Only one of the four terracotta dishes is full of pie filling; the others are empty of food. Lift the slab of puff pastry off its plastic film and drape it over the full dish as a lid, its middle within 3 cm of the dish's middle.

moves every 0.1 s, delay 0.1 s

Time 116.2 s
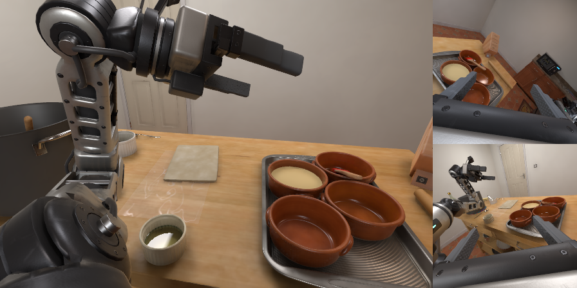C527 R569541253450513586586503550110e584595170 L517515324593529522533460415110e443563337

hold
L498504504501501502500
L495510511502501506500
L491517518504502511500
L488523524505503514500
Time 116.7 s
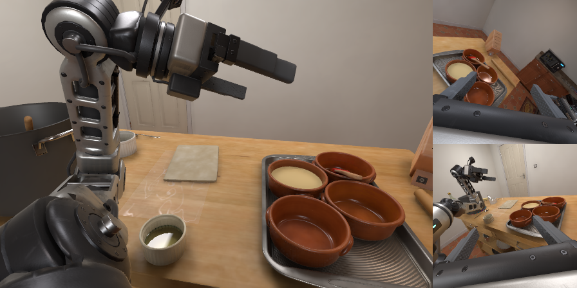C527 R569541253450513586586503550110e584595170 L516518327591534522534464413110e444564337

L486525527506504516500e493507494
L485526528506503517497e484503492
L485525528506503516500e480499491
L485525528506503516500e479497491
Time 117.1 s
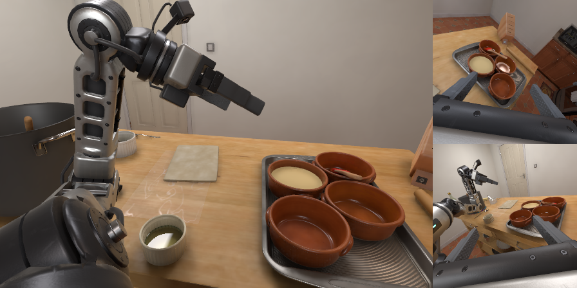C526 R568541254452513587587503548110e581595171 L509530343581556519534482408107e439567337

L485525528507503517500e480494492
L485525528507503517500e482492493
L485525528506503516500e485492494
L485525529506503516497e485491494
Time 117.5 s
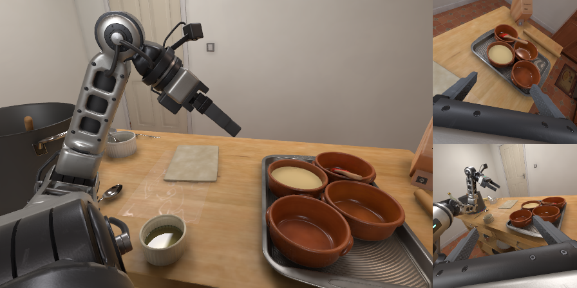C526 R568541254452513587587503548110e581595171 L502542355566572521531500405107e431564334

L484524529506503516500e489490496
L484524528506503516500e494493498
L484524529506504517500
L484524529507504517500
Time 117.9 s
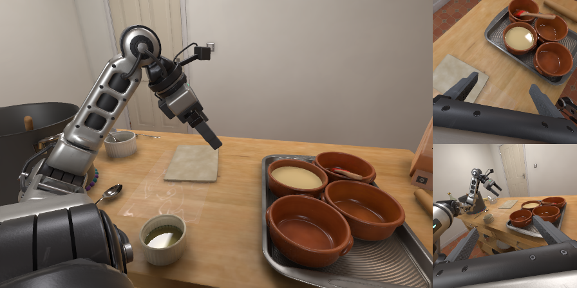C527 R569541253450513586586503550110e584595170 L495553366547584526526516405104e427561329

L484524529507503516500
L484523529506503516497
L484523529506503516500
L484523529507503516500
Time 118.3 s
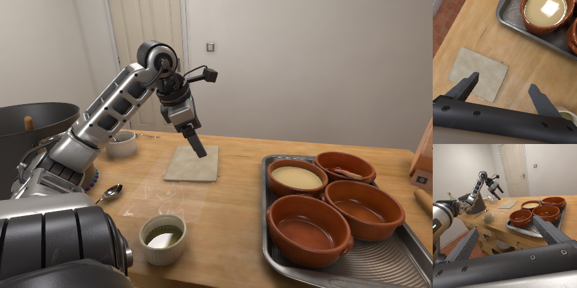C526 R568541254452513587587503548110e581595171 L488563381527591532513529405101e426558333

L484523529507503516500
L485522529506503516500
L486519525506503514500
L489515520505503511500
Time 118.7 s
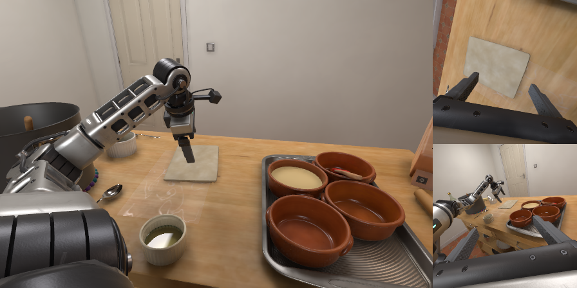C526 R568541254452513587587503548110e581595171 L482573394507591540500540408101e426555333

L493509513503502507500
hold
hold
hold
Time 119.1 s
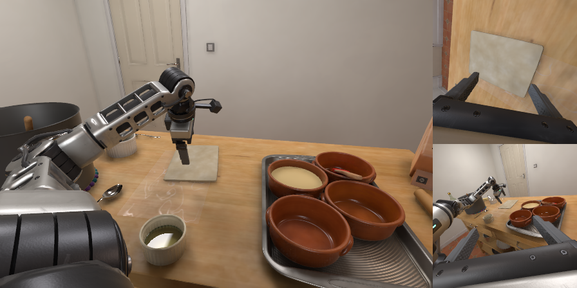C526 R568541254452513587587503548110e581595171 L480575397502591542495542409101e426554334

hold
L501505501496500500500
L502512503492500500500
L503518505487500501500
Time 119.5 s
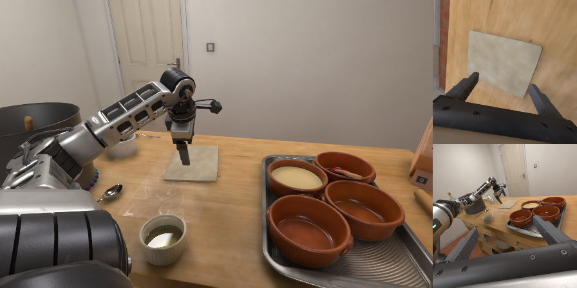C526 R568541254452513587587503548110e581595171 L480578398502593537495537407101e427551335

L502522505484500501500
L502523505483500501500
L502523505482500500500
L502523505485500500500
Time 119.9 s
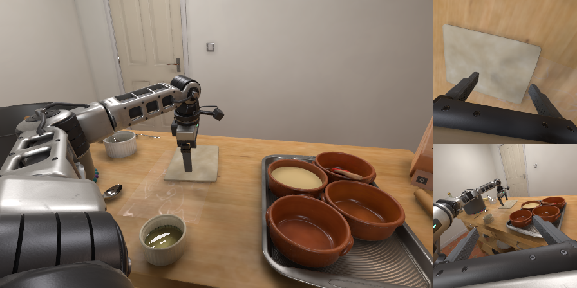C526 R568541254452513587587503548110e581595171 L481588400500599511495511401101e433536340

L502523504488500500500
L502519502
L501514500
L500508499
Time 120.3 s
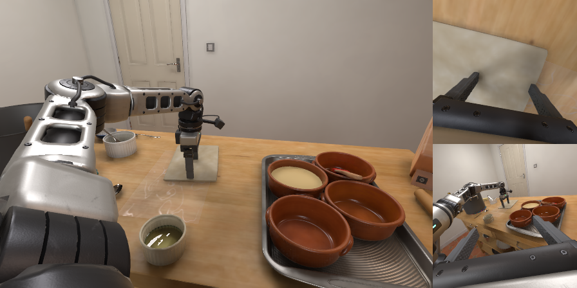C527 R569541253450513586586503550110e584595170 L480596398500600500497500400101e440529339

L500504500499500500497
L500504500499500500509
hold
hold
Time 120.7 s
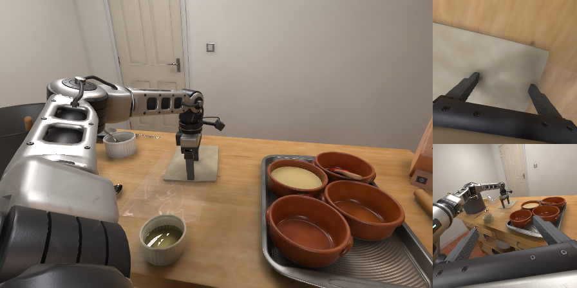C526 R568541254452513587587503548110e581595171 L482596401500600500495500400100e441529343

L499503499499500500490
L499503499499500500490
L499503499500500500490
L499503499500500500497
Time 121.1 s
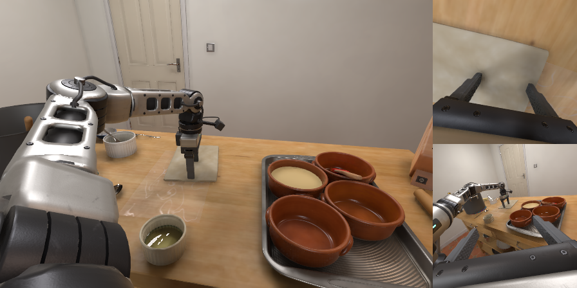C526 R568541254452513587587503548110e581595171 L482596401500600501495501400090e441529343

hold
hold
L499503499499500501490
L499503499499500501490
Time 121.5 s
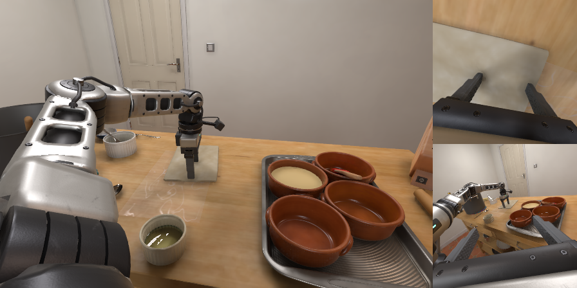C526 R568541254452513587587503548110e581595171 L482596401500600500495500400078e441529343

L499503499499500500496
hold
hold
L499503500500500500490
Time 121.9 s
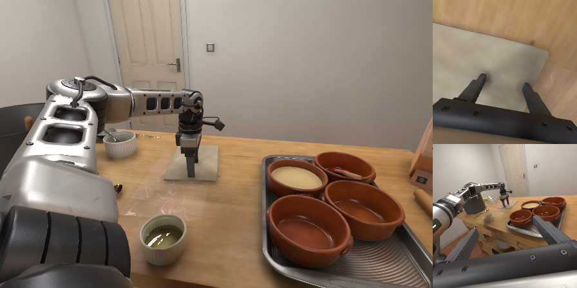C526 R568541254452513587587503548110e581595171 L482596401500600500495500400075e441529343

L499502500500500500490
L499502499500500501494
hold
hold
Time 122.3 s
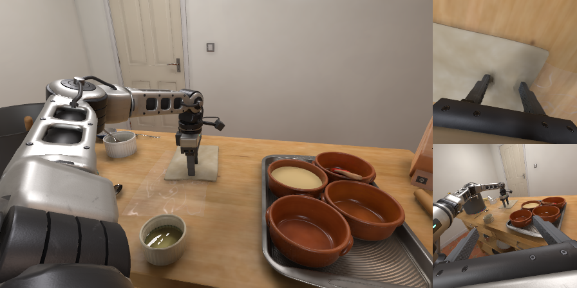C526 R568541254452513587587503548110e581595171 L482596401500600501495501400060e441529343

L499503499499500500490
L500503499499500500490
L500502499500499500495
hold
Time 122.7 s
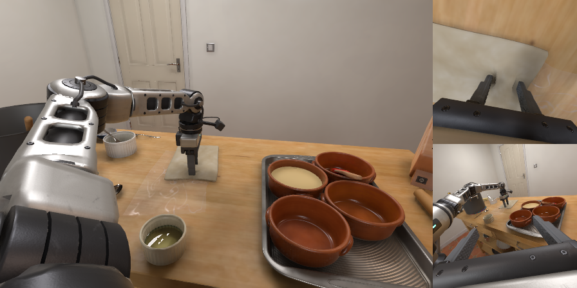C526 R568541254452513587587503548110e581595171 L482596401500600500495500400046e441529343

hold
hold
L499503500499500500490
L499502500499500500490
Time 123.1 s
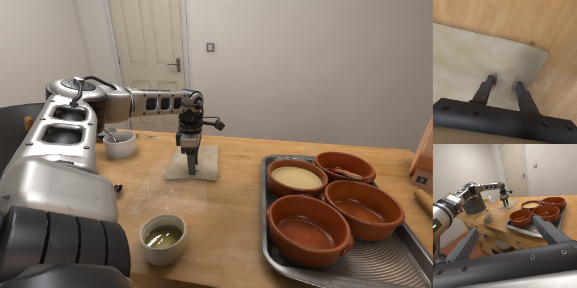C526 R568541254452513587587503548110e581595171 L482596401500600500496500400037e441529343

L499502499500500500495
hold
hold
hold
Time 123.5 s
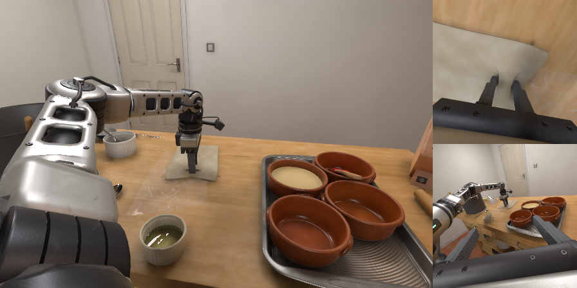C526 R568541254452513587587503548110e581595171 L482596401501600500495500400032e441529343

L499502499499500501490
L499502499499500501490
L500503499500500500494
hold
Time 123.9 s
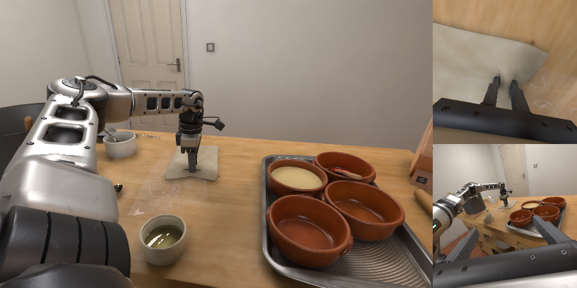C526 R568541254452513587587503548110e581595171 L482596401500600500495500400019e441529343

L499502499
hold
L499502499499500500491
L499502499499500500491
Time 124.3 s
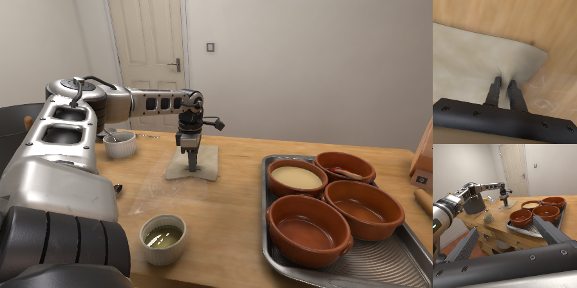C526 R568541254452513587587503548110e581595171 L482596401500600500495500400011e441529343

L499503500500500501495
L499503500500500501495
hold
L499502499
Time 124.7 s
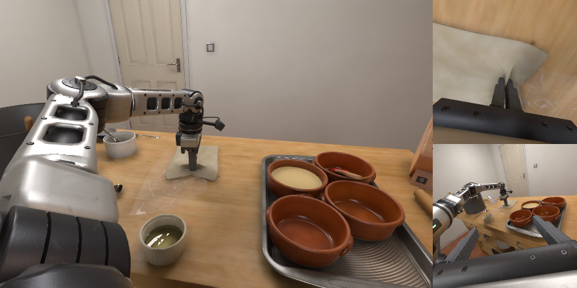C526 R568541254452513587587503548110e581595171 L482596401500600500495500400005e441529343

hold
L499503499500500500490
hold
hold
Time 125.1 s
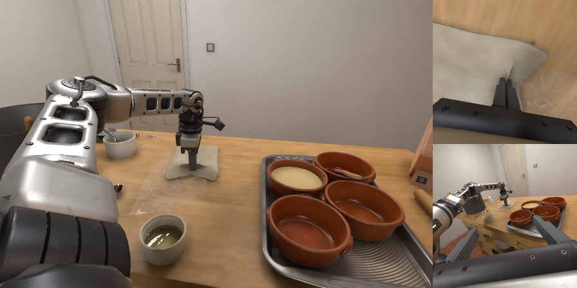C526 R568541254452513587587503548110e581595171 L482596401500600501495501400001e441529343

L500499499
L499494499e497503499
L499492499e498502500
Le499501500
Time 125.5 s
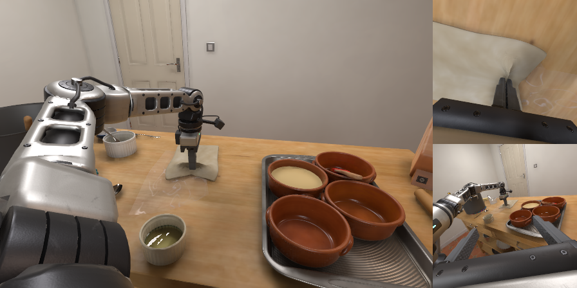C527 R569541253450513586586503550110e584595170 L480595398500600500497500400001e440530339

hold
L500499500
hold
hold
L503492502501498499500
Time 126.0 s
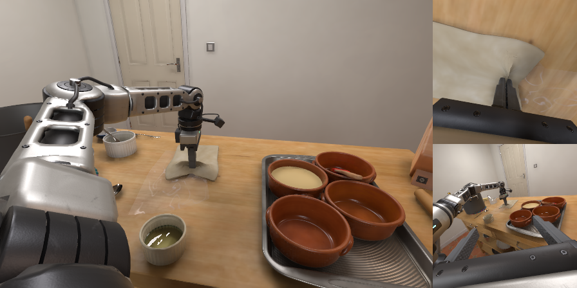C527 R569541253450513586586503550110e584595170 L480595398500600500497500400001e440530339

L506484503503496499500
L508477504505494499500
L508475505505493499500
L507477505505493499500
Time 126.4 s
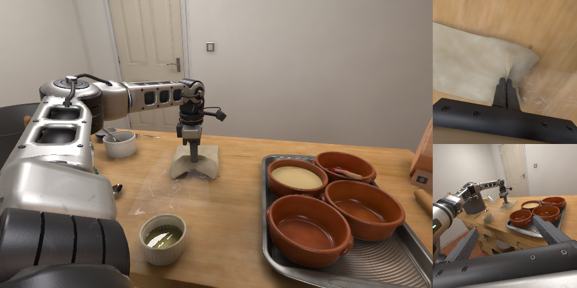C527 R569541253450513586586503550110e584595170 L483587399501600505504505400001e440528338

L506481504504495500500
L504489501502497500500
hold
L500500500
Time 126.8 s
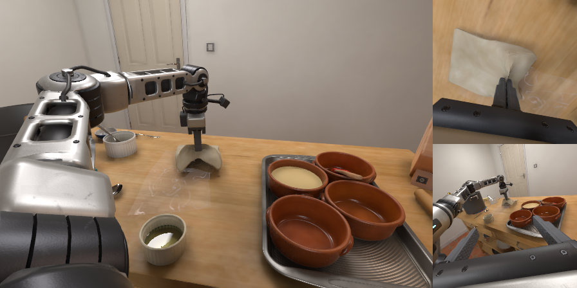C527 R569541253450513586586503550110e584595170 L485581401501599510511510401001e440526338

hold
hold
hold
hold
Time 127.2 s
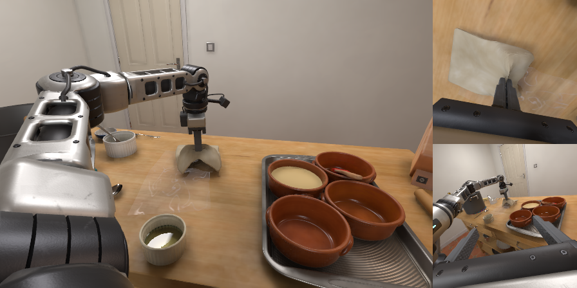C527 R569541253450513586586503550110e584595170 L485581401501599510511510401001e440526338

hold
hold
hold
hold
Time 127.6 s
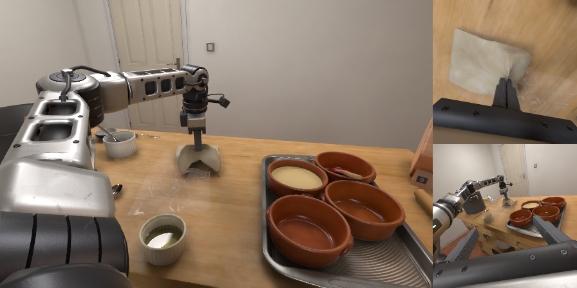C527 R569541253450513586586503550110e584595170 L485581401501599510511510401001e440526338

hold
hold
hold
hold
hold
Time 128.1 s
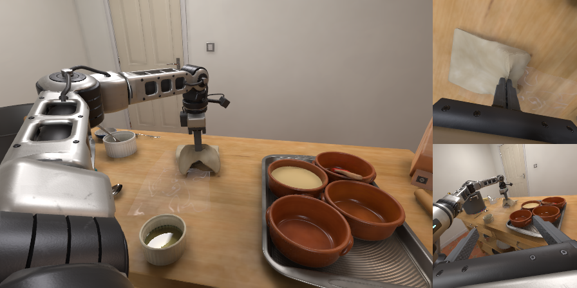C527 R569541253450513586586503550110e584595170 L485581401501599510511510401001e440526338

hold
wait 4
L509487499503494498500
L520474497506487496500
L532465495508482493500
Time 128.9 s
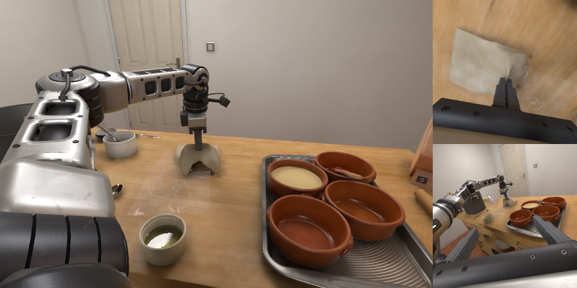C527 R569541253450513586586503550110e584595170 L488577401502599513518513402001e440525338

L541463495509478491500
L550466494509476488500e515481501
L557471491508476486500e520481501
L560472487508477484500
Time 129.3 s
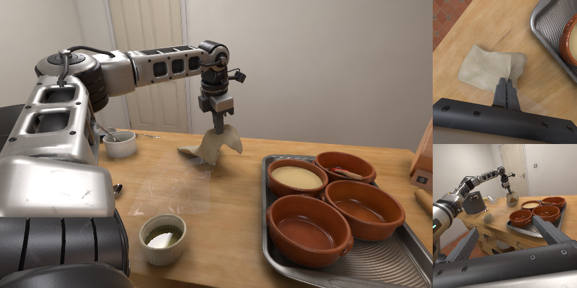C527 R569541253450513586586503550110e584595170 L504564399509596526547519414001e444519338

L559469481508480482500
L553464472507485482500
L548463464507490483500
L549475458505495484500e511485496
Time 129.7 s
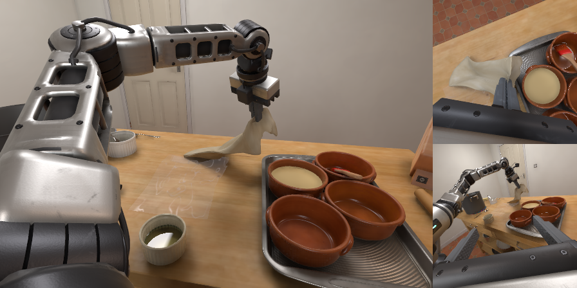C527 R569541253450513586586503550110e584595170 L529551390522588542574513434001e452509337

L552491455501499486500e518489498
L552511457498501489500e525491499
L549526460497502492500e529494501
L540538466496502494500
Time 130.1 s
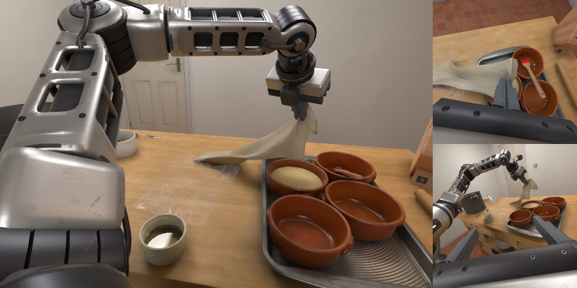C527 R569541253450513586586503550110e584595170 L552546372537581546578500437001e461503335

L531545474495502496500
L517547486495501499500
L505544495496501502500
L497537501496501503500
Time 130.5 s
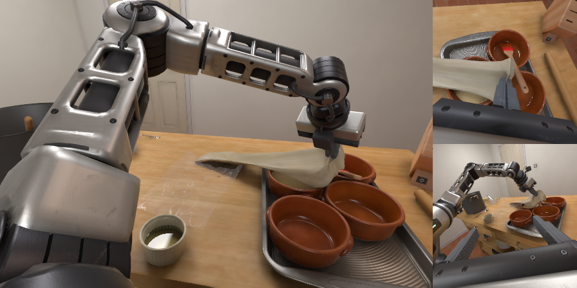C526 R568541254452513587587503548110e581595171 L567567362542582539575492434001e474504341

L494529505497500503500
L495518504
hold
L499504502500500501500
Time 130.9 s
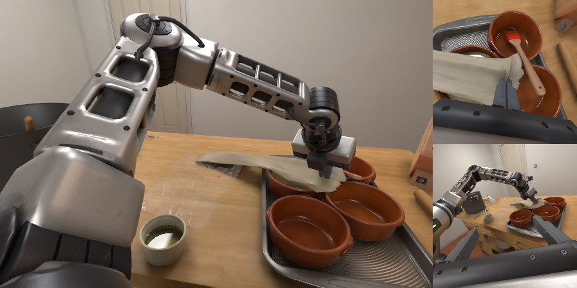C526 R568541254452513587587503548110e581595171 L566577363540584536575493434001e475507342

hold
hold
hold
hold
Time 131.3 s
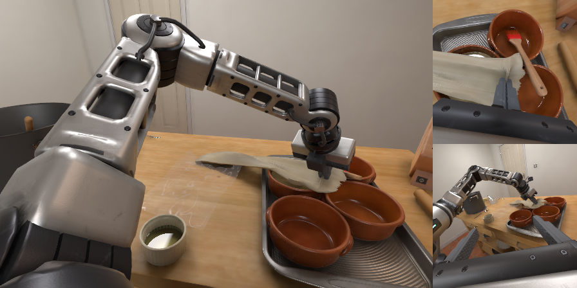C526 R568541254452513587587503548110e581595171 L566577363539585536575493434001e476507342

hold
L499500501500499500527
L498498500
L498497500
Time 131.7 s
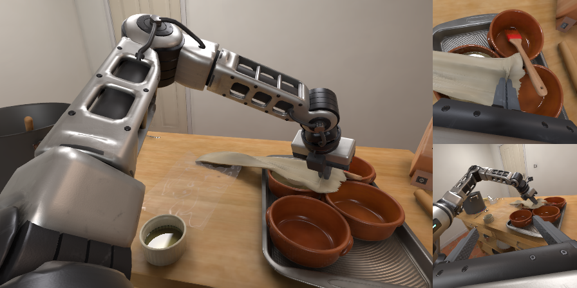C526 R568541254452513587587503548110e581595171 L565577363539585536575493435018e475507342

L498494500e497502501
L498489499
L496482497
L492470496500499500500
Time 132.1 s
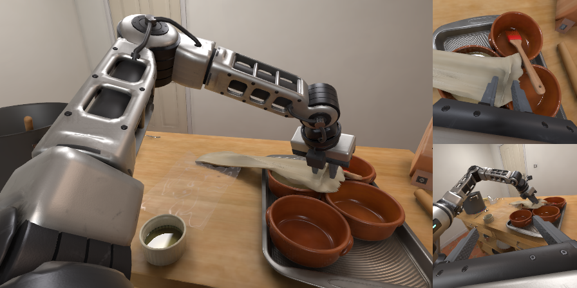C526 R568541254452513587587503548110e581595171 L565574363539585536575493435028e474507342

L486464499499496500513
L475472511497488498500
L465485525495480496513
L460496534493476495500e471513503
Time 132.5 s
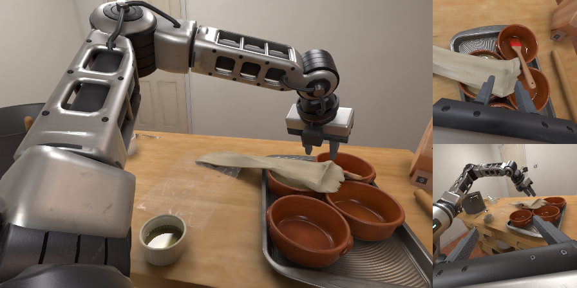C526 R568541254452513587587503549110e581595171 L558561364537585538581491442041e466503340

L459502537493475495513e473516504
L459504537493474496500e477515503
L459504537493473496512
L459505537493473495500
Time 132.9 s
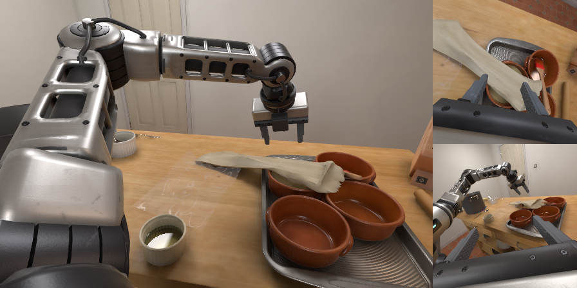C526 R568541254452513587587503548110e581595171 L540561379529587541595479477067e454509341

L459504536493474495513
L458504536493474496500
L459504536494474496512
L460504535494475496500
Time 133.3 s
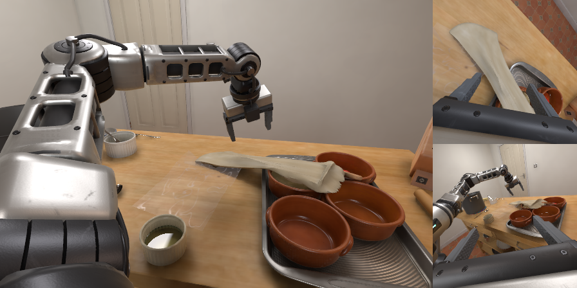C526 R568541254452513587587503548110e581595171 L522563396519590540594472520092e447515341

L462504533494476496506e498508502
L470503526495480497500
L479502518497486498500
L490500509499493499500
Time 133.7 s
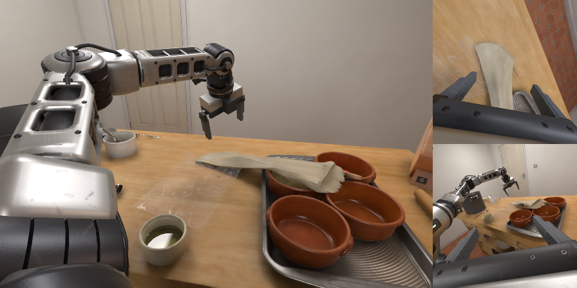C526 R568541254452513587587503548110e581595171 L506565410510593537579470554110e446518342

L497500503
hold
hold
hold
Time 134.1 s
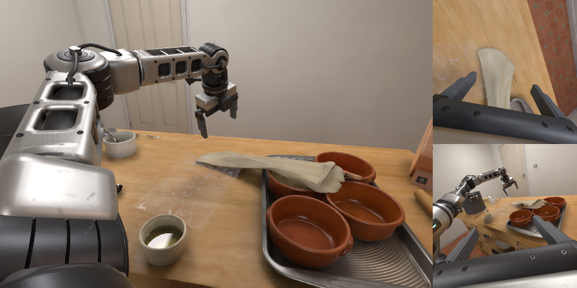C526 R568541254452513587587503548110e581595171 L503565412509593536575470559110e446518342

hold
hold
hold
hold
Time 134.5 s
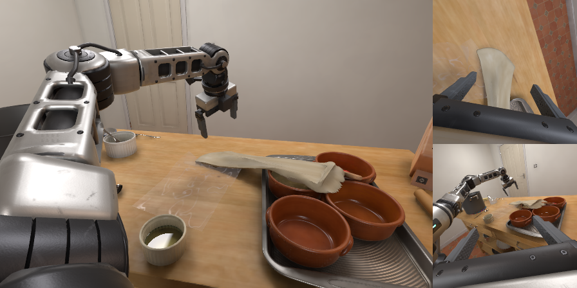C526 R568541254452513587587503548110e581595171 L503565412509593536575470559110e446518342

L501504501500508501500
L501508502499517503495
L500512503499524506500
L501514503499530507493
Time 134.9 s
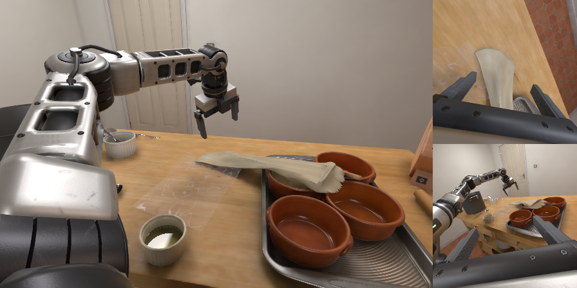C526 R568541254452513587587503548110e581595171 L503566413511593535583472549108e446518343

L501515503499532507500
L500516504499532507497
L500516504499533507500
L500515503499533507496
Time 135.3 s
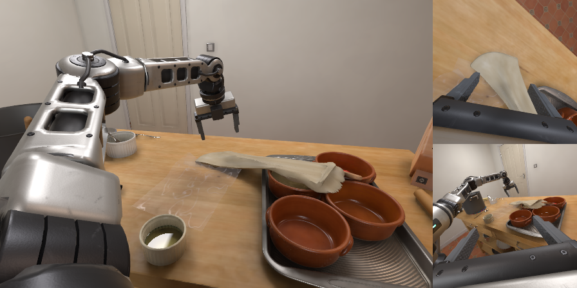C526 R568541254452513587587503548110e581595171 L503574414516595525599484500098e450520344

L500515503499533506500
L500515503499533507497
L500515503499533507500
L499517503499532507497
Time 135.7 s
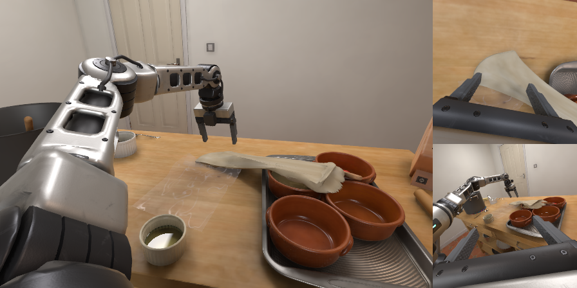C526 R568541254452513587587503548110e581595171 L503580416516598515587493452091e458522346

L499520503499531506500
L499523503500528506500e522505503
L499522502500518504500e518504502
L500519501500508502500e510507502
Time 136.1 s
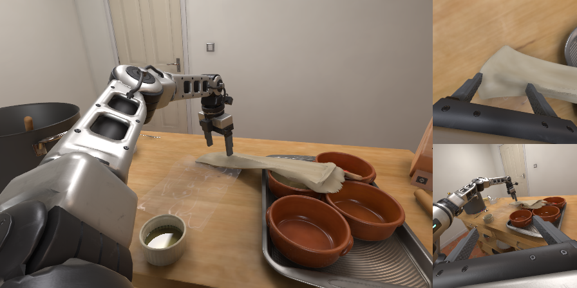C526 R568541254452513587587503548110e581595171 L503590417512599508559500419088e467525348

L500518500e504506501
L500516500500500500487e504502500
L500510499e503500500
L501504498501500500490e499496500
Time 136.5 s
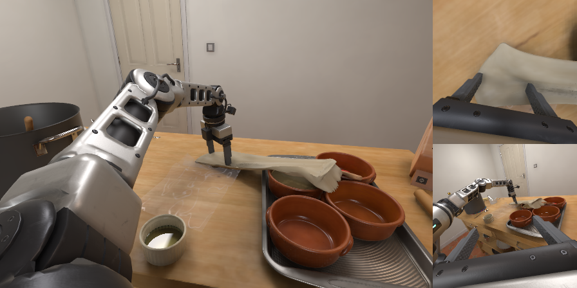C526 R568541254452513587587503548110e581595171 L503596417512599507556499417075e469527348

L502504497500500500490e497496498
L502503497500500501490
L502503496500500501490
L502503496500499500490
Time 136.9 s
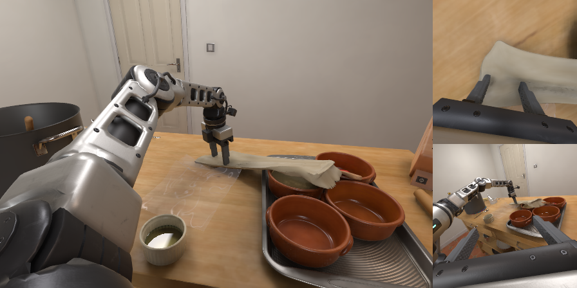C526 R568541254452513587587503548110e581595171 L504596416512599508555500417058e468525348

L502503496500499500490
L502503496500500500490
L502503496499500500490
L502503496499500501490
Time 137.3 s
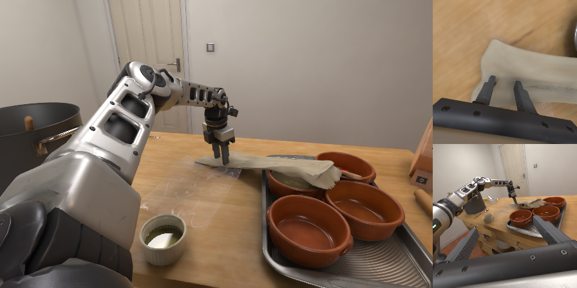C526 R568541254452513587587503548110e581595171 L505596414512599508556500417037e466524348

L503503496500500501490
L503503496500500500490
L501503497499499500490
L500503498499499500490
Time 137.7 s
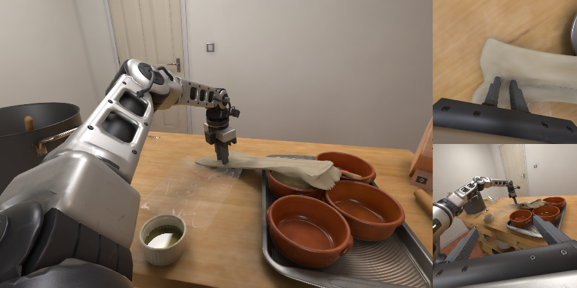C526 R568541254452513587587503548110e581595171 L506596413512599508555501417018e466523348

L500503499499500500491
L500503499499500500495
hold
hold
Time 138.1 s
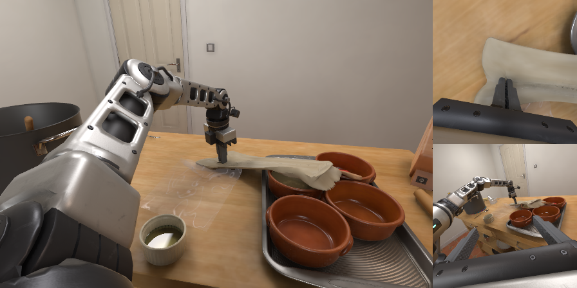C526 R568541254452513587587503548110e581595171 L506596413512599508556500417003e466523348

hold
hold
hold
hold
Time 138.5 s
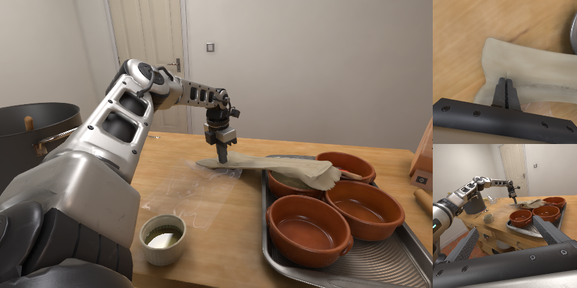C526 R568541254452513587587503548110e581595171 L506596413512599508556500417002e466523348

hold
L500503500500500500495
hold
hold
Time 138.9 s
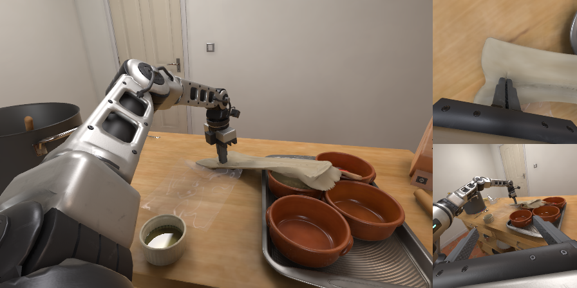C526 R568541254452513587587503548110e581595171 L506596413512599508555500417001e466523348

hold
L500501499500499500500
L501495498502498500500
L503488497504497501500
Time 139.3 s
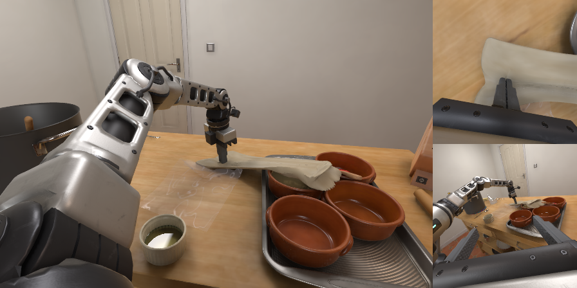C526 R568541254452513587587503548110e581595171 L506596413512599508556500417001e466523348

L506479496507495501500
L507472495508494500500
L508470494508494499500
L509472493507494499500
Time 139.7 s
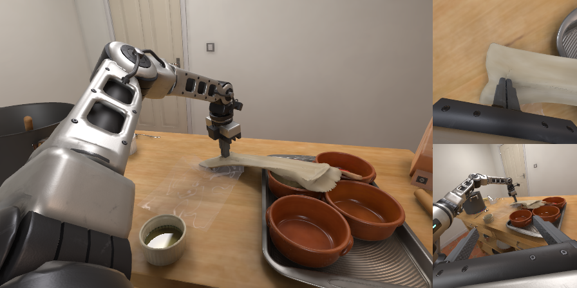C526 R568541254452513587587503549110e581595171 L509586411510598520562509422001e460513344

L511474491506494497500
L513475489506494495500
L515476488505494493500e488489492
L515477488504495492500
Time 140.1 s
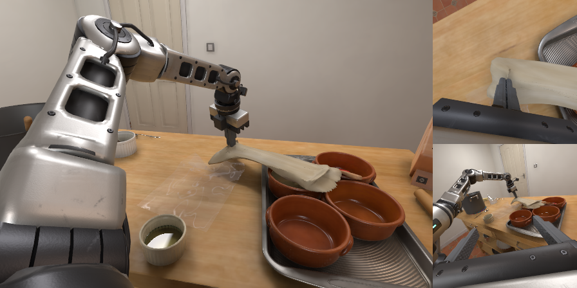C526 R568541254452513587587503549110e581595171 L513576407512595529569513429001e457507341

L513481489503496493500
L510485491502496495500
L506492495501498497500
hold
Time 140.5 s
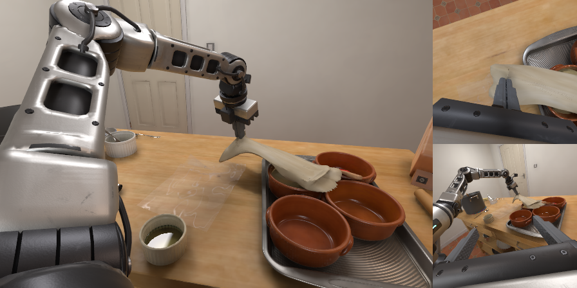C527 R569541253450513586586503550110e584595170 L518568400519591536576509436001e453503334

hold
hold
hold
hold
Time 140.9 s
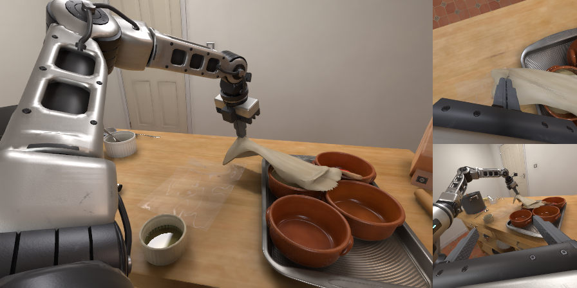C527 R569541253450513586586503550110e584595170 L518568400520591536576508436001e453503334

hold
hold
hold
hold
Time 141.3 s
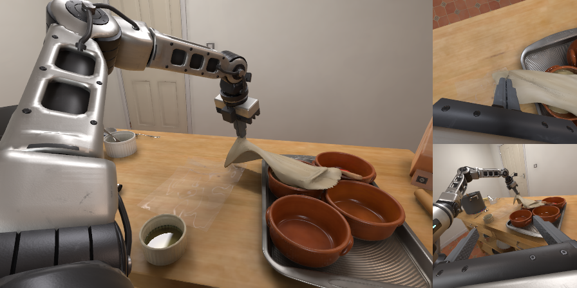C527 R569541253450513586586503550110e584595170 L518568400520591535576508436001e453503334

hold
hold
hold
hold
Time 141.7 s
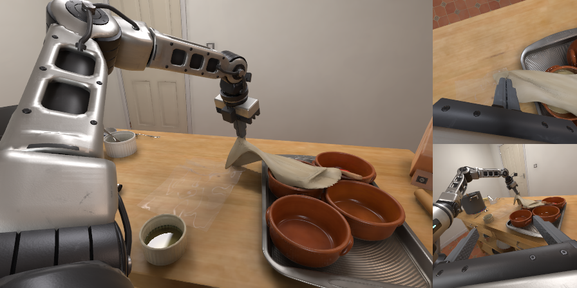C527 R569541253450513586586503550110e584595170 L518568400520591535576508436001e453503334

hold
hold
hold
hold
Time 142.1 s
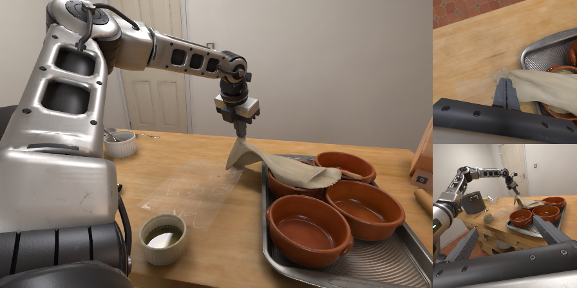C527 R569541253450513586586503550110e584595170 L518568400520591535576508436001e453503334

hold
hold
hold
hold
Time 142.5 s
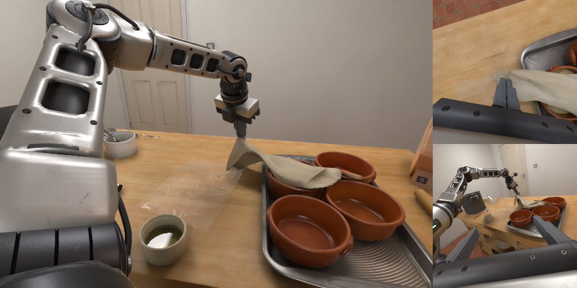C527 R569541253450513586586503550110e584595170 L518568400520591535576508436001e453503334

hold
hold
hold
hold
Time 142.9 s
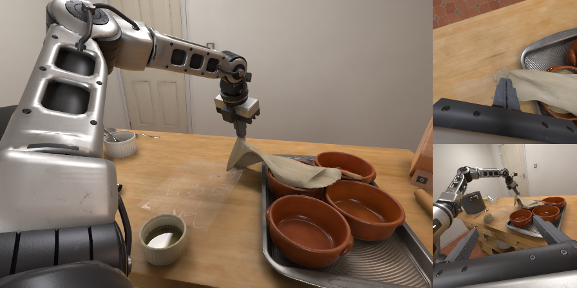C527 R569541253450513586586503550110e584595170 L518568400520591536576508436001e453503334

hold
hold
hold
hold
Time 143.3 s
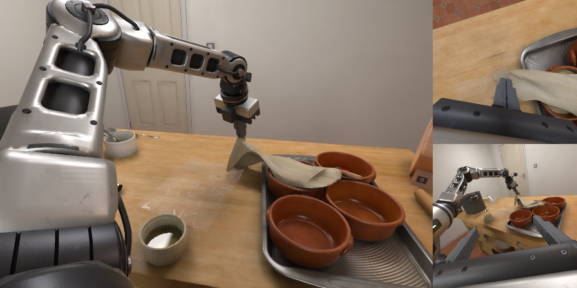C527 R569541253450513586586503550110e584595170 L518568400520591536576508436001e453503334

hold
hold
hold
hold
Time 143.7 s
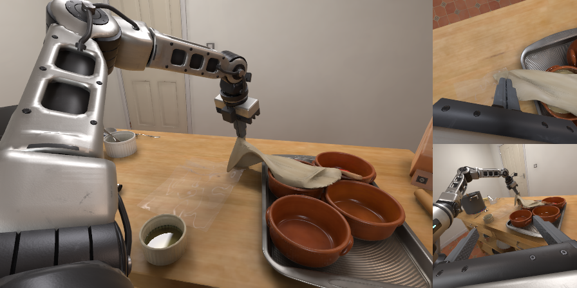C527 R569541253450513586586503550110e584595170 L518568400520591536576508436001e453503334

L506500495498499500500
L513501489496499501500
L518501485496499501500
L520501484495499501500
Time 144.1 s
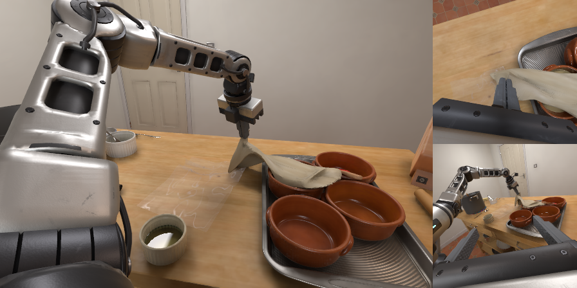C527 R569541253450513586586503550110e584595170 L521568397519592533577507436001e456502334

L520501483495500501500
L520501483495500501500
L520501482494499501500
L520501483494499501500
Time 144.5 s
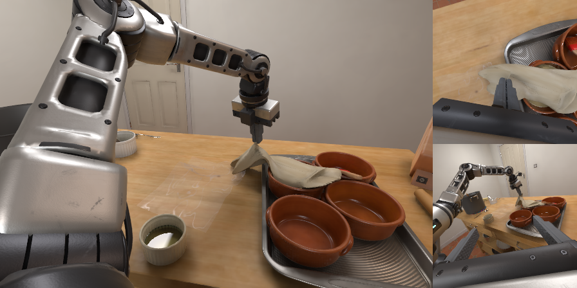C527 R569541253450513586586503550110e584595170 L529569390517595526577504436001e463500334

L519502485495500501500
L515501488496500501500
L509500493
hold
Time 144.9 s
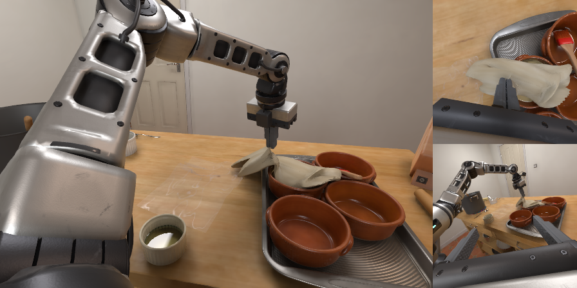C527 R569541253450513586586503550110e584595170 L538569383515597519578500437001e471499334

hold
hold
hold
hold
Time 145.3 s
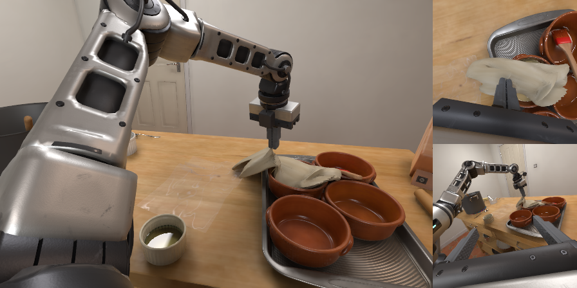C527 R569541253450513586586503550110e584595170 L538569383515597519578500437001e471499334

hold
hold
hold
hold
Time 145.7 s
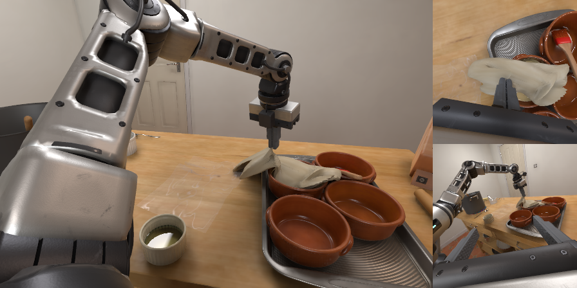C527 R569541253450513586586503550110e584595170 L538569383515597519578500437001e471499334

hold
hold
hold
hold
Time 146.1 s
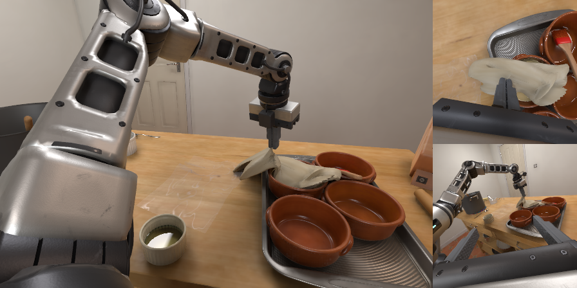C527 R569541253450513586586503550110e584595170 L538569383515597519578500437001e471499334

hold
hold
hold
hold
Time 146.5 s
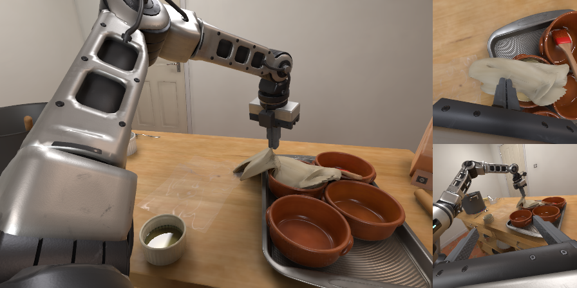C527 R569541253450513586586503550110e584595170 L538569383515597519578500437001e471499334

hold
L500503499500500500519
L500505500500500500534
hold
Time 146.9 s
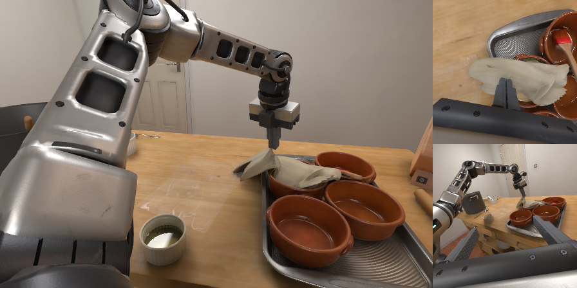C527 R569541253450513586586503550110e584595170 L538570383515597519578500437018e471500334

L500499500500500500506
L498493498501500499500
L496487496503500498507
L493482495504500497500
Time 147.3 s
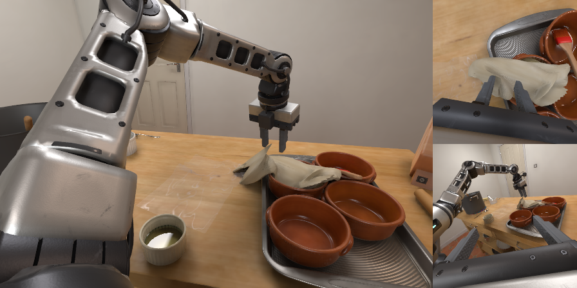C527 R569541253450513586586503550110e584595170 L538569383516597519578500437039e470499334

L492478495504500496504
L493480495504500497500
L495485496503500498500
L497492498
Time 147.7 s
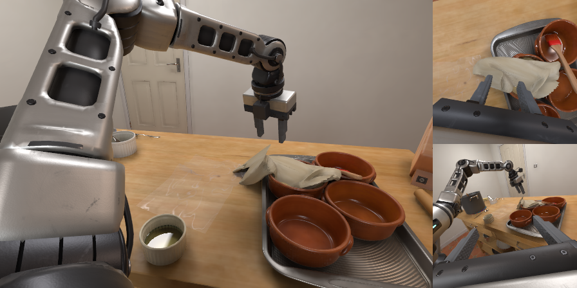C527 R569541253450513586586503550110e584595170 L535561381521594525578500437050e462495331

hold
hold
hold
hold
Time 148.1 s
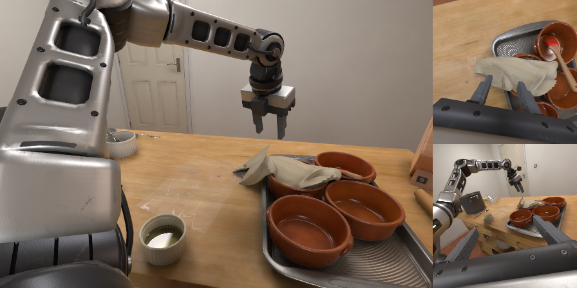C527 R569541253450513586586503550110e584595170 L534559380522594526578500437050e461494330

hold
L496502503500507500509
L490505506500514500525
L484509509499521501500
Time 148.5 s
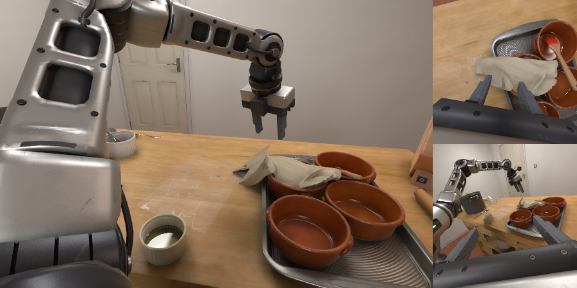C527 R569541253450513586586503550110e584595170 L533559381522594526575500434059e459495330

L482510511499528501517
L480512511500530501500
L479513512500530501516
L480517512500530501500
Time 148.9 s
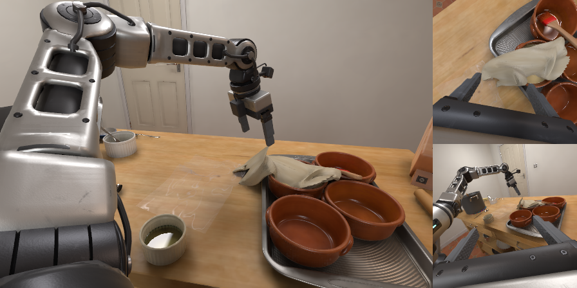C527 R569541253450513586586503550110e584595170 L524564385530595513539500408106e450508336

L481524510499527501500
L487533507500518501500
L495539503500509501500
L500538501
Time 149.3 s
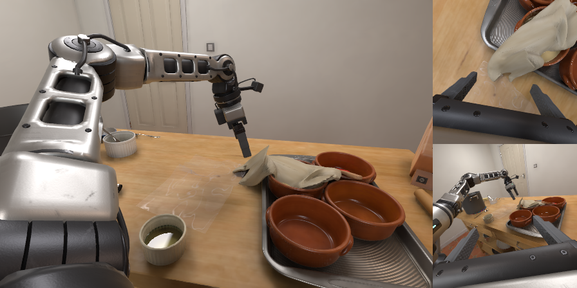C527 R569541253450513586586503550110e584595170 L517576389531595502507500400108e449516339

L501534500
L501530500
L502525500
L502520500
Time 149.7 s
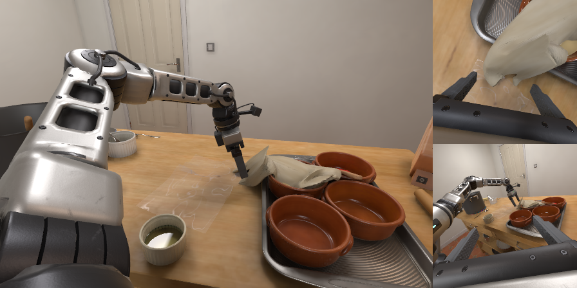C527 R569541253450513586586503550110e584595170 L518591389530595501505500400108e451520341

L502515500500500499482
L501509500
hold
hold
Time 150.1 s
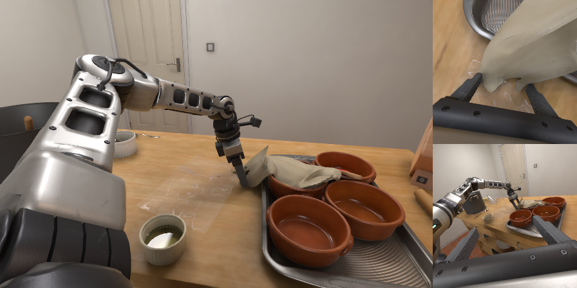C527 R569541253450513586586503550110e584595170 L519597389531595501505500400090e452521341

L500500500500500501490
L500500500500500501490
L501500500500500500490
hold
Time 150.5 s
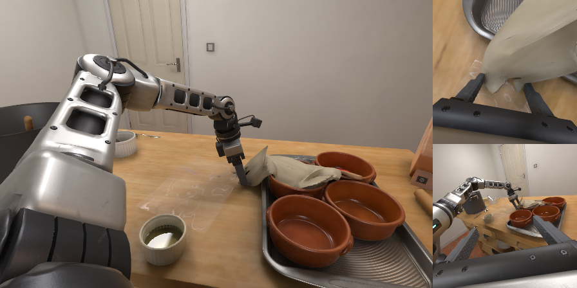C527 R569541253450513586586503550110e584595170 L519597389531595501505500400080e452521341

hold
hold
L500500500500500500490
L500500500500500500490
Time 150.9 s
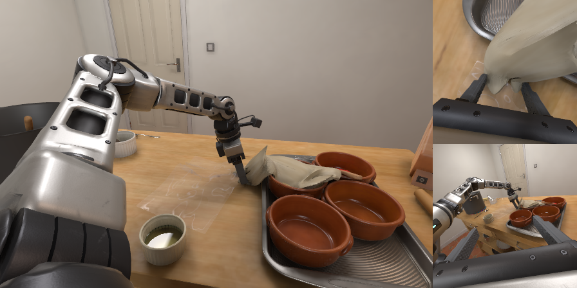C527 R569541253450513586586503550110e584595170 L519597389531595501505500400070e452521341

L500500500500500500490
hold
L501500500500500500490
L501500500500500500490
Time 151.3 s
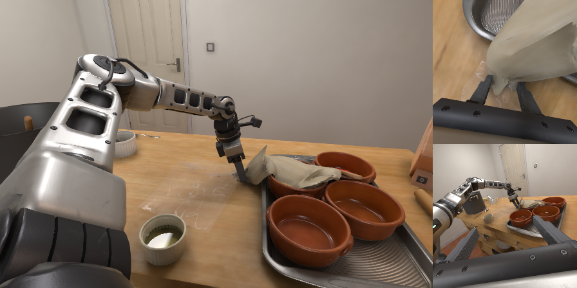C527 R569541253450513586586503550110e584595170 L519597389531595501505500400051e452521341

L501500500500500500490
hold
L500500500500500500490
L500500500500500500490
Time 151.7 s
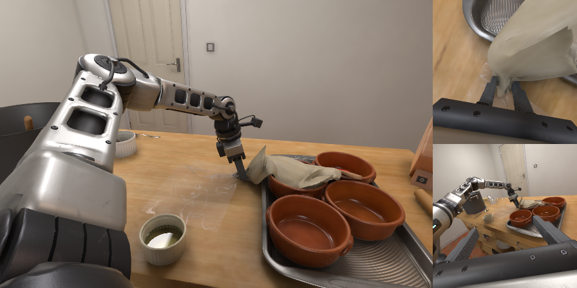C527 R569541253450513586586503550110e584595170 L519597389531595501506500400021e453521341

L500500500500500500490
hold
L500500500500500500494
L500500500500500500494
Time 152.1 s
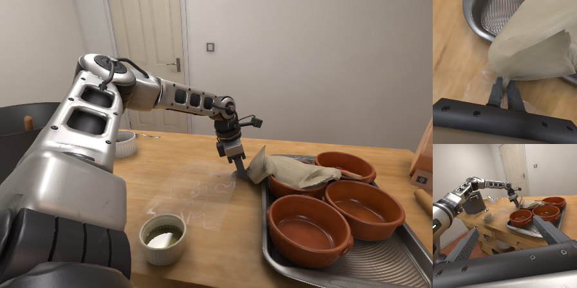C527 R569541253450513586586503550110e584595170 L519597389531595501506500400005e453521341

hold
hold
hold
hold
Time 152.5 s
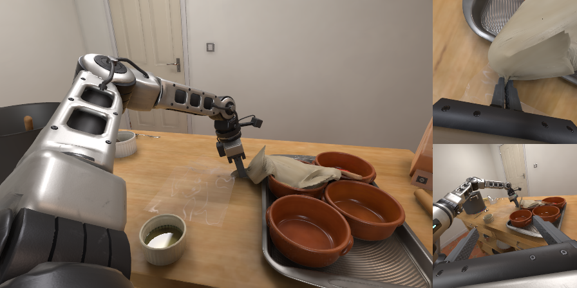C527 R569541253450513586586503550110e584595170 L519596389531595501506500400005e453521341

hold
hold
hold
hold
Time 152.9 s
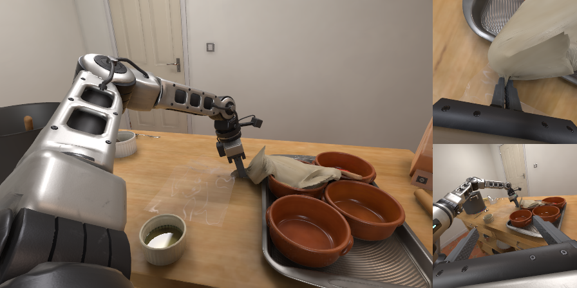C527 R569541253450513586586503550110e584595170 L519596389531595501506500400004e453521341

hold
hold
hold
hold
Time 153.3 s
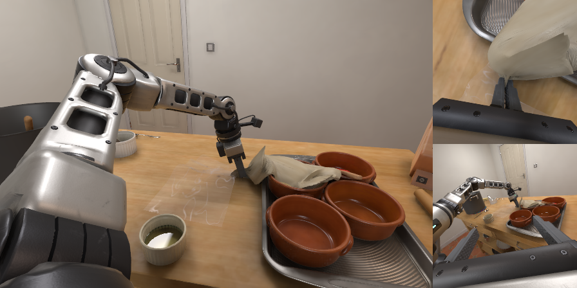C527 R569541253450513586586503550110e584595170 L519596389531595501506500400004e453521341

hold
hold
hold
hold
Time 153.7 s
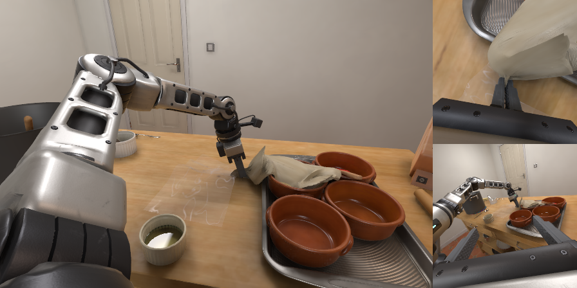C527 R569541253450513586586503550110e584595170 L519597389531595501506500400004e453521341

hold
hold
hold
hold
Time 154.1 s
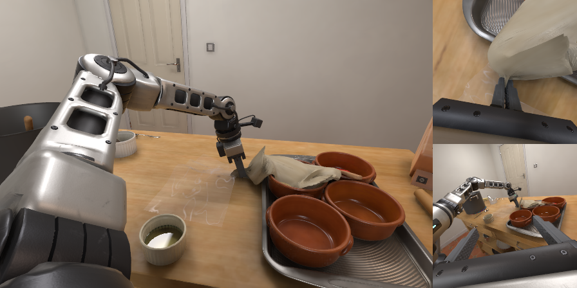C527 R569541253450513586586503550110e584595170 L519597389531595501506500400004e453521341

hold
hold
hold
hold
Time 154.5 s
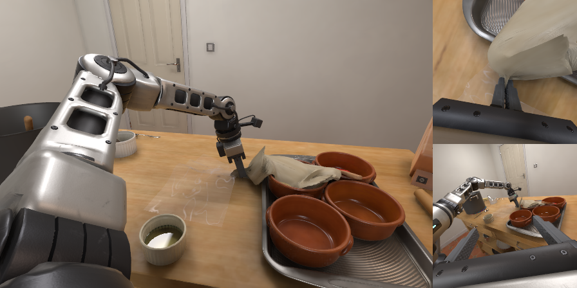C527 R569541253450513586586503550110e584595170 L519597389531595501506500400004e453521341

hold
hold
hold
hold
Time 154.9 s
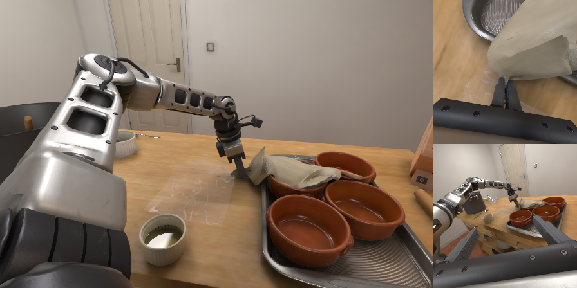C527 R569541253450513586586503550110e584595170 L519596389531595501506500400004e453521341

hold
hold
hold
hold
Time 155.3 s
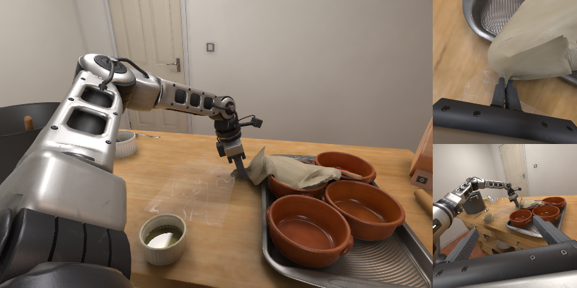C527 R569541253450513586586503550110e584595170 L519596389531595501506500400004e453521341

hold
hold
hold
hold
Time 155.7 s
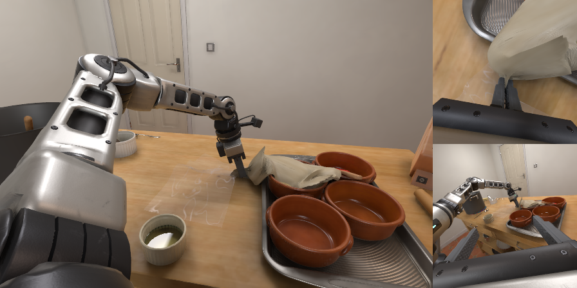C527 R569541253450513586586503550110e584595170 L519596389531595501506500400004e453521341

hold
hold
hold
hold
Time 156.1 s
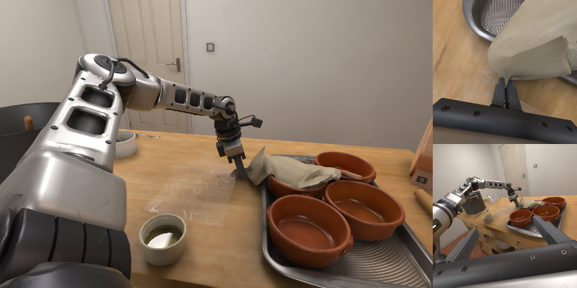C527 R569541253450513586586503550110e584595170 L519596389531595501506500400004e453521341

hold
hold
hold
hold
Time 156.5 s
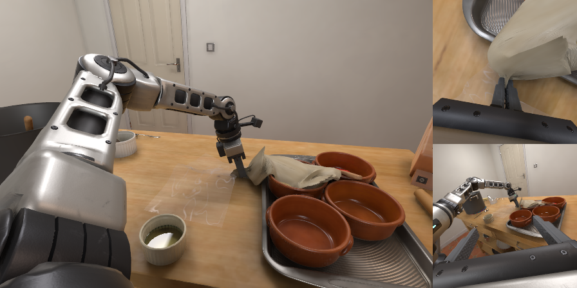C527 R569541253450513586586503550110e584595170 L519596389531595501506500400004e453521341

hold
hold
hold
hold
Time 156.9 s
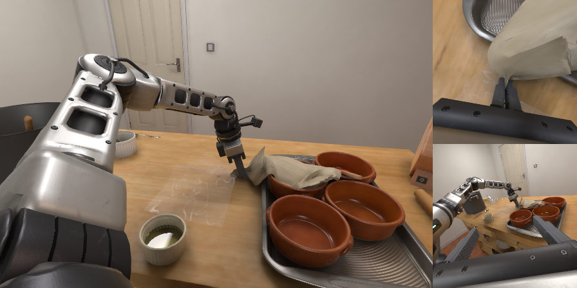C527 R569541253450513586586503550110e584595170 L519596389531595501506500400004e453521341

L500499500
L500492498500496500500
L500482495500490499500
L500470492501485498500e481492492
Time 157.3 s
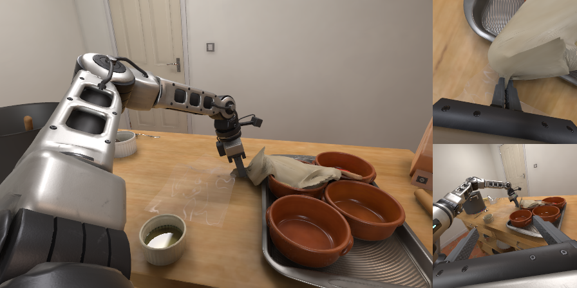C527 R569541253450513586586503550110e584595170 L519595389531595502508500400004e452520341

L500463489501481498500e479490490
L503462485501476498500
L506465481501473498500
L510471476502470498500
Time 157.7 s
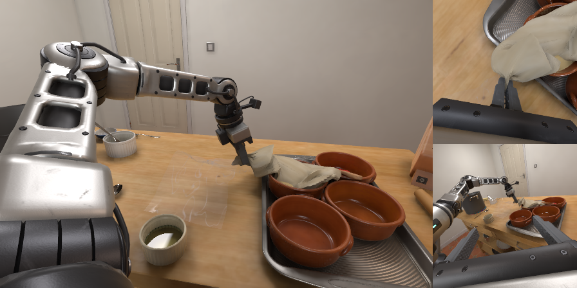C527 R569541253450513586586503550110e584595170 L520581384531594513536501407004e444515337

L514478473503468498500
L517483471502469497500
L519487470500470495500
L523495470497473492500
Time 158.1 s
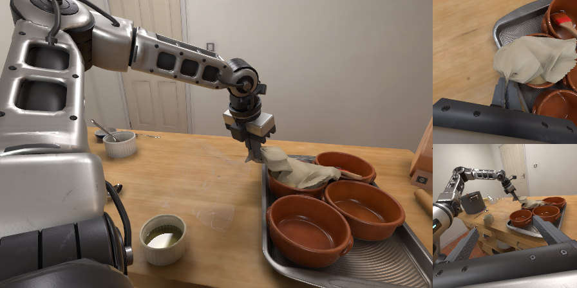C527 R569541253450513586586503550110e584595170 L526569371524592531577501437004e451495328

L526501471495477490500e521488496
L528504473494480489500e515501505
L527506475494482489500e514507509
L522511481494485490500e515505507
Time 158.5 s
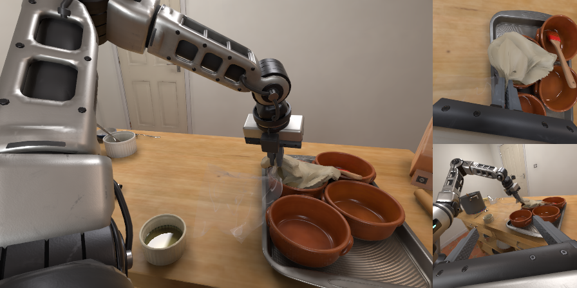C527 R569541253450513586586503550110e584595170 L536570360525591534592488464004e457493328

L517515488495488492500e514506507
L509516495497492496500e509511509
L503515501499496498500e504510508
L500509503
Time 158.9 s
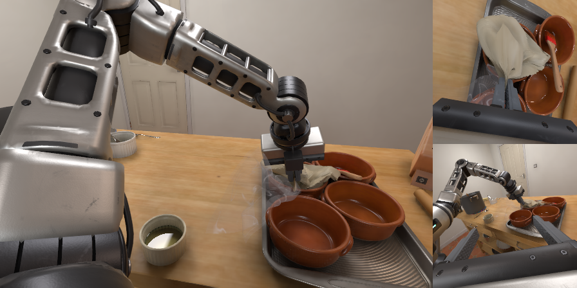C526 R568541254452513587587503548110e581595171 L545576357529590532595476481004e463496335

hold
L500500500
hold
hold
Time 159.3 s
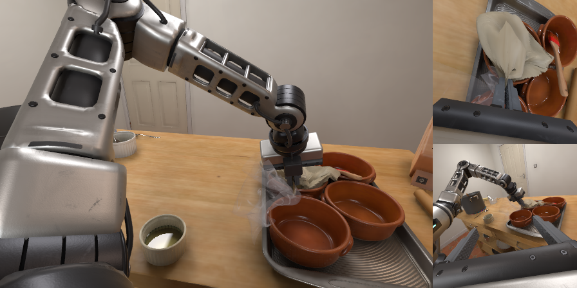C526 R568541254452513587587503548110e581595171 L545578357530590532595475482004e463497336

hold
hold
hold
L500500500
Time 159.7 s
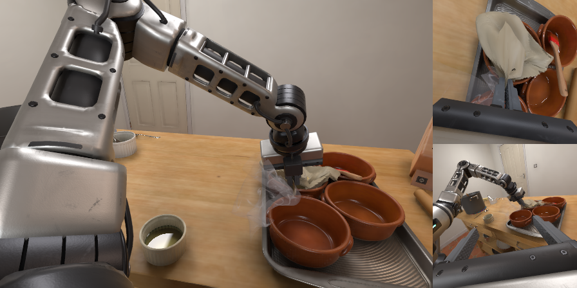C526 R568541254452513587587503548110e581595171 L545578357530590532595475482004e463497336

hold
hold
hold
hold
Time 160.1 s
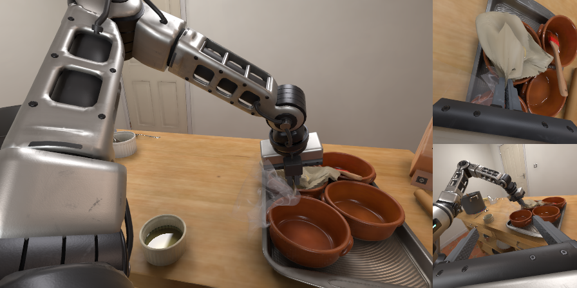C526 R568541254452513587587503548110e581595171 L545578357530590532595475482004e464497336

hold
hold
hold
hold
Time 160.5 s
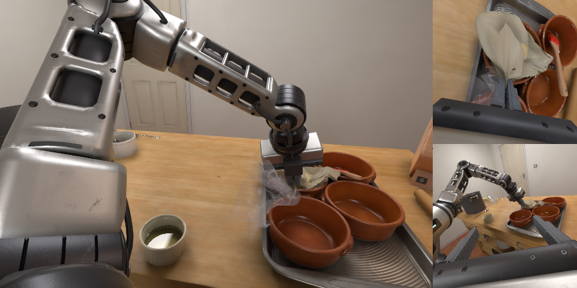C526 R568541254452513587587503548110e581595171 L545578357530590532595475482004e464497336

hold
hold
hold
hold
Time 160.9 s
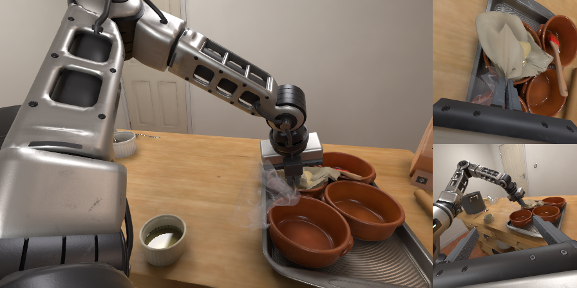C526 R568541254452513587587503548110e581595171 L545578357530590532595475482004e464497336

hold
hold
hold
hold
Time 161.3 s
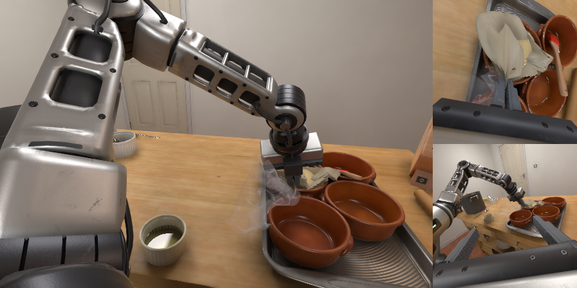C526 R568541254452513587587503548110e581595171 L545578357530590532595475482004e464497336

hold
hold
hold
hold
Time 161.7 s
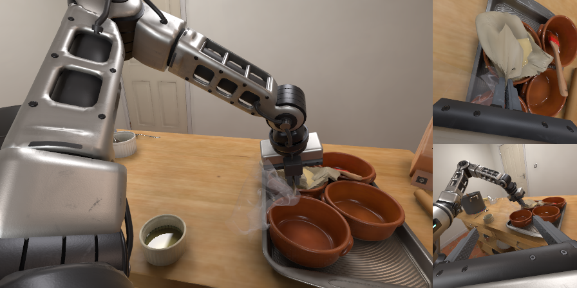C526 R568541254452513587587503548110e581595171 L545578357530590532595475482004e463497336

hold
hold
hold
hold
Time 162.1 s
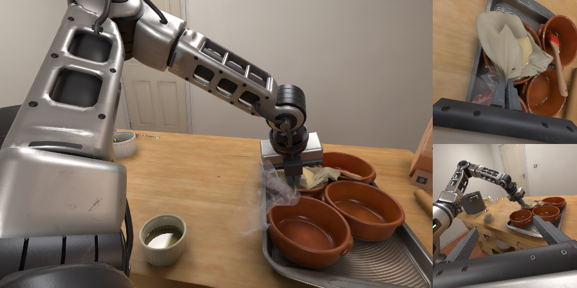C526 R568541254452513587587503548110e581595171 L545578357530590532595475482004e463497336

hold
hold
hold
hold
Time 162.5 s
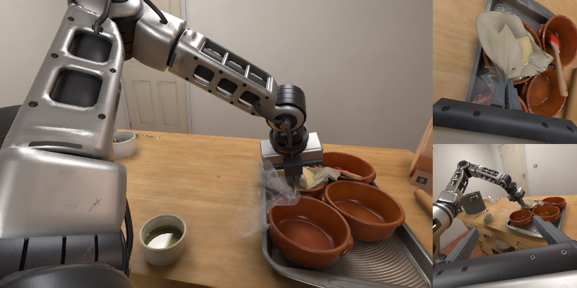C526 R568541254452513587587503548110e581595171 L545578357530590532595475482004e463497336

hold
hold
hold
hold
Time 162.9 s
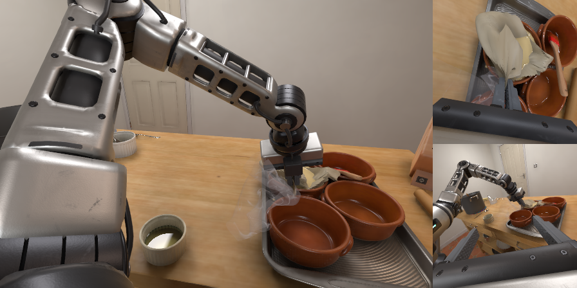C526 R568541254452513587587503548110e581595171 L545578357530590532595475482004e463497336

hold
hold
hold
hold
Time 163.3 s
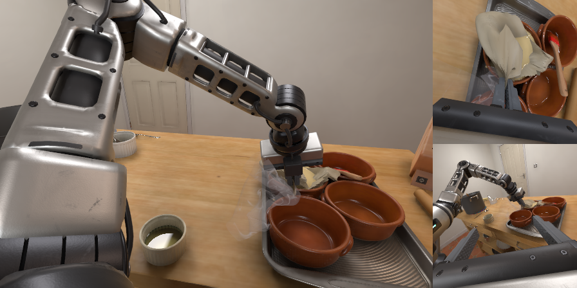C526 R568541254452513587587503548110e581595171 L545578357530590532595475482004e463497336

hold
hold
hold
hold
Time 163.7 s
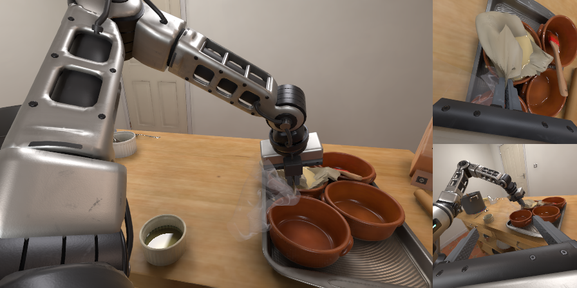C526 R568541254452513587587503548110e581595171 L545578357530590532595475482004e463497336

hold
hold
hold
hold
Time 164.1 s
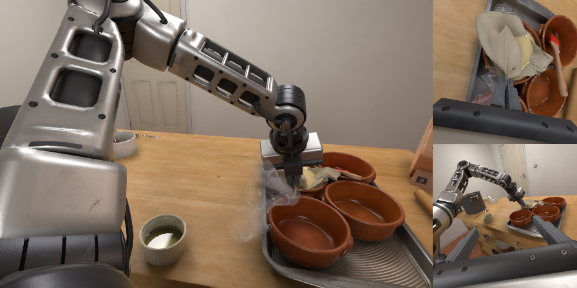C526 R568541254452513587587503548110e581595171 L545578357530590532595475482004e463497336

hold
hold
hold
hold
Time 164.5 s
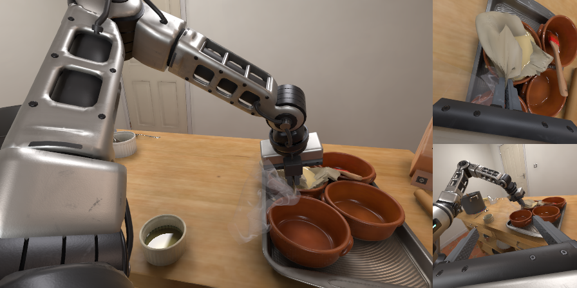C526 R568541254452513587587503548110e581595171 L545578357530590532595475482004e463497336

hold
hold
L499502497
L498504494
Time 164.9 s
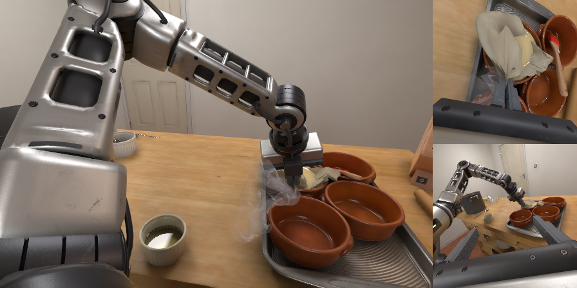C526 R568541254452513587587503548110e581595171 L545578357530590532595475482004e463497336

L497504493
L497504494500500500528
L499501496
L500498499
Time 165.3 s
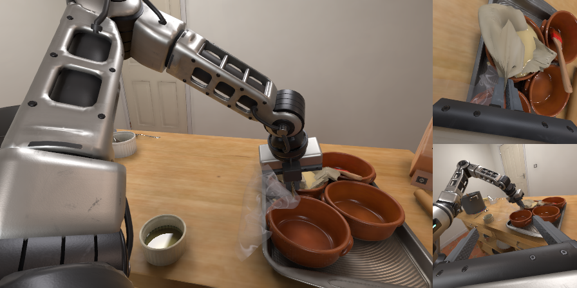C526 R568541254452513587587503548110e581595171 L543579354530590532595475482021e463496335

L500496500
L500495500
L499488499
L498480498
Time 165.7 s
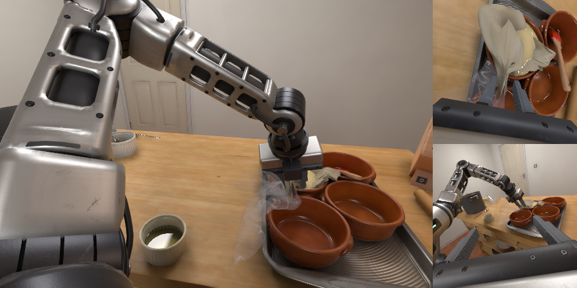C526 R568541254452513587587503548110e581595171 L543578354530590532595475482032e463496335

L496471498
L492465499500500500507
L485464504501500501500
L479466510503499502507
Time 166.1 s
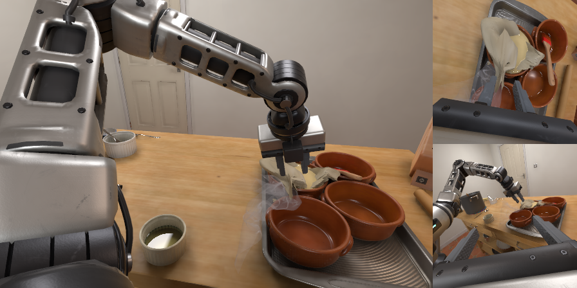C526 R568541254452513587587503548110e581595171 L541564354530590532595475482039e454493331

L474469515504499502500
L473472516504499502504
L476478514503499502500
L483484510502499502500
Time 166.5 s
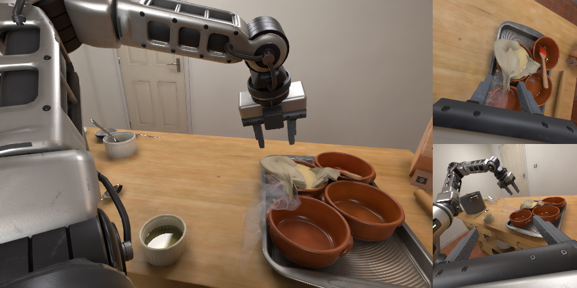C526 R568541254452513587587503549110e581595171 L531552359528589537596478481050e444495329

L491491505
hold
L500500501
hold
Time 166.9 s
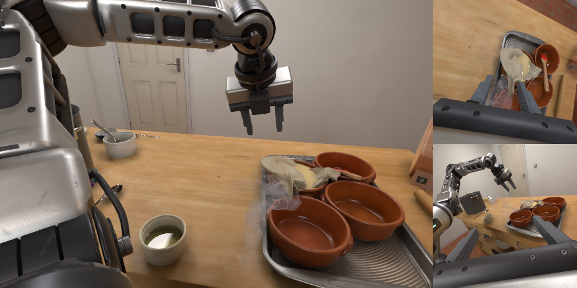C526 R568541254452513587587503549110e581595171 L526547362526588539596480482050e441496328

hold
hold
hold
hold
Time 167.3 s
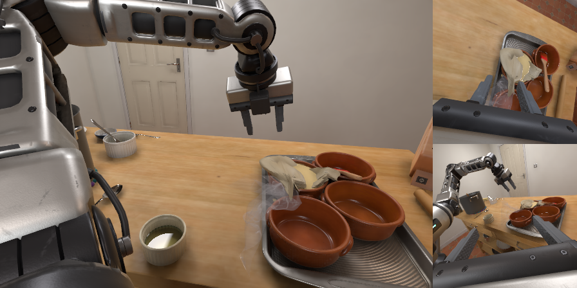C526 R568541254452513587587503548110e581595171 L526547362526588539596480482050e441496328

hold
hold
hold
hold
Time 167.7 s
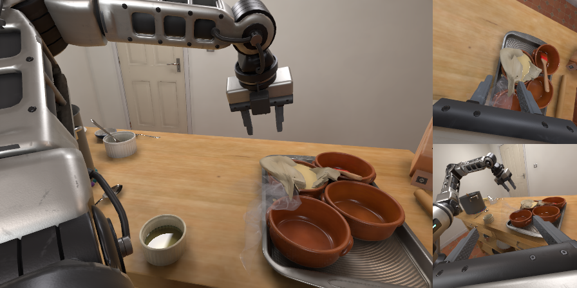C526 R568541254452513587587503548110e581595171 L526547362526588539596480482050e441496328

hold
hold
hold
hold
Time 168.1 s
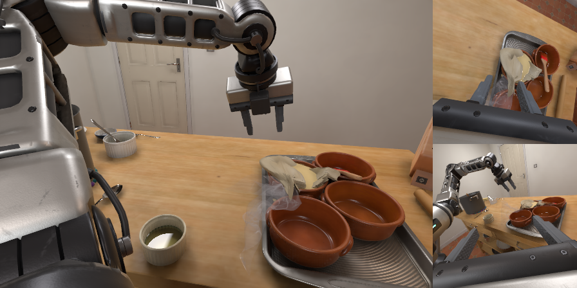C526 R568541254452513587587503548110e581595171 L526547362526588539596480482050e441496328

hold
hold
hold
hold
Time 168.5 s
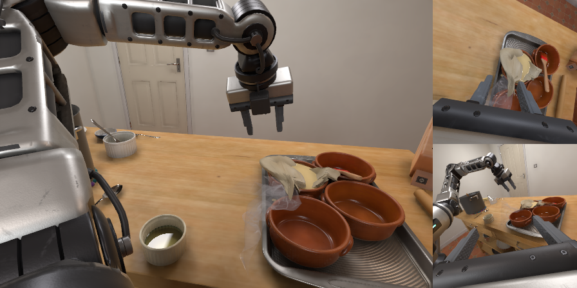C526 R568541254452513587587503548110e581595171 L526547362526588539596480482050e441496328

hold
hold
hold
hold
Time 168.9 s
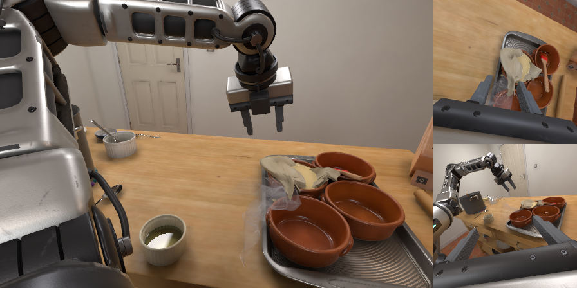C526 R568541254452513587587503548110e581595171 L526547362526588539596480482050e441496328

hold
hold
hold
hold
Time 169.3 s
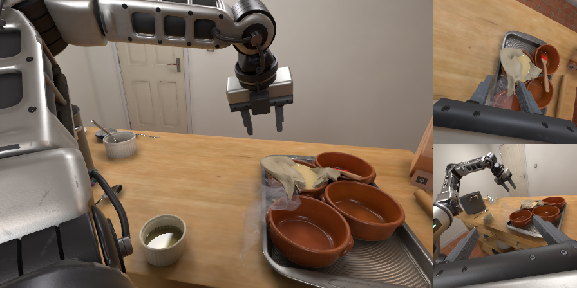C526 R568541254452513587587503548110e581595171 L526547362526588539596480482050e441496328

hold
hold
hold
hold
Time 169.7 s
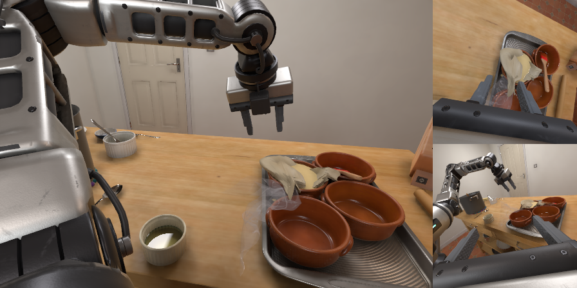C526 R568541254452513587587503548110e581595171 L526547362526588539596480482050e441496328

hold
hold
hold
hold
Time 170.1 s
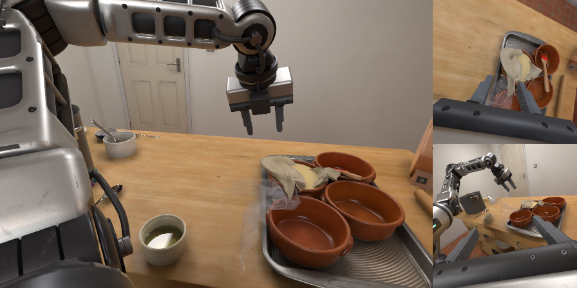C526 R568541254452513587587503548110e581595171 L526547362526588539596480482050e441496328

hold
hold
hold
hold
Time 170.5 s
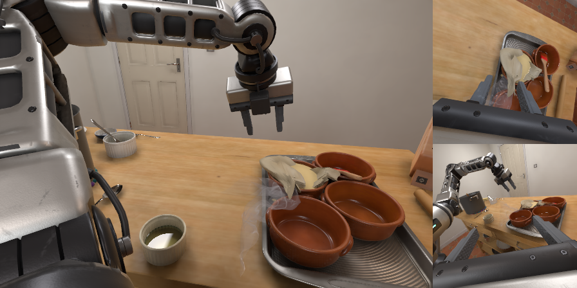C526 R568541254452513587587503548110e581595171 L526547362526588539596480482050e441496328

hold
hold
hold
hold
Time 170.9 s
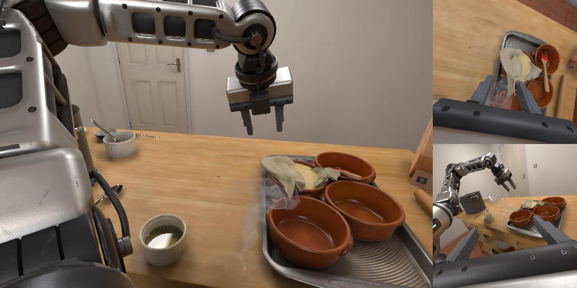C526 R568541254452513587587503548110e581595171 L526547362526588539596480482050e441496328

hold
hold
hold
hold
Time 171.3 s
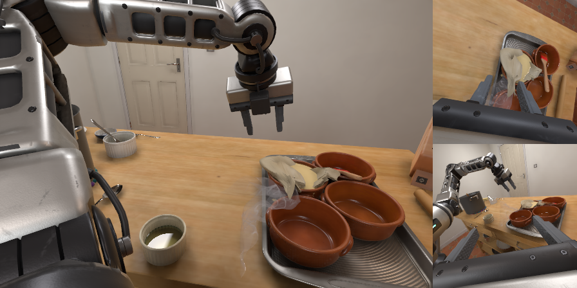C526 R568541254452513587587503548110e581595171 L526547362526588539596480482050e441496328

hold
hold
hold
hold
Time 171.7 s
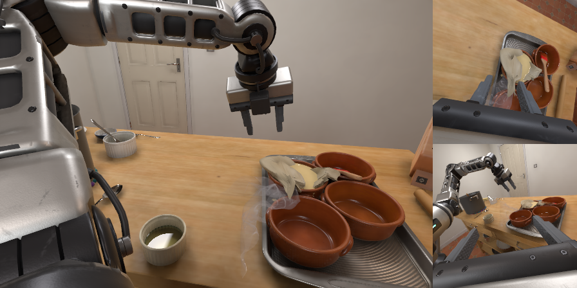C526 R568541254452513587587503548110e581595171 L526547362526588539596480482050e441496328

hold
hold
hold
hold
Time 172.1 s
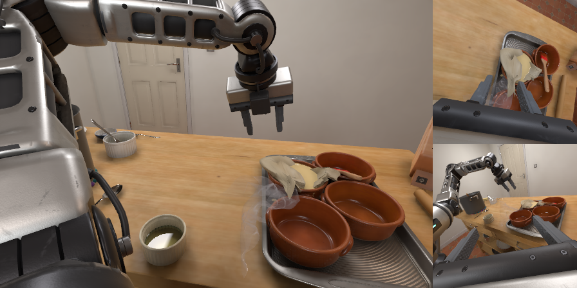C526 R568541254452513587587503548110e581595171 L526547362526588539596480482050e441496328

hold
hold
hold
hold
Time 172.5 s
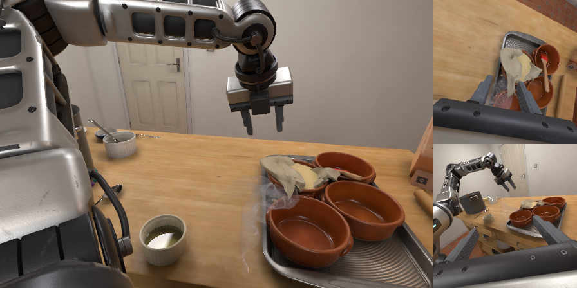C526 R568541254452513587587503548110e581595171 L526547362526588539596480482050e441496328

L499500499500500500511
L496500497498500503500
L492499493495499505520
L489499489493499507500
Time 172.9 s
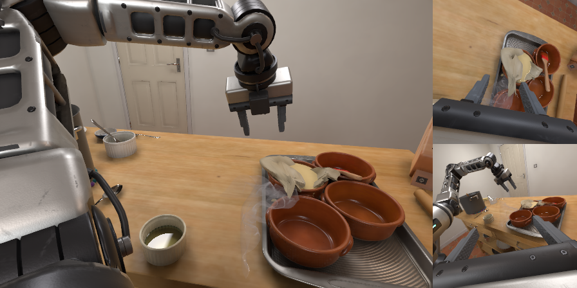C526 R568541254452513587587503548110e581595171 L525547361524589538597481482061e441495328

L486498487491499509519
L485498486490499510500
L485498486490499510511
L487499489492500508500
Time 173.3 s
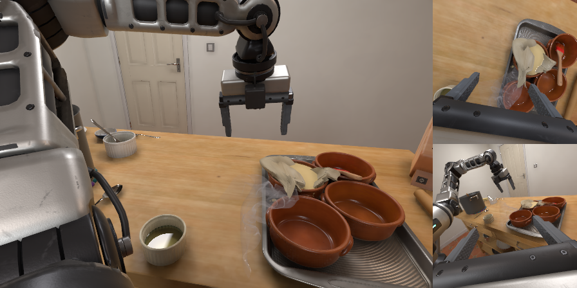C526 R568541254452513587587503548110e581595171 L519546355510596525599493486110e443493326

L490499492494500506500
L494499496
L499500498499500501500
hold
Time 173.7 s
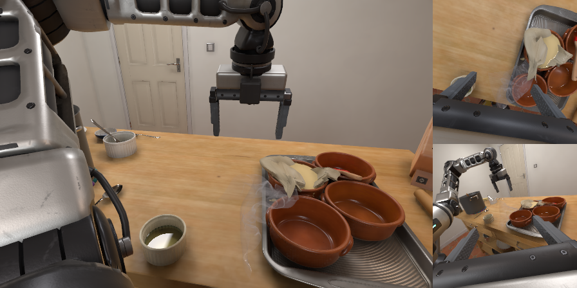C526 R568541254452513587587503548110e581595171 L515546352503598518599500486110e443492326

L500500500
hold
hold
hold
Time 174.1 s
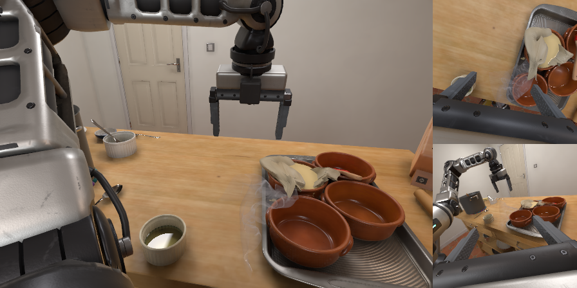C526 R568541254452513587587503548110e581595171 L515546352503598517599500486110e443492326

hold
hold
hold
hold
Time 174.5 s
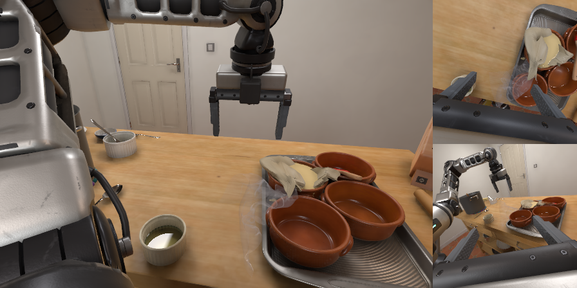C526 R568541254452513587587503548110e581595171 L515546352503598517599500486110e443492326

hold
hold
hold
hold
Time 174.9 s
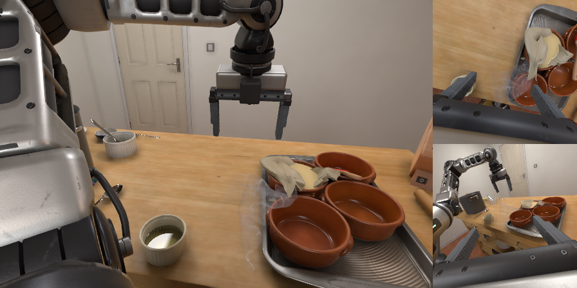C526 R568541254452513587587503548110e581595171 L515546352503598517599500486110e443492326

hold
hold
hold
hold
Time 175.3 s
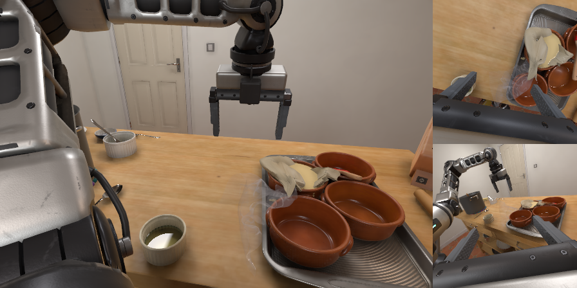C526 R568541254452513587587503548110e581595171 L515546352503598517599500486110e443492326

hold
hold
hold
hold
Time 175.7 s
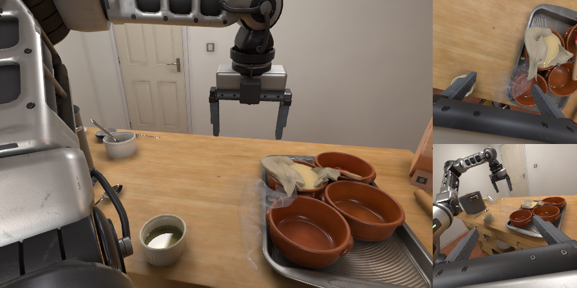C526 R568541254452513587587503548110e581595171 L515546352503598517599500486110e443492326

hold
hold
hold
hold
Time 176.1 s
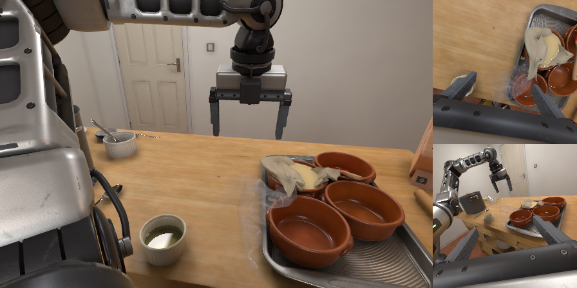C526 R568541254452513587587503548110e581595171 L515546352503598517599500486110e443492326

hold
hold
hold
hold
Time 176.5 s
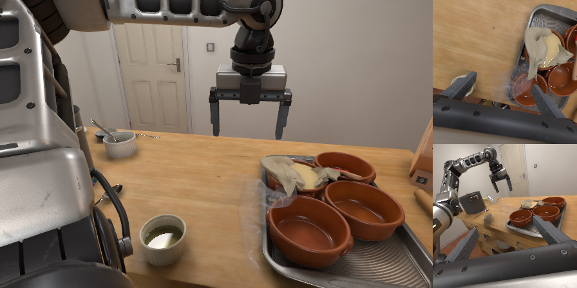C526 R568541254452513587587503548110e581595171 L515546352503598517599500486110e443492326

hold
hold
hold
hold
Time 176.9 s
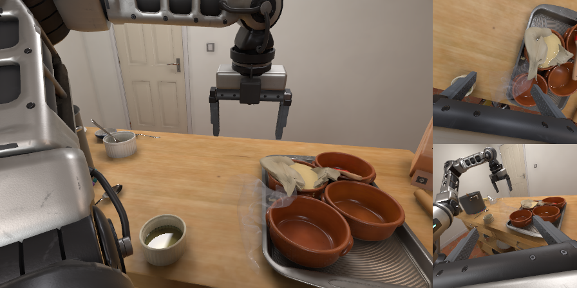C526 R568541254452513587587503548110e581595171 L515546352503598517599500486110e443492326

hold
hold
hold
hold
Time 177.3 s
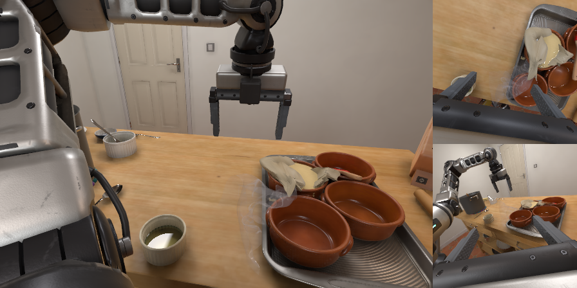C526 R568541254452513587587503548110e581595171 L515546352503598517599500486110e443492326

hold
hold
hold
hold
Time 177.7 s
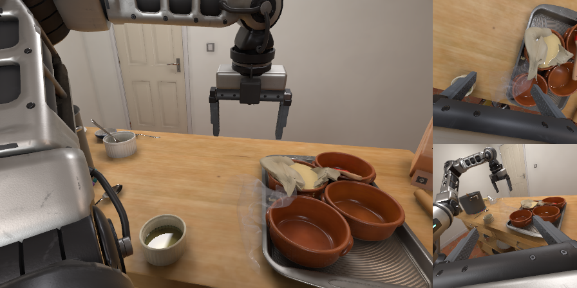C526 R568541254452513587587503548110e581595171 L515546352503598517599500486110e443492326

hold
hold
hold
hold
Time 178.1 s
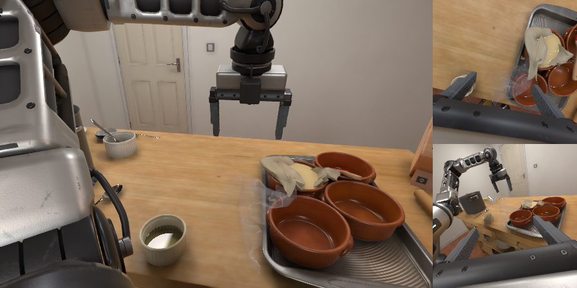C526 R568541254452513587587503548110e581595171 L515546352503598517599500486110e443492326

hold
hold
hold
hold
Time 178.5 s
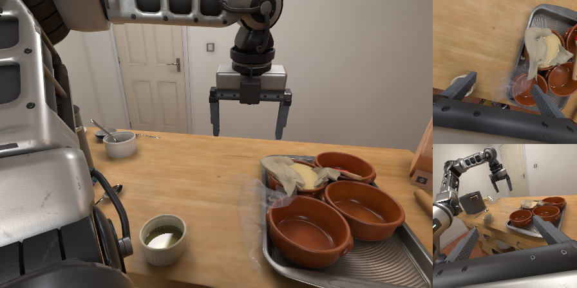C526 R568541254452513587587503548110e581595171 L515546352503598517599500486110e443492326

hold
hold
hold
hold
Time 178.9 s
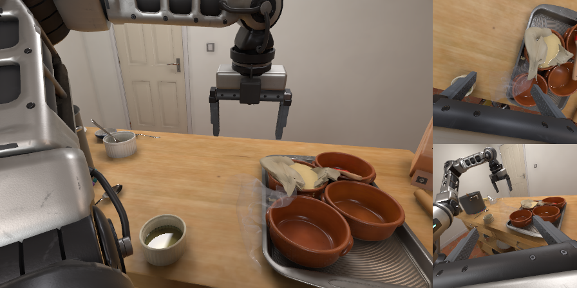C526 R568541254452513587587503548110e581595171 L515546352503598517599500486110e443492326

hold
hold
hold
hold
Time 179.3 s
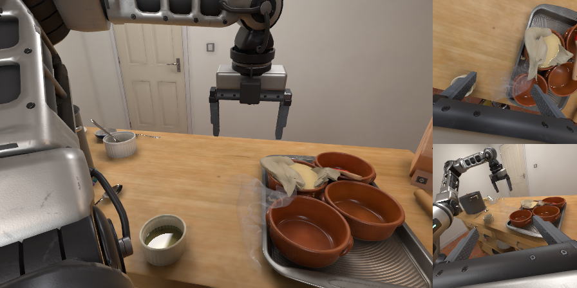C526 R568541254452513587587503548110e581595171 L515546352503598517599500486110e443492326

hold
hold
hold
hold
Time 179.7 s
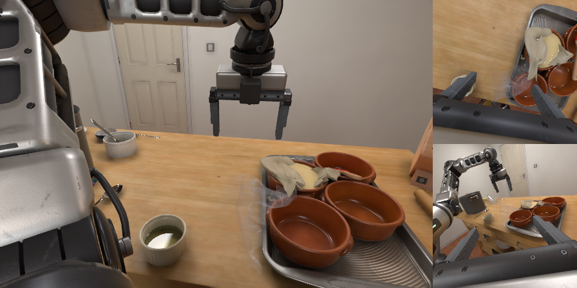C526 R568541254452513587587503548110e581595171 L515546352503598517599500486110e443492326

hold
hold
L501505497499507500500
L501511493499516501500
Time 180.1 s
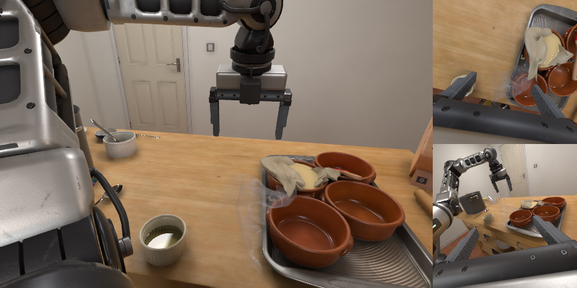C526 R568541254452513587587503548110e581595171 L515546352503598517599500486110e443492326

L502516490499523501500e493516510
L503518488499526500500
L502522488498527500500
L502525489498525501500
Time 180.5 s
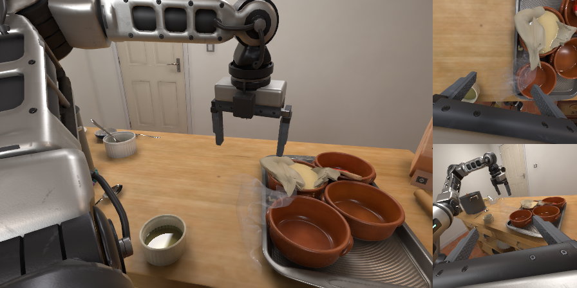C526 R568541254452513587587503548110e581595171 L516553347508599514587500451110e440500331

L501527493499517501500
L501527496500509500500
L500526498500505500500
L500525500
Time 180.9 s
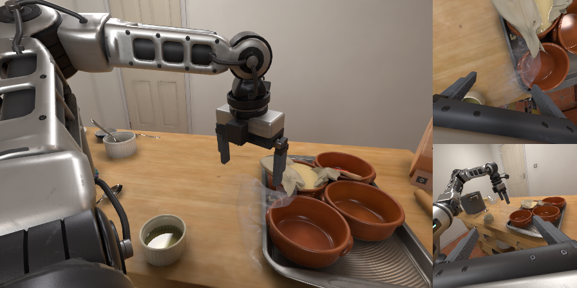C526 R568541254452513587587503548110e581595171 L516565344509599511574500432110e440505334

L500523500500501500500
L500519500500501499460
L500510500500500500460
L500503500500500500490
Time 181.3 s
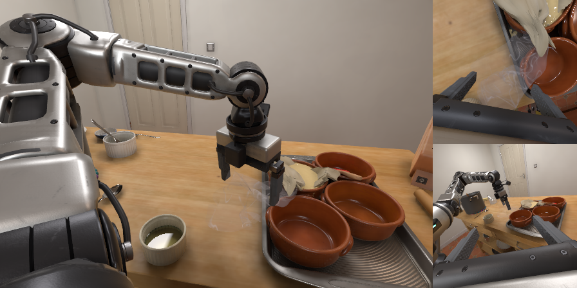C526 R568541254452513587587503548110e581595171 L516575344510599510572500431096e440508336

L500500500500500500490
L500500500500500500460
L500499500500500500460
L500499500500500500490
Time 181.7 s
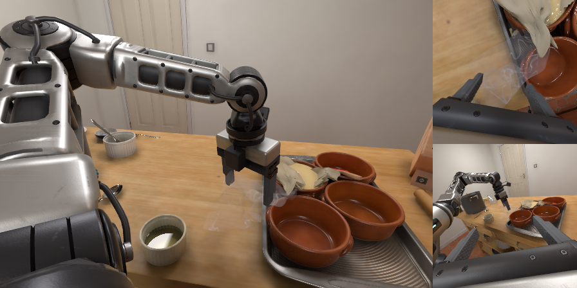C526 R568541254452513587587503548110e581595171 L516575344509599510572500431070e440508336

L500500500500500500460
L500500500500500500460
L500500500500500500460
L500500500500500500490
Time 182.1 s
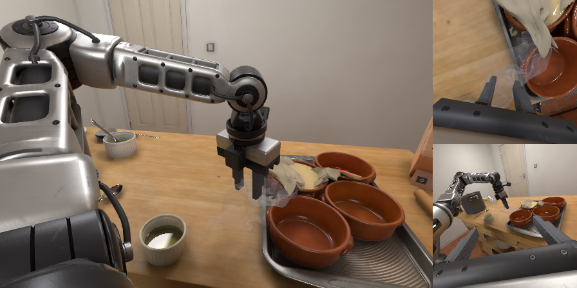C526 R568541254452513587587503548110e581595171 L516575344510599510572500431018e440508336

L500500500500500500495
L500500500500500500489
hold
L499500500
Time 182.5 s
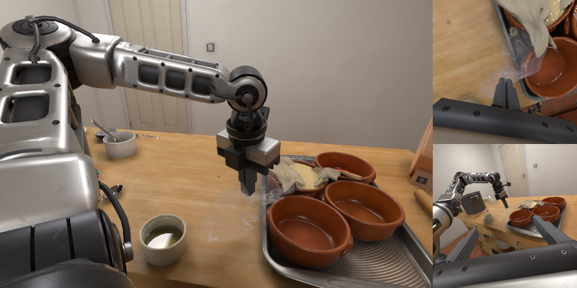C526 R568541254452513587587503548110e581595171 L516575344509599510572500431002e440508336

L493499504501502500500
L486499508503504501500
L481498511504505502500e481522499
L478497512504506502500e480526498
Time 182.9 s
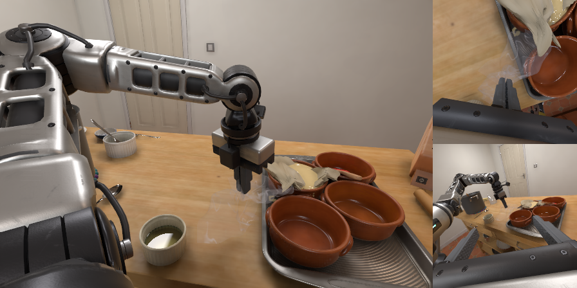C526 R568541254452513587587503549110e581595171 L512574347509599513569503428002e434514336

L478498512504506502500
L478498511504506503500
L480498510504506503500
L483498509503504502500
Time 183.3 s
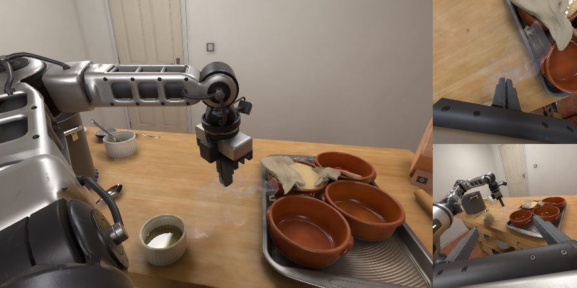C527 R569541253450513586586503550110e584595170 L503573349508598518564509423002e426520328

L490499505
L496499502
hold
hold
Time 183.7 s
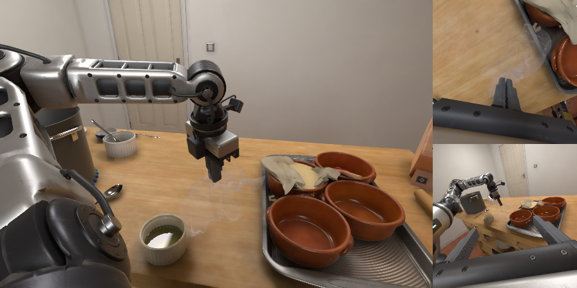C527 R569541253450513586586503550110e584595170 L499573351507598519562511422002e424518326

hold
L500500500500501500500
hold
hold
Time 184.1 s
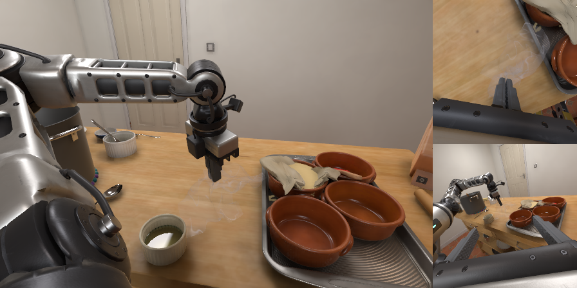C527 R569541253450513586586503550110e584595170 L499573351507598519561511422002e424518326

hold
hold
hold
hold
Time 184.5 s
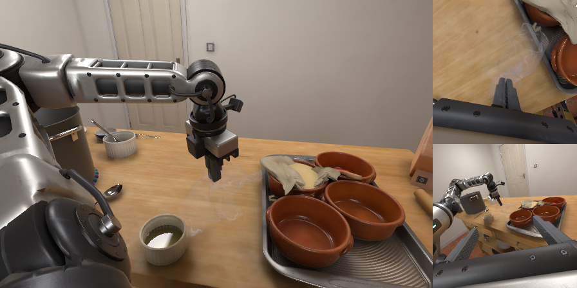C527 R569541253450513586586503550110e584595170 L499573351507598519561511422002e424518326

hold
hold
hold
hold
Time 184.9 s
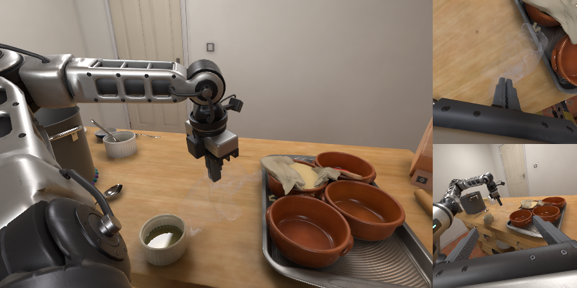C527 R569541253450513586586503550110e584595170 L499573351507598519561511422002e424517325

hold
hold
hold
hold
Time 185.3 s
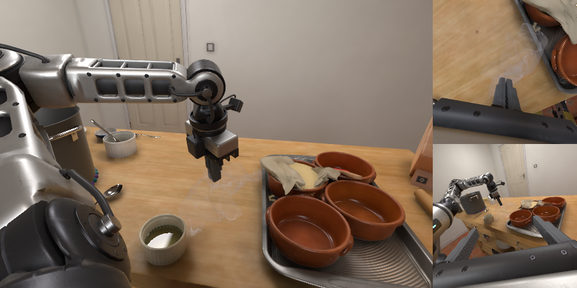C527 R569541253450513586586503550110e584595170 L499573351507598519561511422002e424517326

hold
hold
hold
hold
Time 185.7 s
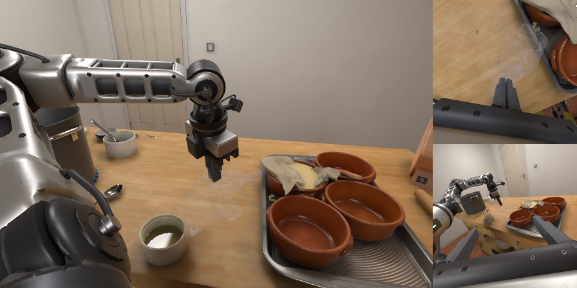C527 R569541253450513586586503550110e584595170 L499573351507598519561511422002e424517326

hold
hold
hold
hold
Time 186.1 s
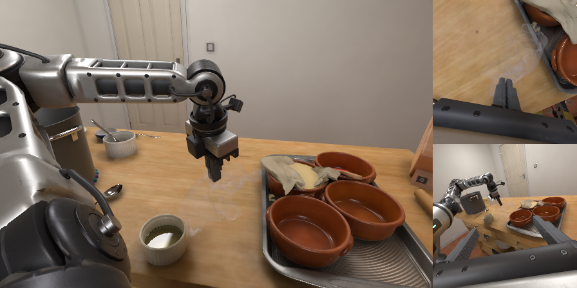C527 R569541253450513586586503550110e584595170 L499573351507598519561511422002e424517326

hold
hold
hold
hold
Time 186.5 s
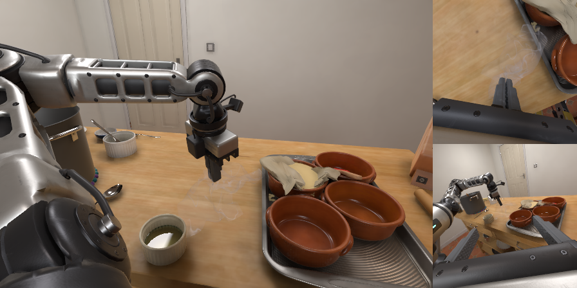C527 R569541253450513586586503550110e584595170 L499573351507598519561511422002e424518326

L493500508501501501500
L485500517502503502500
L476500526502505503500
L469499533502506503500
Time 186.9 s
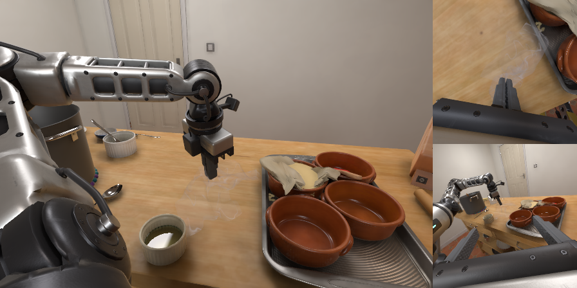C527 R569541253450513586586503550110e584595170 L495573355506598520559513420002e423516324

L466499536502506504500
L466499536502506504500
L469501537502507504500
L472502538502507504500
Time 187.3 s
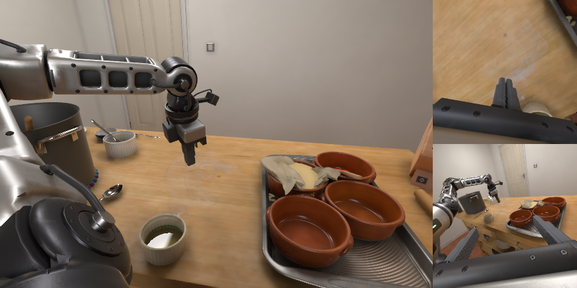C527 R569541253450513586586503550110e584595170 L479573372503597522550518415002e419513318

L477505539502508504500
L483507541501508504500
L487510540500508503500
L488514536500508503500
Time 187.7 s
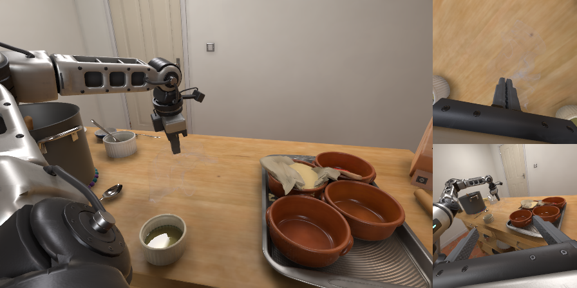C527 R569541253450513586586503550110e584595170 L470574387500597524540522411002e421516322

L491521523500507503500
L495526509500506502500
L498527498499504501500
L500525491
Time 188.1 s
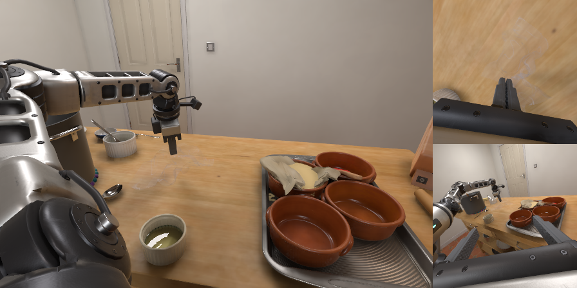C527 R569541253450513586586503550110e584595170 L466585397499597523528522407002e424523327

L501522489499501500500
L501517491499501500540
L500509495499501500540
L500501499499500500540
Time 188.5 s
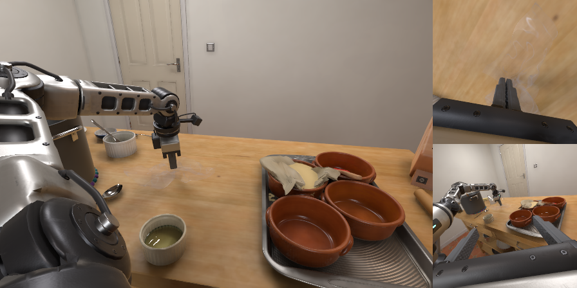C527 R569541253450513586586503550110e584595170 L466593394499598521527521406002e424522327

L500496500500500500539
L501493500
L502486499501498499500
L504480497502496498500
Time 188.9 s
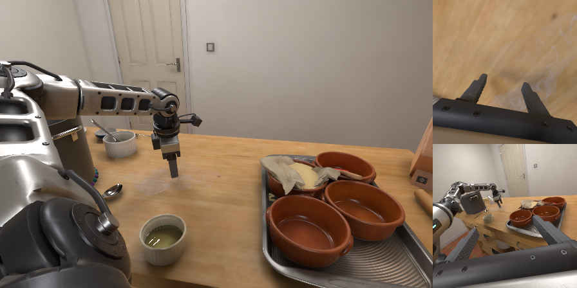C527 R569541253450513586586503550110e584595170 L466592393499598521526520406070e423522326

L506472495502493498500
L507466495503492498500e496494494
L508463495503492497500
L509463495503491497500
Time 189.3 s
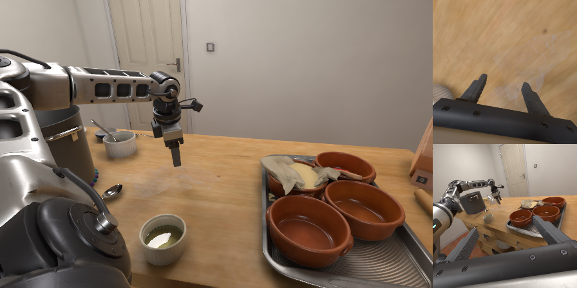C527 R569541253450513586586503550110e584595170 L469578391500597525537523410070e421518323

L512464493503490497500
L517465492503489495500
L524468490503488494500
L531473488502487493500
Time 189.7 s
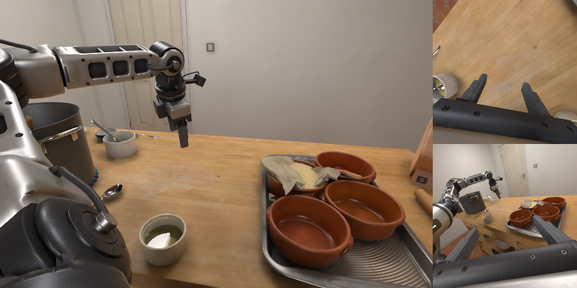C527 R569541253450513586586503550110e584595170 L476562388502595530553525419070e422515323

L537479487501486491500
L541483486501485490500
L541484486501485490500
L540484487501486491500
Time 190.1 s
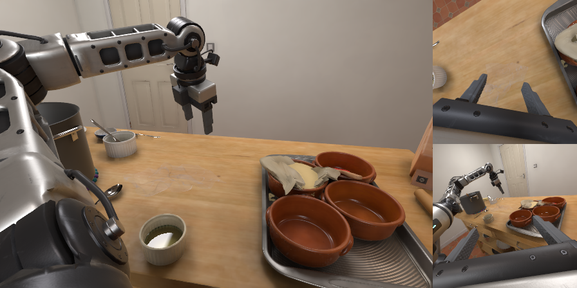C527 R569541253450513586586503550110e584595170 L492553382507594533572518433070e429513327

L533487489500489492500
L523491492500493494500
L512495496500496497500
hold
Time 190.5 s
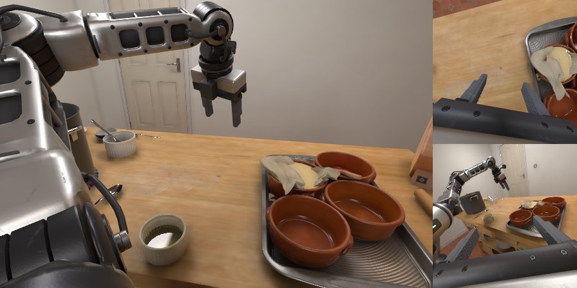C527 R569541253450513586586503550110e584595170 L504548379511593535582512444070e434507327

hold
hold
hold
hold
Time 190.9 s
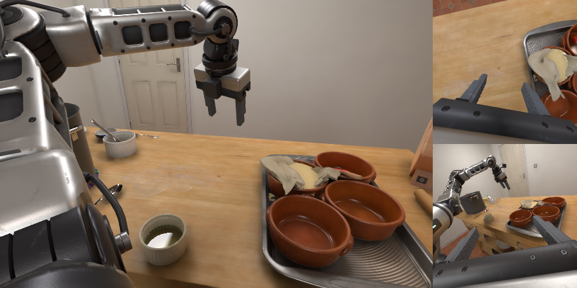C527 R569541253450513586586503550110e584595170 L505548378511593535583511445070e435506327

hold
L499500501
hold
hold
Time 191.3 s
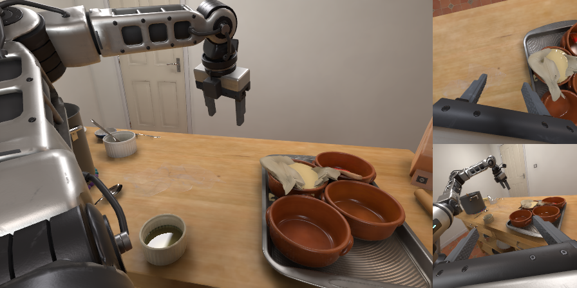C527 R569541253450513586586503550110e584595170 L505548378511593535583511445070e435506327

hold
hold
hold
hold
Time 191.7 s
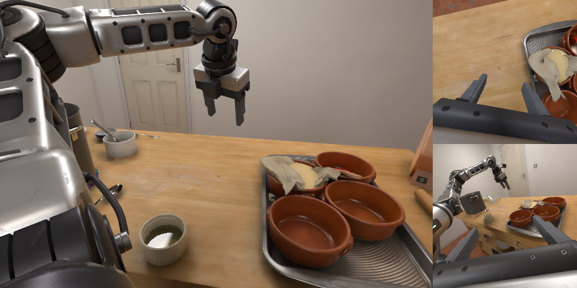C527 R569541253450513586586503550110e584595170 L505548378511593535583511445070e435506327

hold
hold
hold
hold
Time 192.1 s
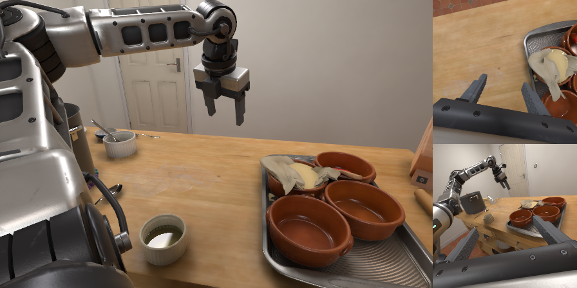C527 R569541253450513586586503550110e584595170 L505548378511593535583511445070e435506327

hold
hold
hold
hold
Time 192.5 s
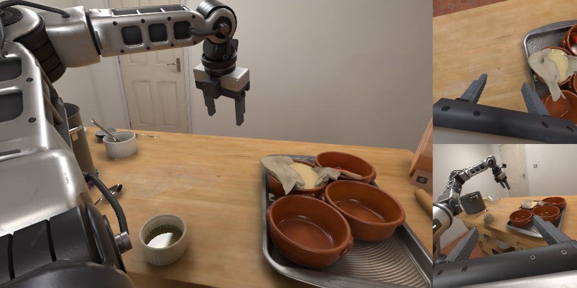C527 R569541253450513586586503550110e584595170 L505548378511593535583511445070e435506327

hold
hold
hold
hold
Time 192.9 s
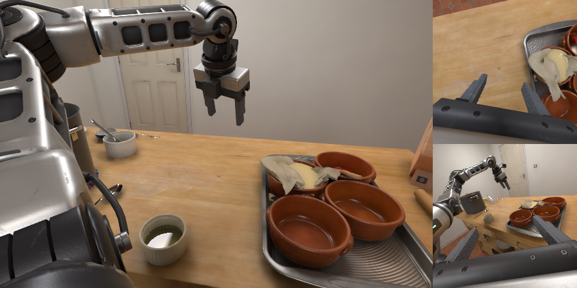C527 R569541253450513586586503550110e584595170 L505548378511593535583511445070e435506327

hold
hold
hold
hold
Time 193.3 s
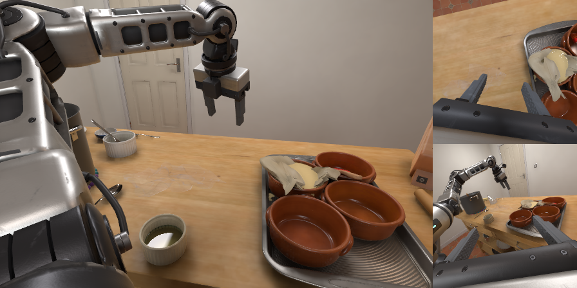C527 R569541253450513586586503550110e584595170 L505548378511593535583511445070e435506327

hold
hold
hold
hold
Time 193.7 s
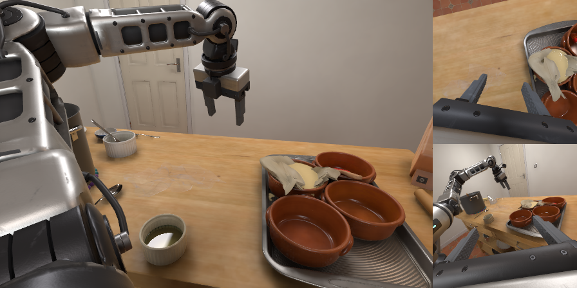C527 R569541253450513586586503550110e584595170 L505548378511593535583511445070e435506327

hold
hold
hold
hold
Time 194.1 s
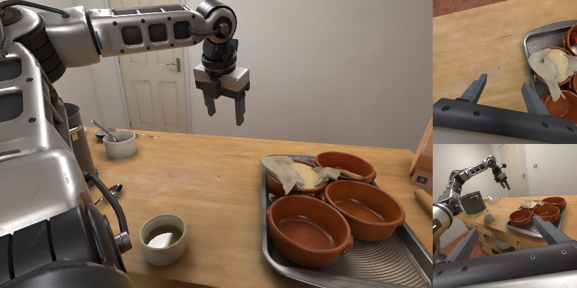C527 R569541253450513586586503550110e584595170 L505548378511593535583511445070e435506327

hold
hold
hold
hold
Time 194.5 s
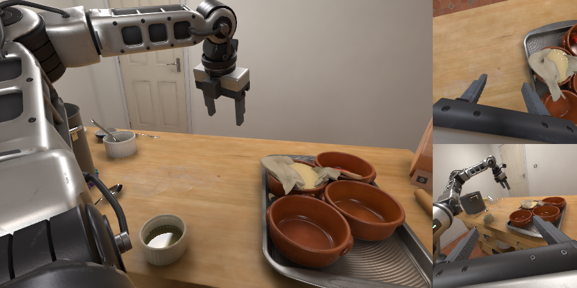C527 R569541253450513586586503550110e584595170 L505548378511593535583511445070e435506327

hold
hold
hold
hold
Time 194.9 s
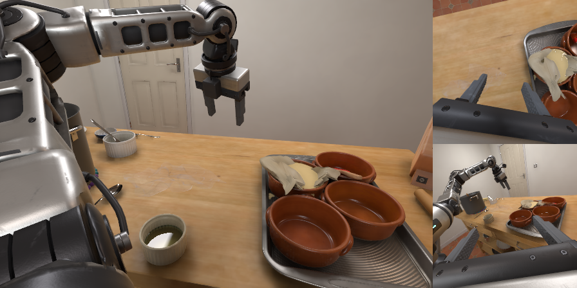C527 R569541253450513586586503550110e584595170 L505548378511593535583511445070e435506327

hold
hold
hold
hold
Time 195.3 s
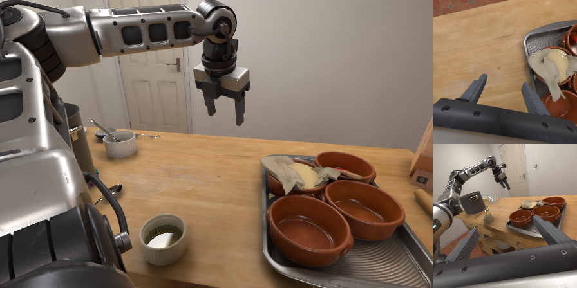C527 R569541253450513586586503550110e584595170 L505548378511593535583511445070e435506327

hold
hold
hold
hold
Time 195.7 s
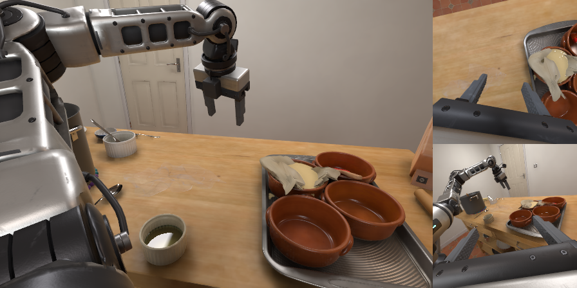C527 R569541253450513586586503550110e584595170 L505548378511593535583511445070e435506327

hold
hold
hold
hold
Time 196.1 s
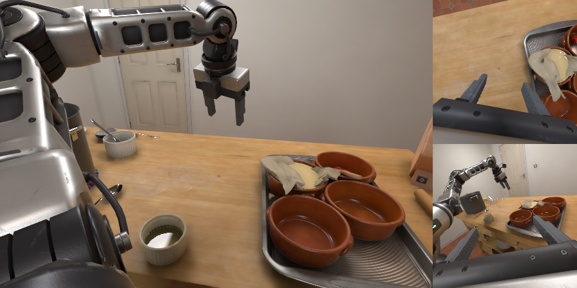C527 R569541253450513586586503550110e584595170 L505548378511593535583511445070e435506327

hold
hold
hold
hold
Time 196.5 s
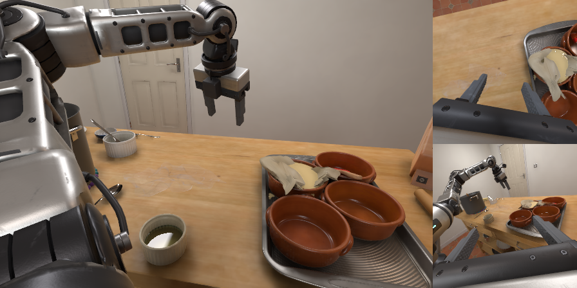C527 R569541253450513586586503550110e584595170 L505548378511593535583511445070e435506327

hold
hold
L499501500500499499503
L493505501499495499500
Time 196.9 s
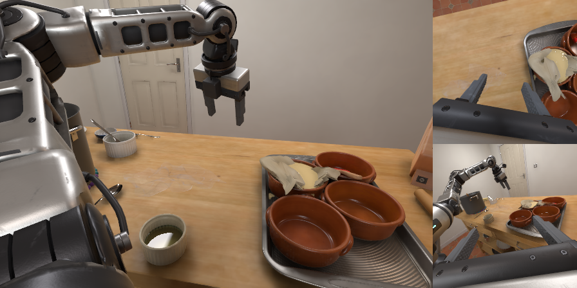C527 R569541253450513586586503550110e584595170 L505548378511593535583511445070e435506327

L486511502497490499503
L479519504494484499500
L473524505492479498505
L470526505492477498500
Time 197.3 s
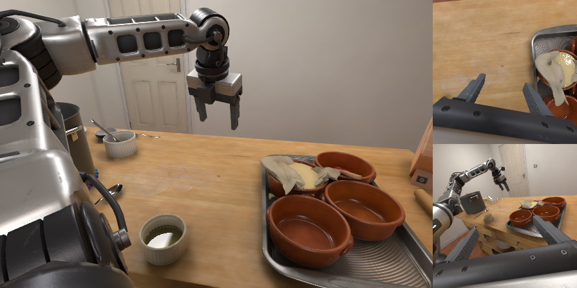C527 R569541253450513586586503550110e584595170 L498554380507595531592506462082e430511328

L469526505492477498504
L470526505492477498500
L471526504492477498505
L471526504492477498500
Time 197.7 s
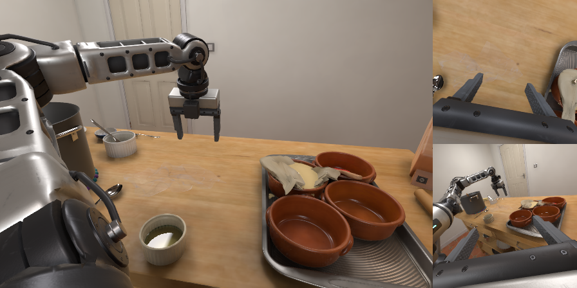C527 R569541253450513586586503550110e584595170 L484565382502598520600499496091e426516326

L470526504492478499503
L473527504492479499500
L476528504493481499500
L483528503495486499500
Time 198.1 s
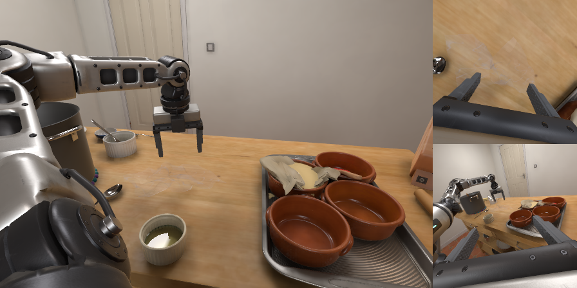C527 R569541253450513586586503550110e584595170 L472577383500600508596498529094e424517325

L490526501496491499500
L495524500497495500500
L499522500498498500500
L500521501499499500500
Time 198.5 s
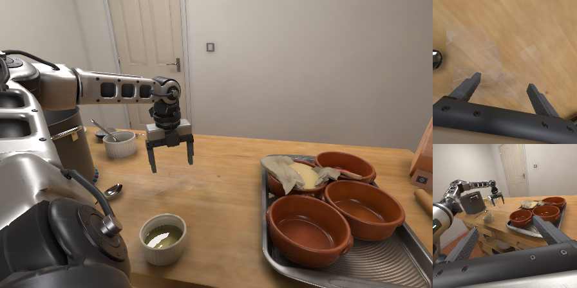C527 R569541253450513586586503550110e584595170 L468589384500600502591499541094e425520327

L500520500499499500500
L500518500498499500500
L500515500499498500504
L501509502500492500500
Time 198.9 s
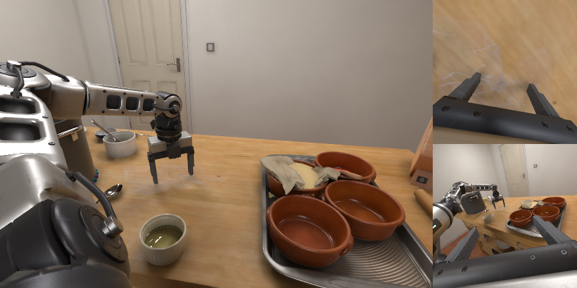C527 R569541253450513586586503550110e584595170 L468596384500600500590500543094e425523328

L502503503500486500506
L503503504500482500500
L504503504500480500503
L504503504500480500500
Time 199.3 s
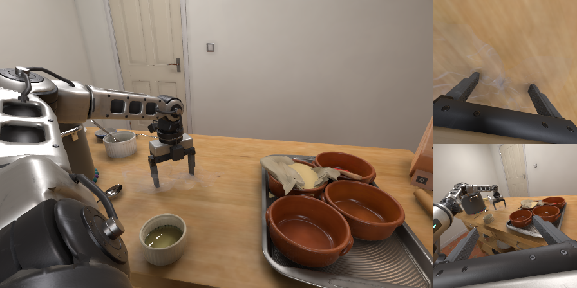C527 R569541253450513586586503550110e584595170 L469598385500600500581500559100e426525330

L503503505500480500500
L503503505500480500500
L503503504500481499505
L503503504500481500500
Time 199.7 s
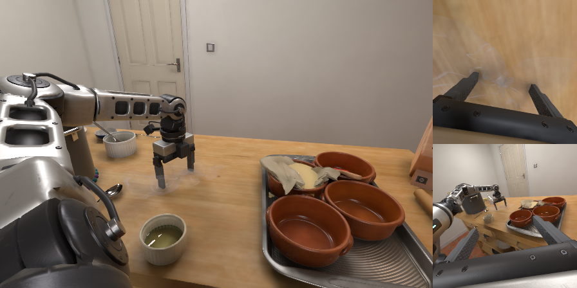C527 R569541253450513586586503550110e584595170 L470598387500600500560500580103e427527331

L504503504500480500500
L503503505500480500500
L502501505500483500500
L502495503501490500500
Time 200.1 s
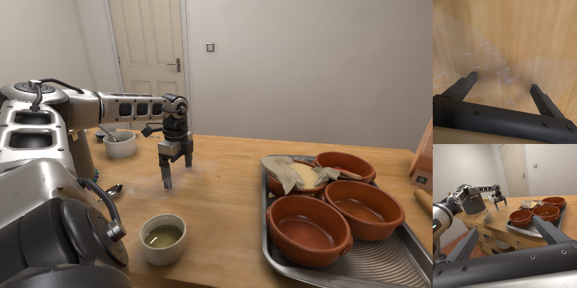C527 R569541253450513586586503550110e584595170 L471598389500600500534500594108e428530333

L501485501502496500500
L500473500502499500500
L500466499503500500500
L502463499504502500500
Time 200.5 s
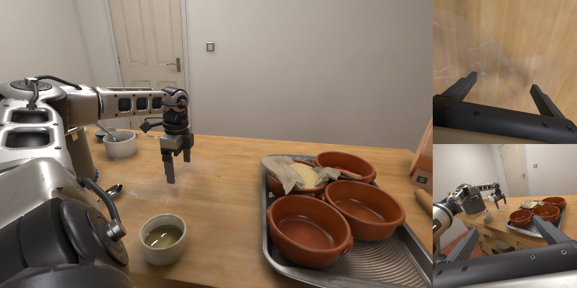C527 R569541253450513586586503550110e584595170 L472590389500600503525498597108e428526331

L505463497504504500500
L510463494506507500500
L514464490507511500500e495489493
L519465487508514501500
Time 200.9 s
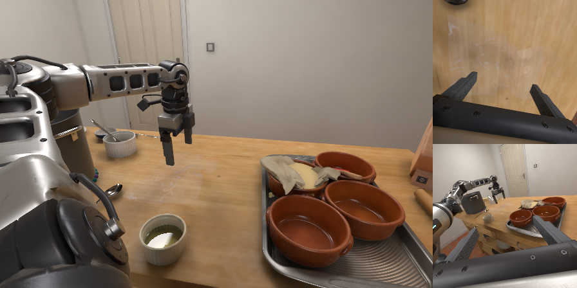C527 R569541253450513586586503550110e584595170 L475573388500599511533489594108e426520328

L523467486509516501500
L524468485509518501500
L525468484509518501500
L525468484510518501500
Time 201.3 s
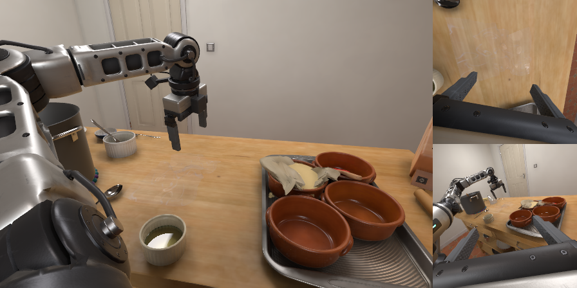C526 R568541254452513587587503548110e581595171 L484560385503597523555479581108e425516330

L524470485509517501500
L519475488507514501500
L513483492505510501500
L507492496503505500500
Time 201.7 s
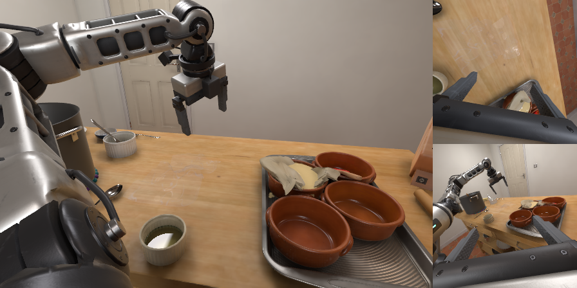C526 R568541254452513587587503548110e581595171 L495546378508593535574471560108e427511329

hold
hold
L500500500
hold
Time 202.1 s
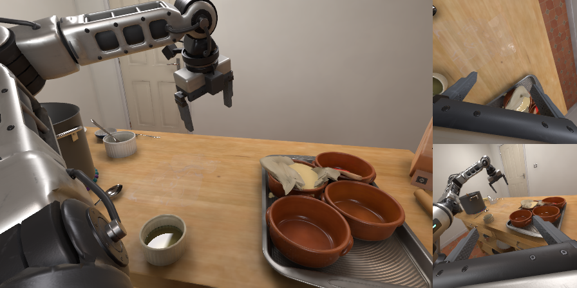C526 R568541254452513587587503548110e581595171 L496545377509593537576470557108e427511329

hold
hold
hold
hold
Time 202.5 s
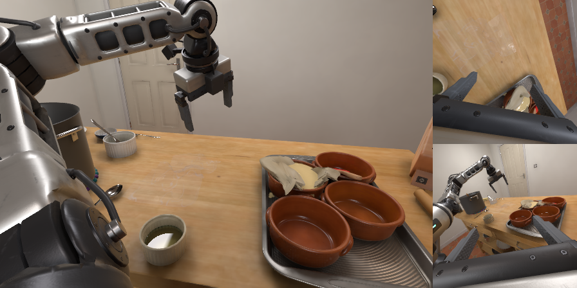C526 R568541254452513587587503548110e581595171 L496545377510593536576470558108e427510329

hold
hold
hold
hold
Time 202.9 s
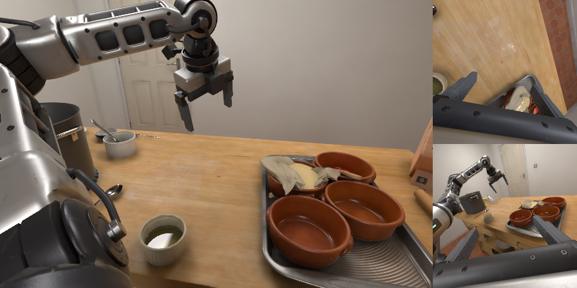C526 R568541254452513587587503548110e581595171 L496545377510593536576470558108e427510329

hold
hold
hold
hold
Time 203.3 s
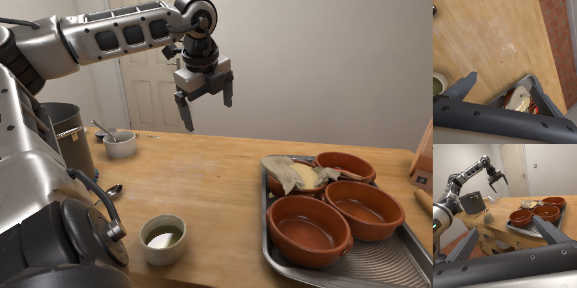C526 R568541254452513587587503548110e581595171 L496545377510593536576470558108e427510329

hold
hold
hold
hold
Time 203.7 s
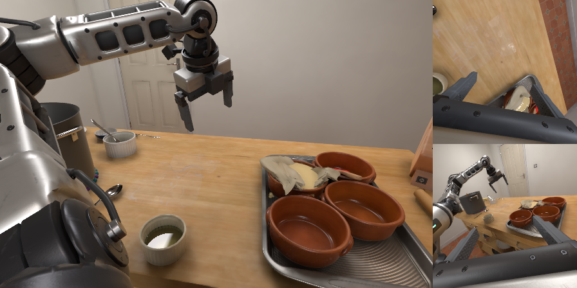C526 R568541254452513587587503548110e581595171 L496545377510593536576470558108e427510329

done
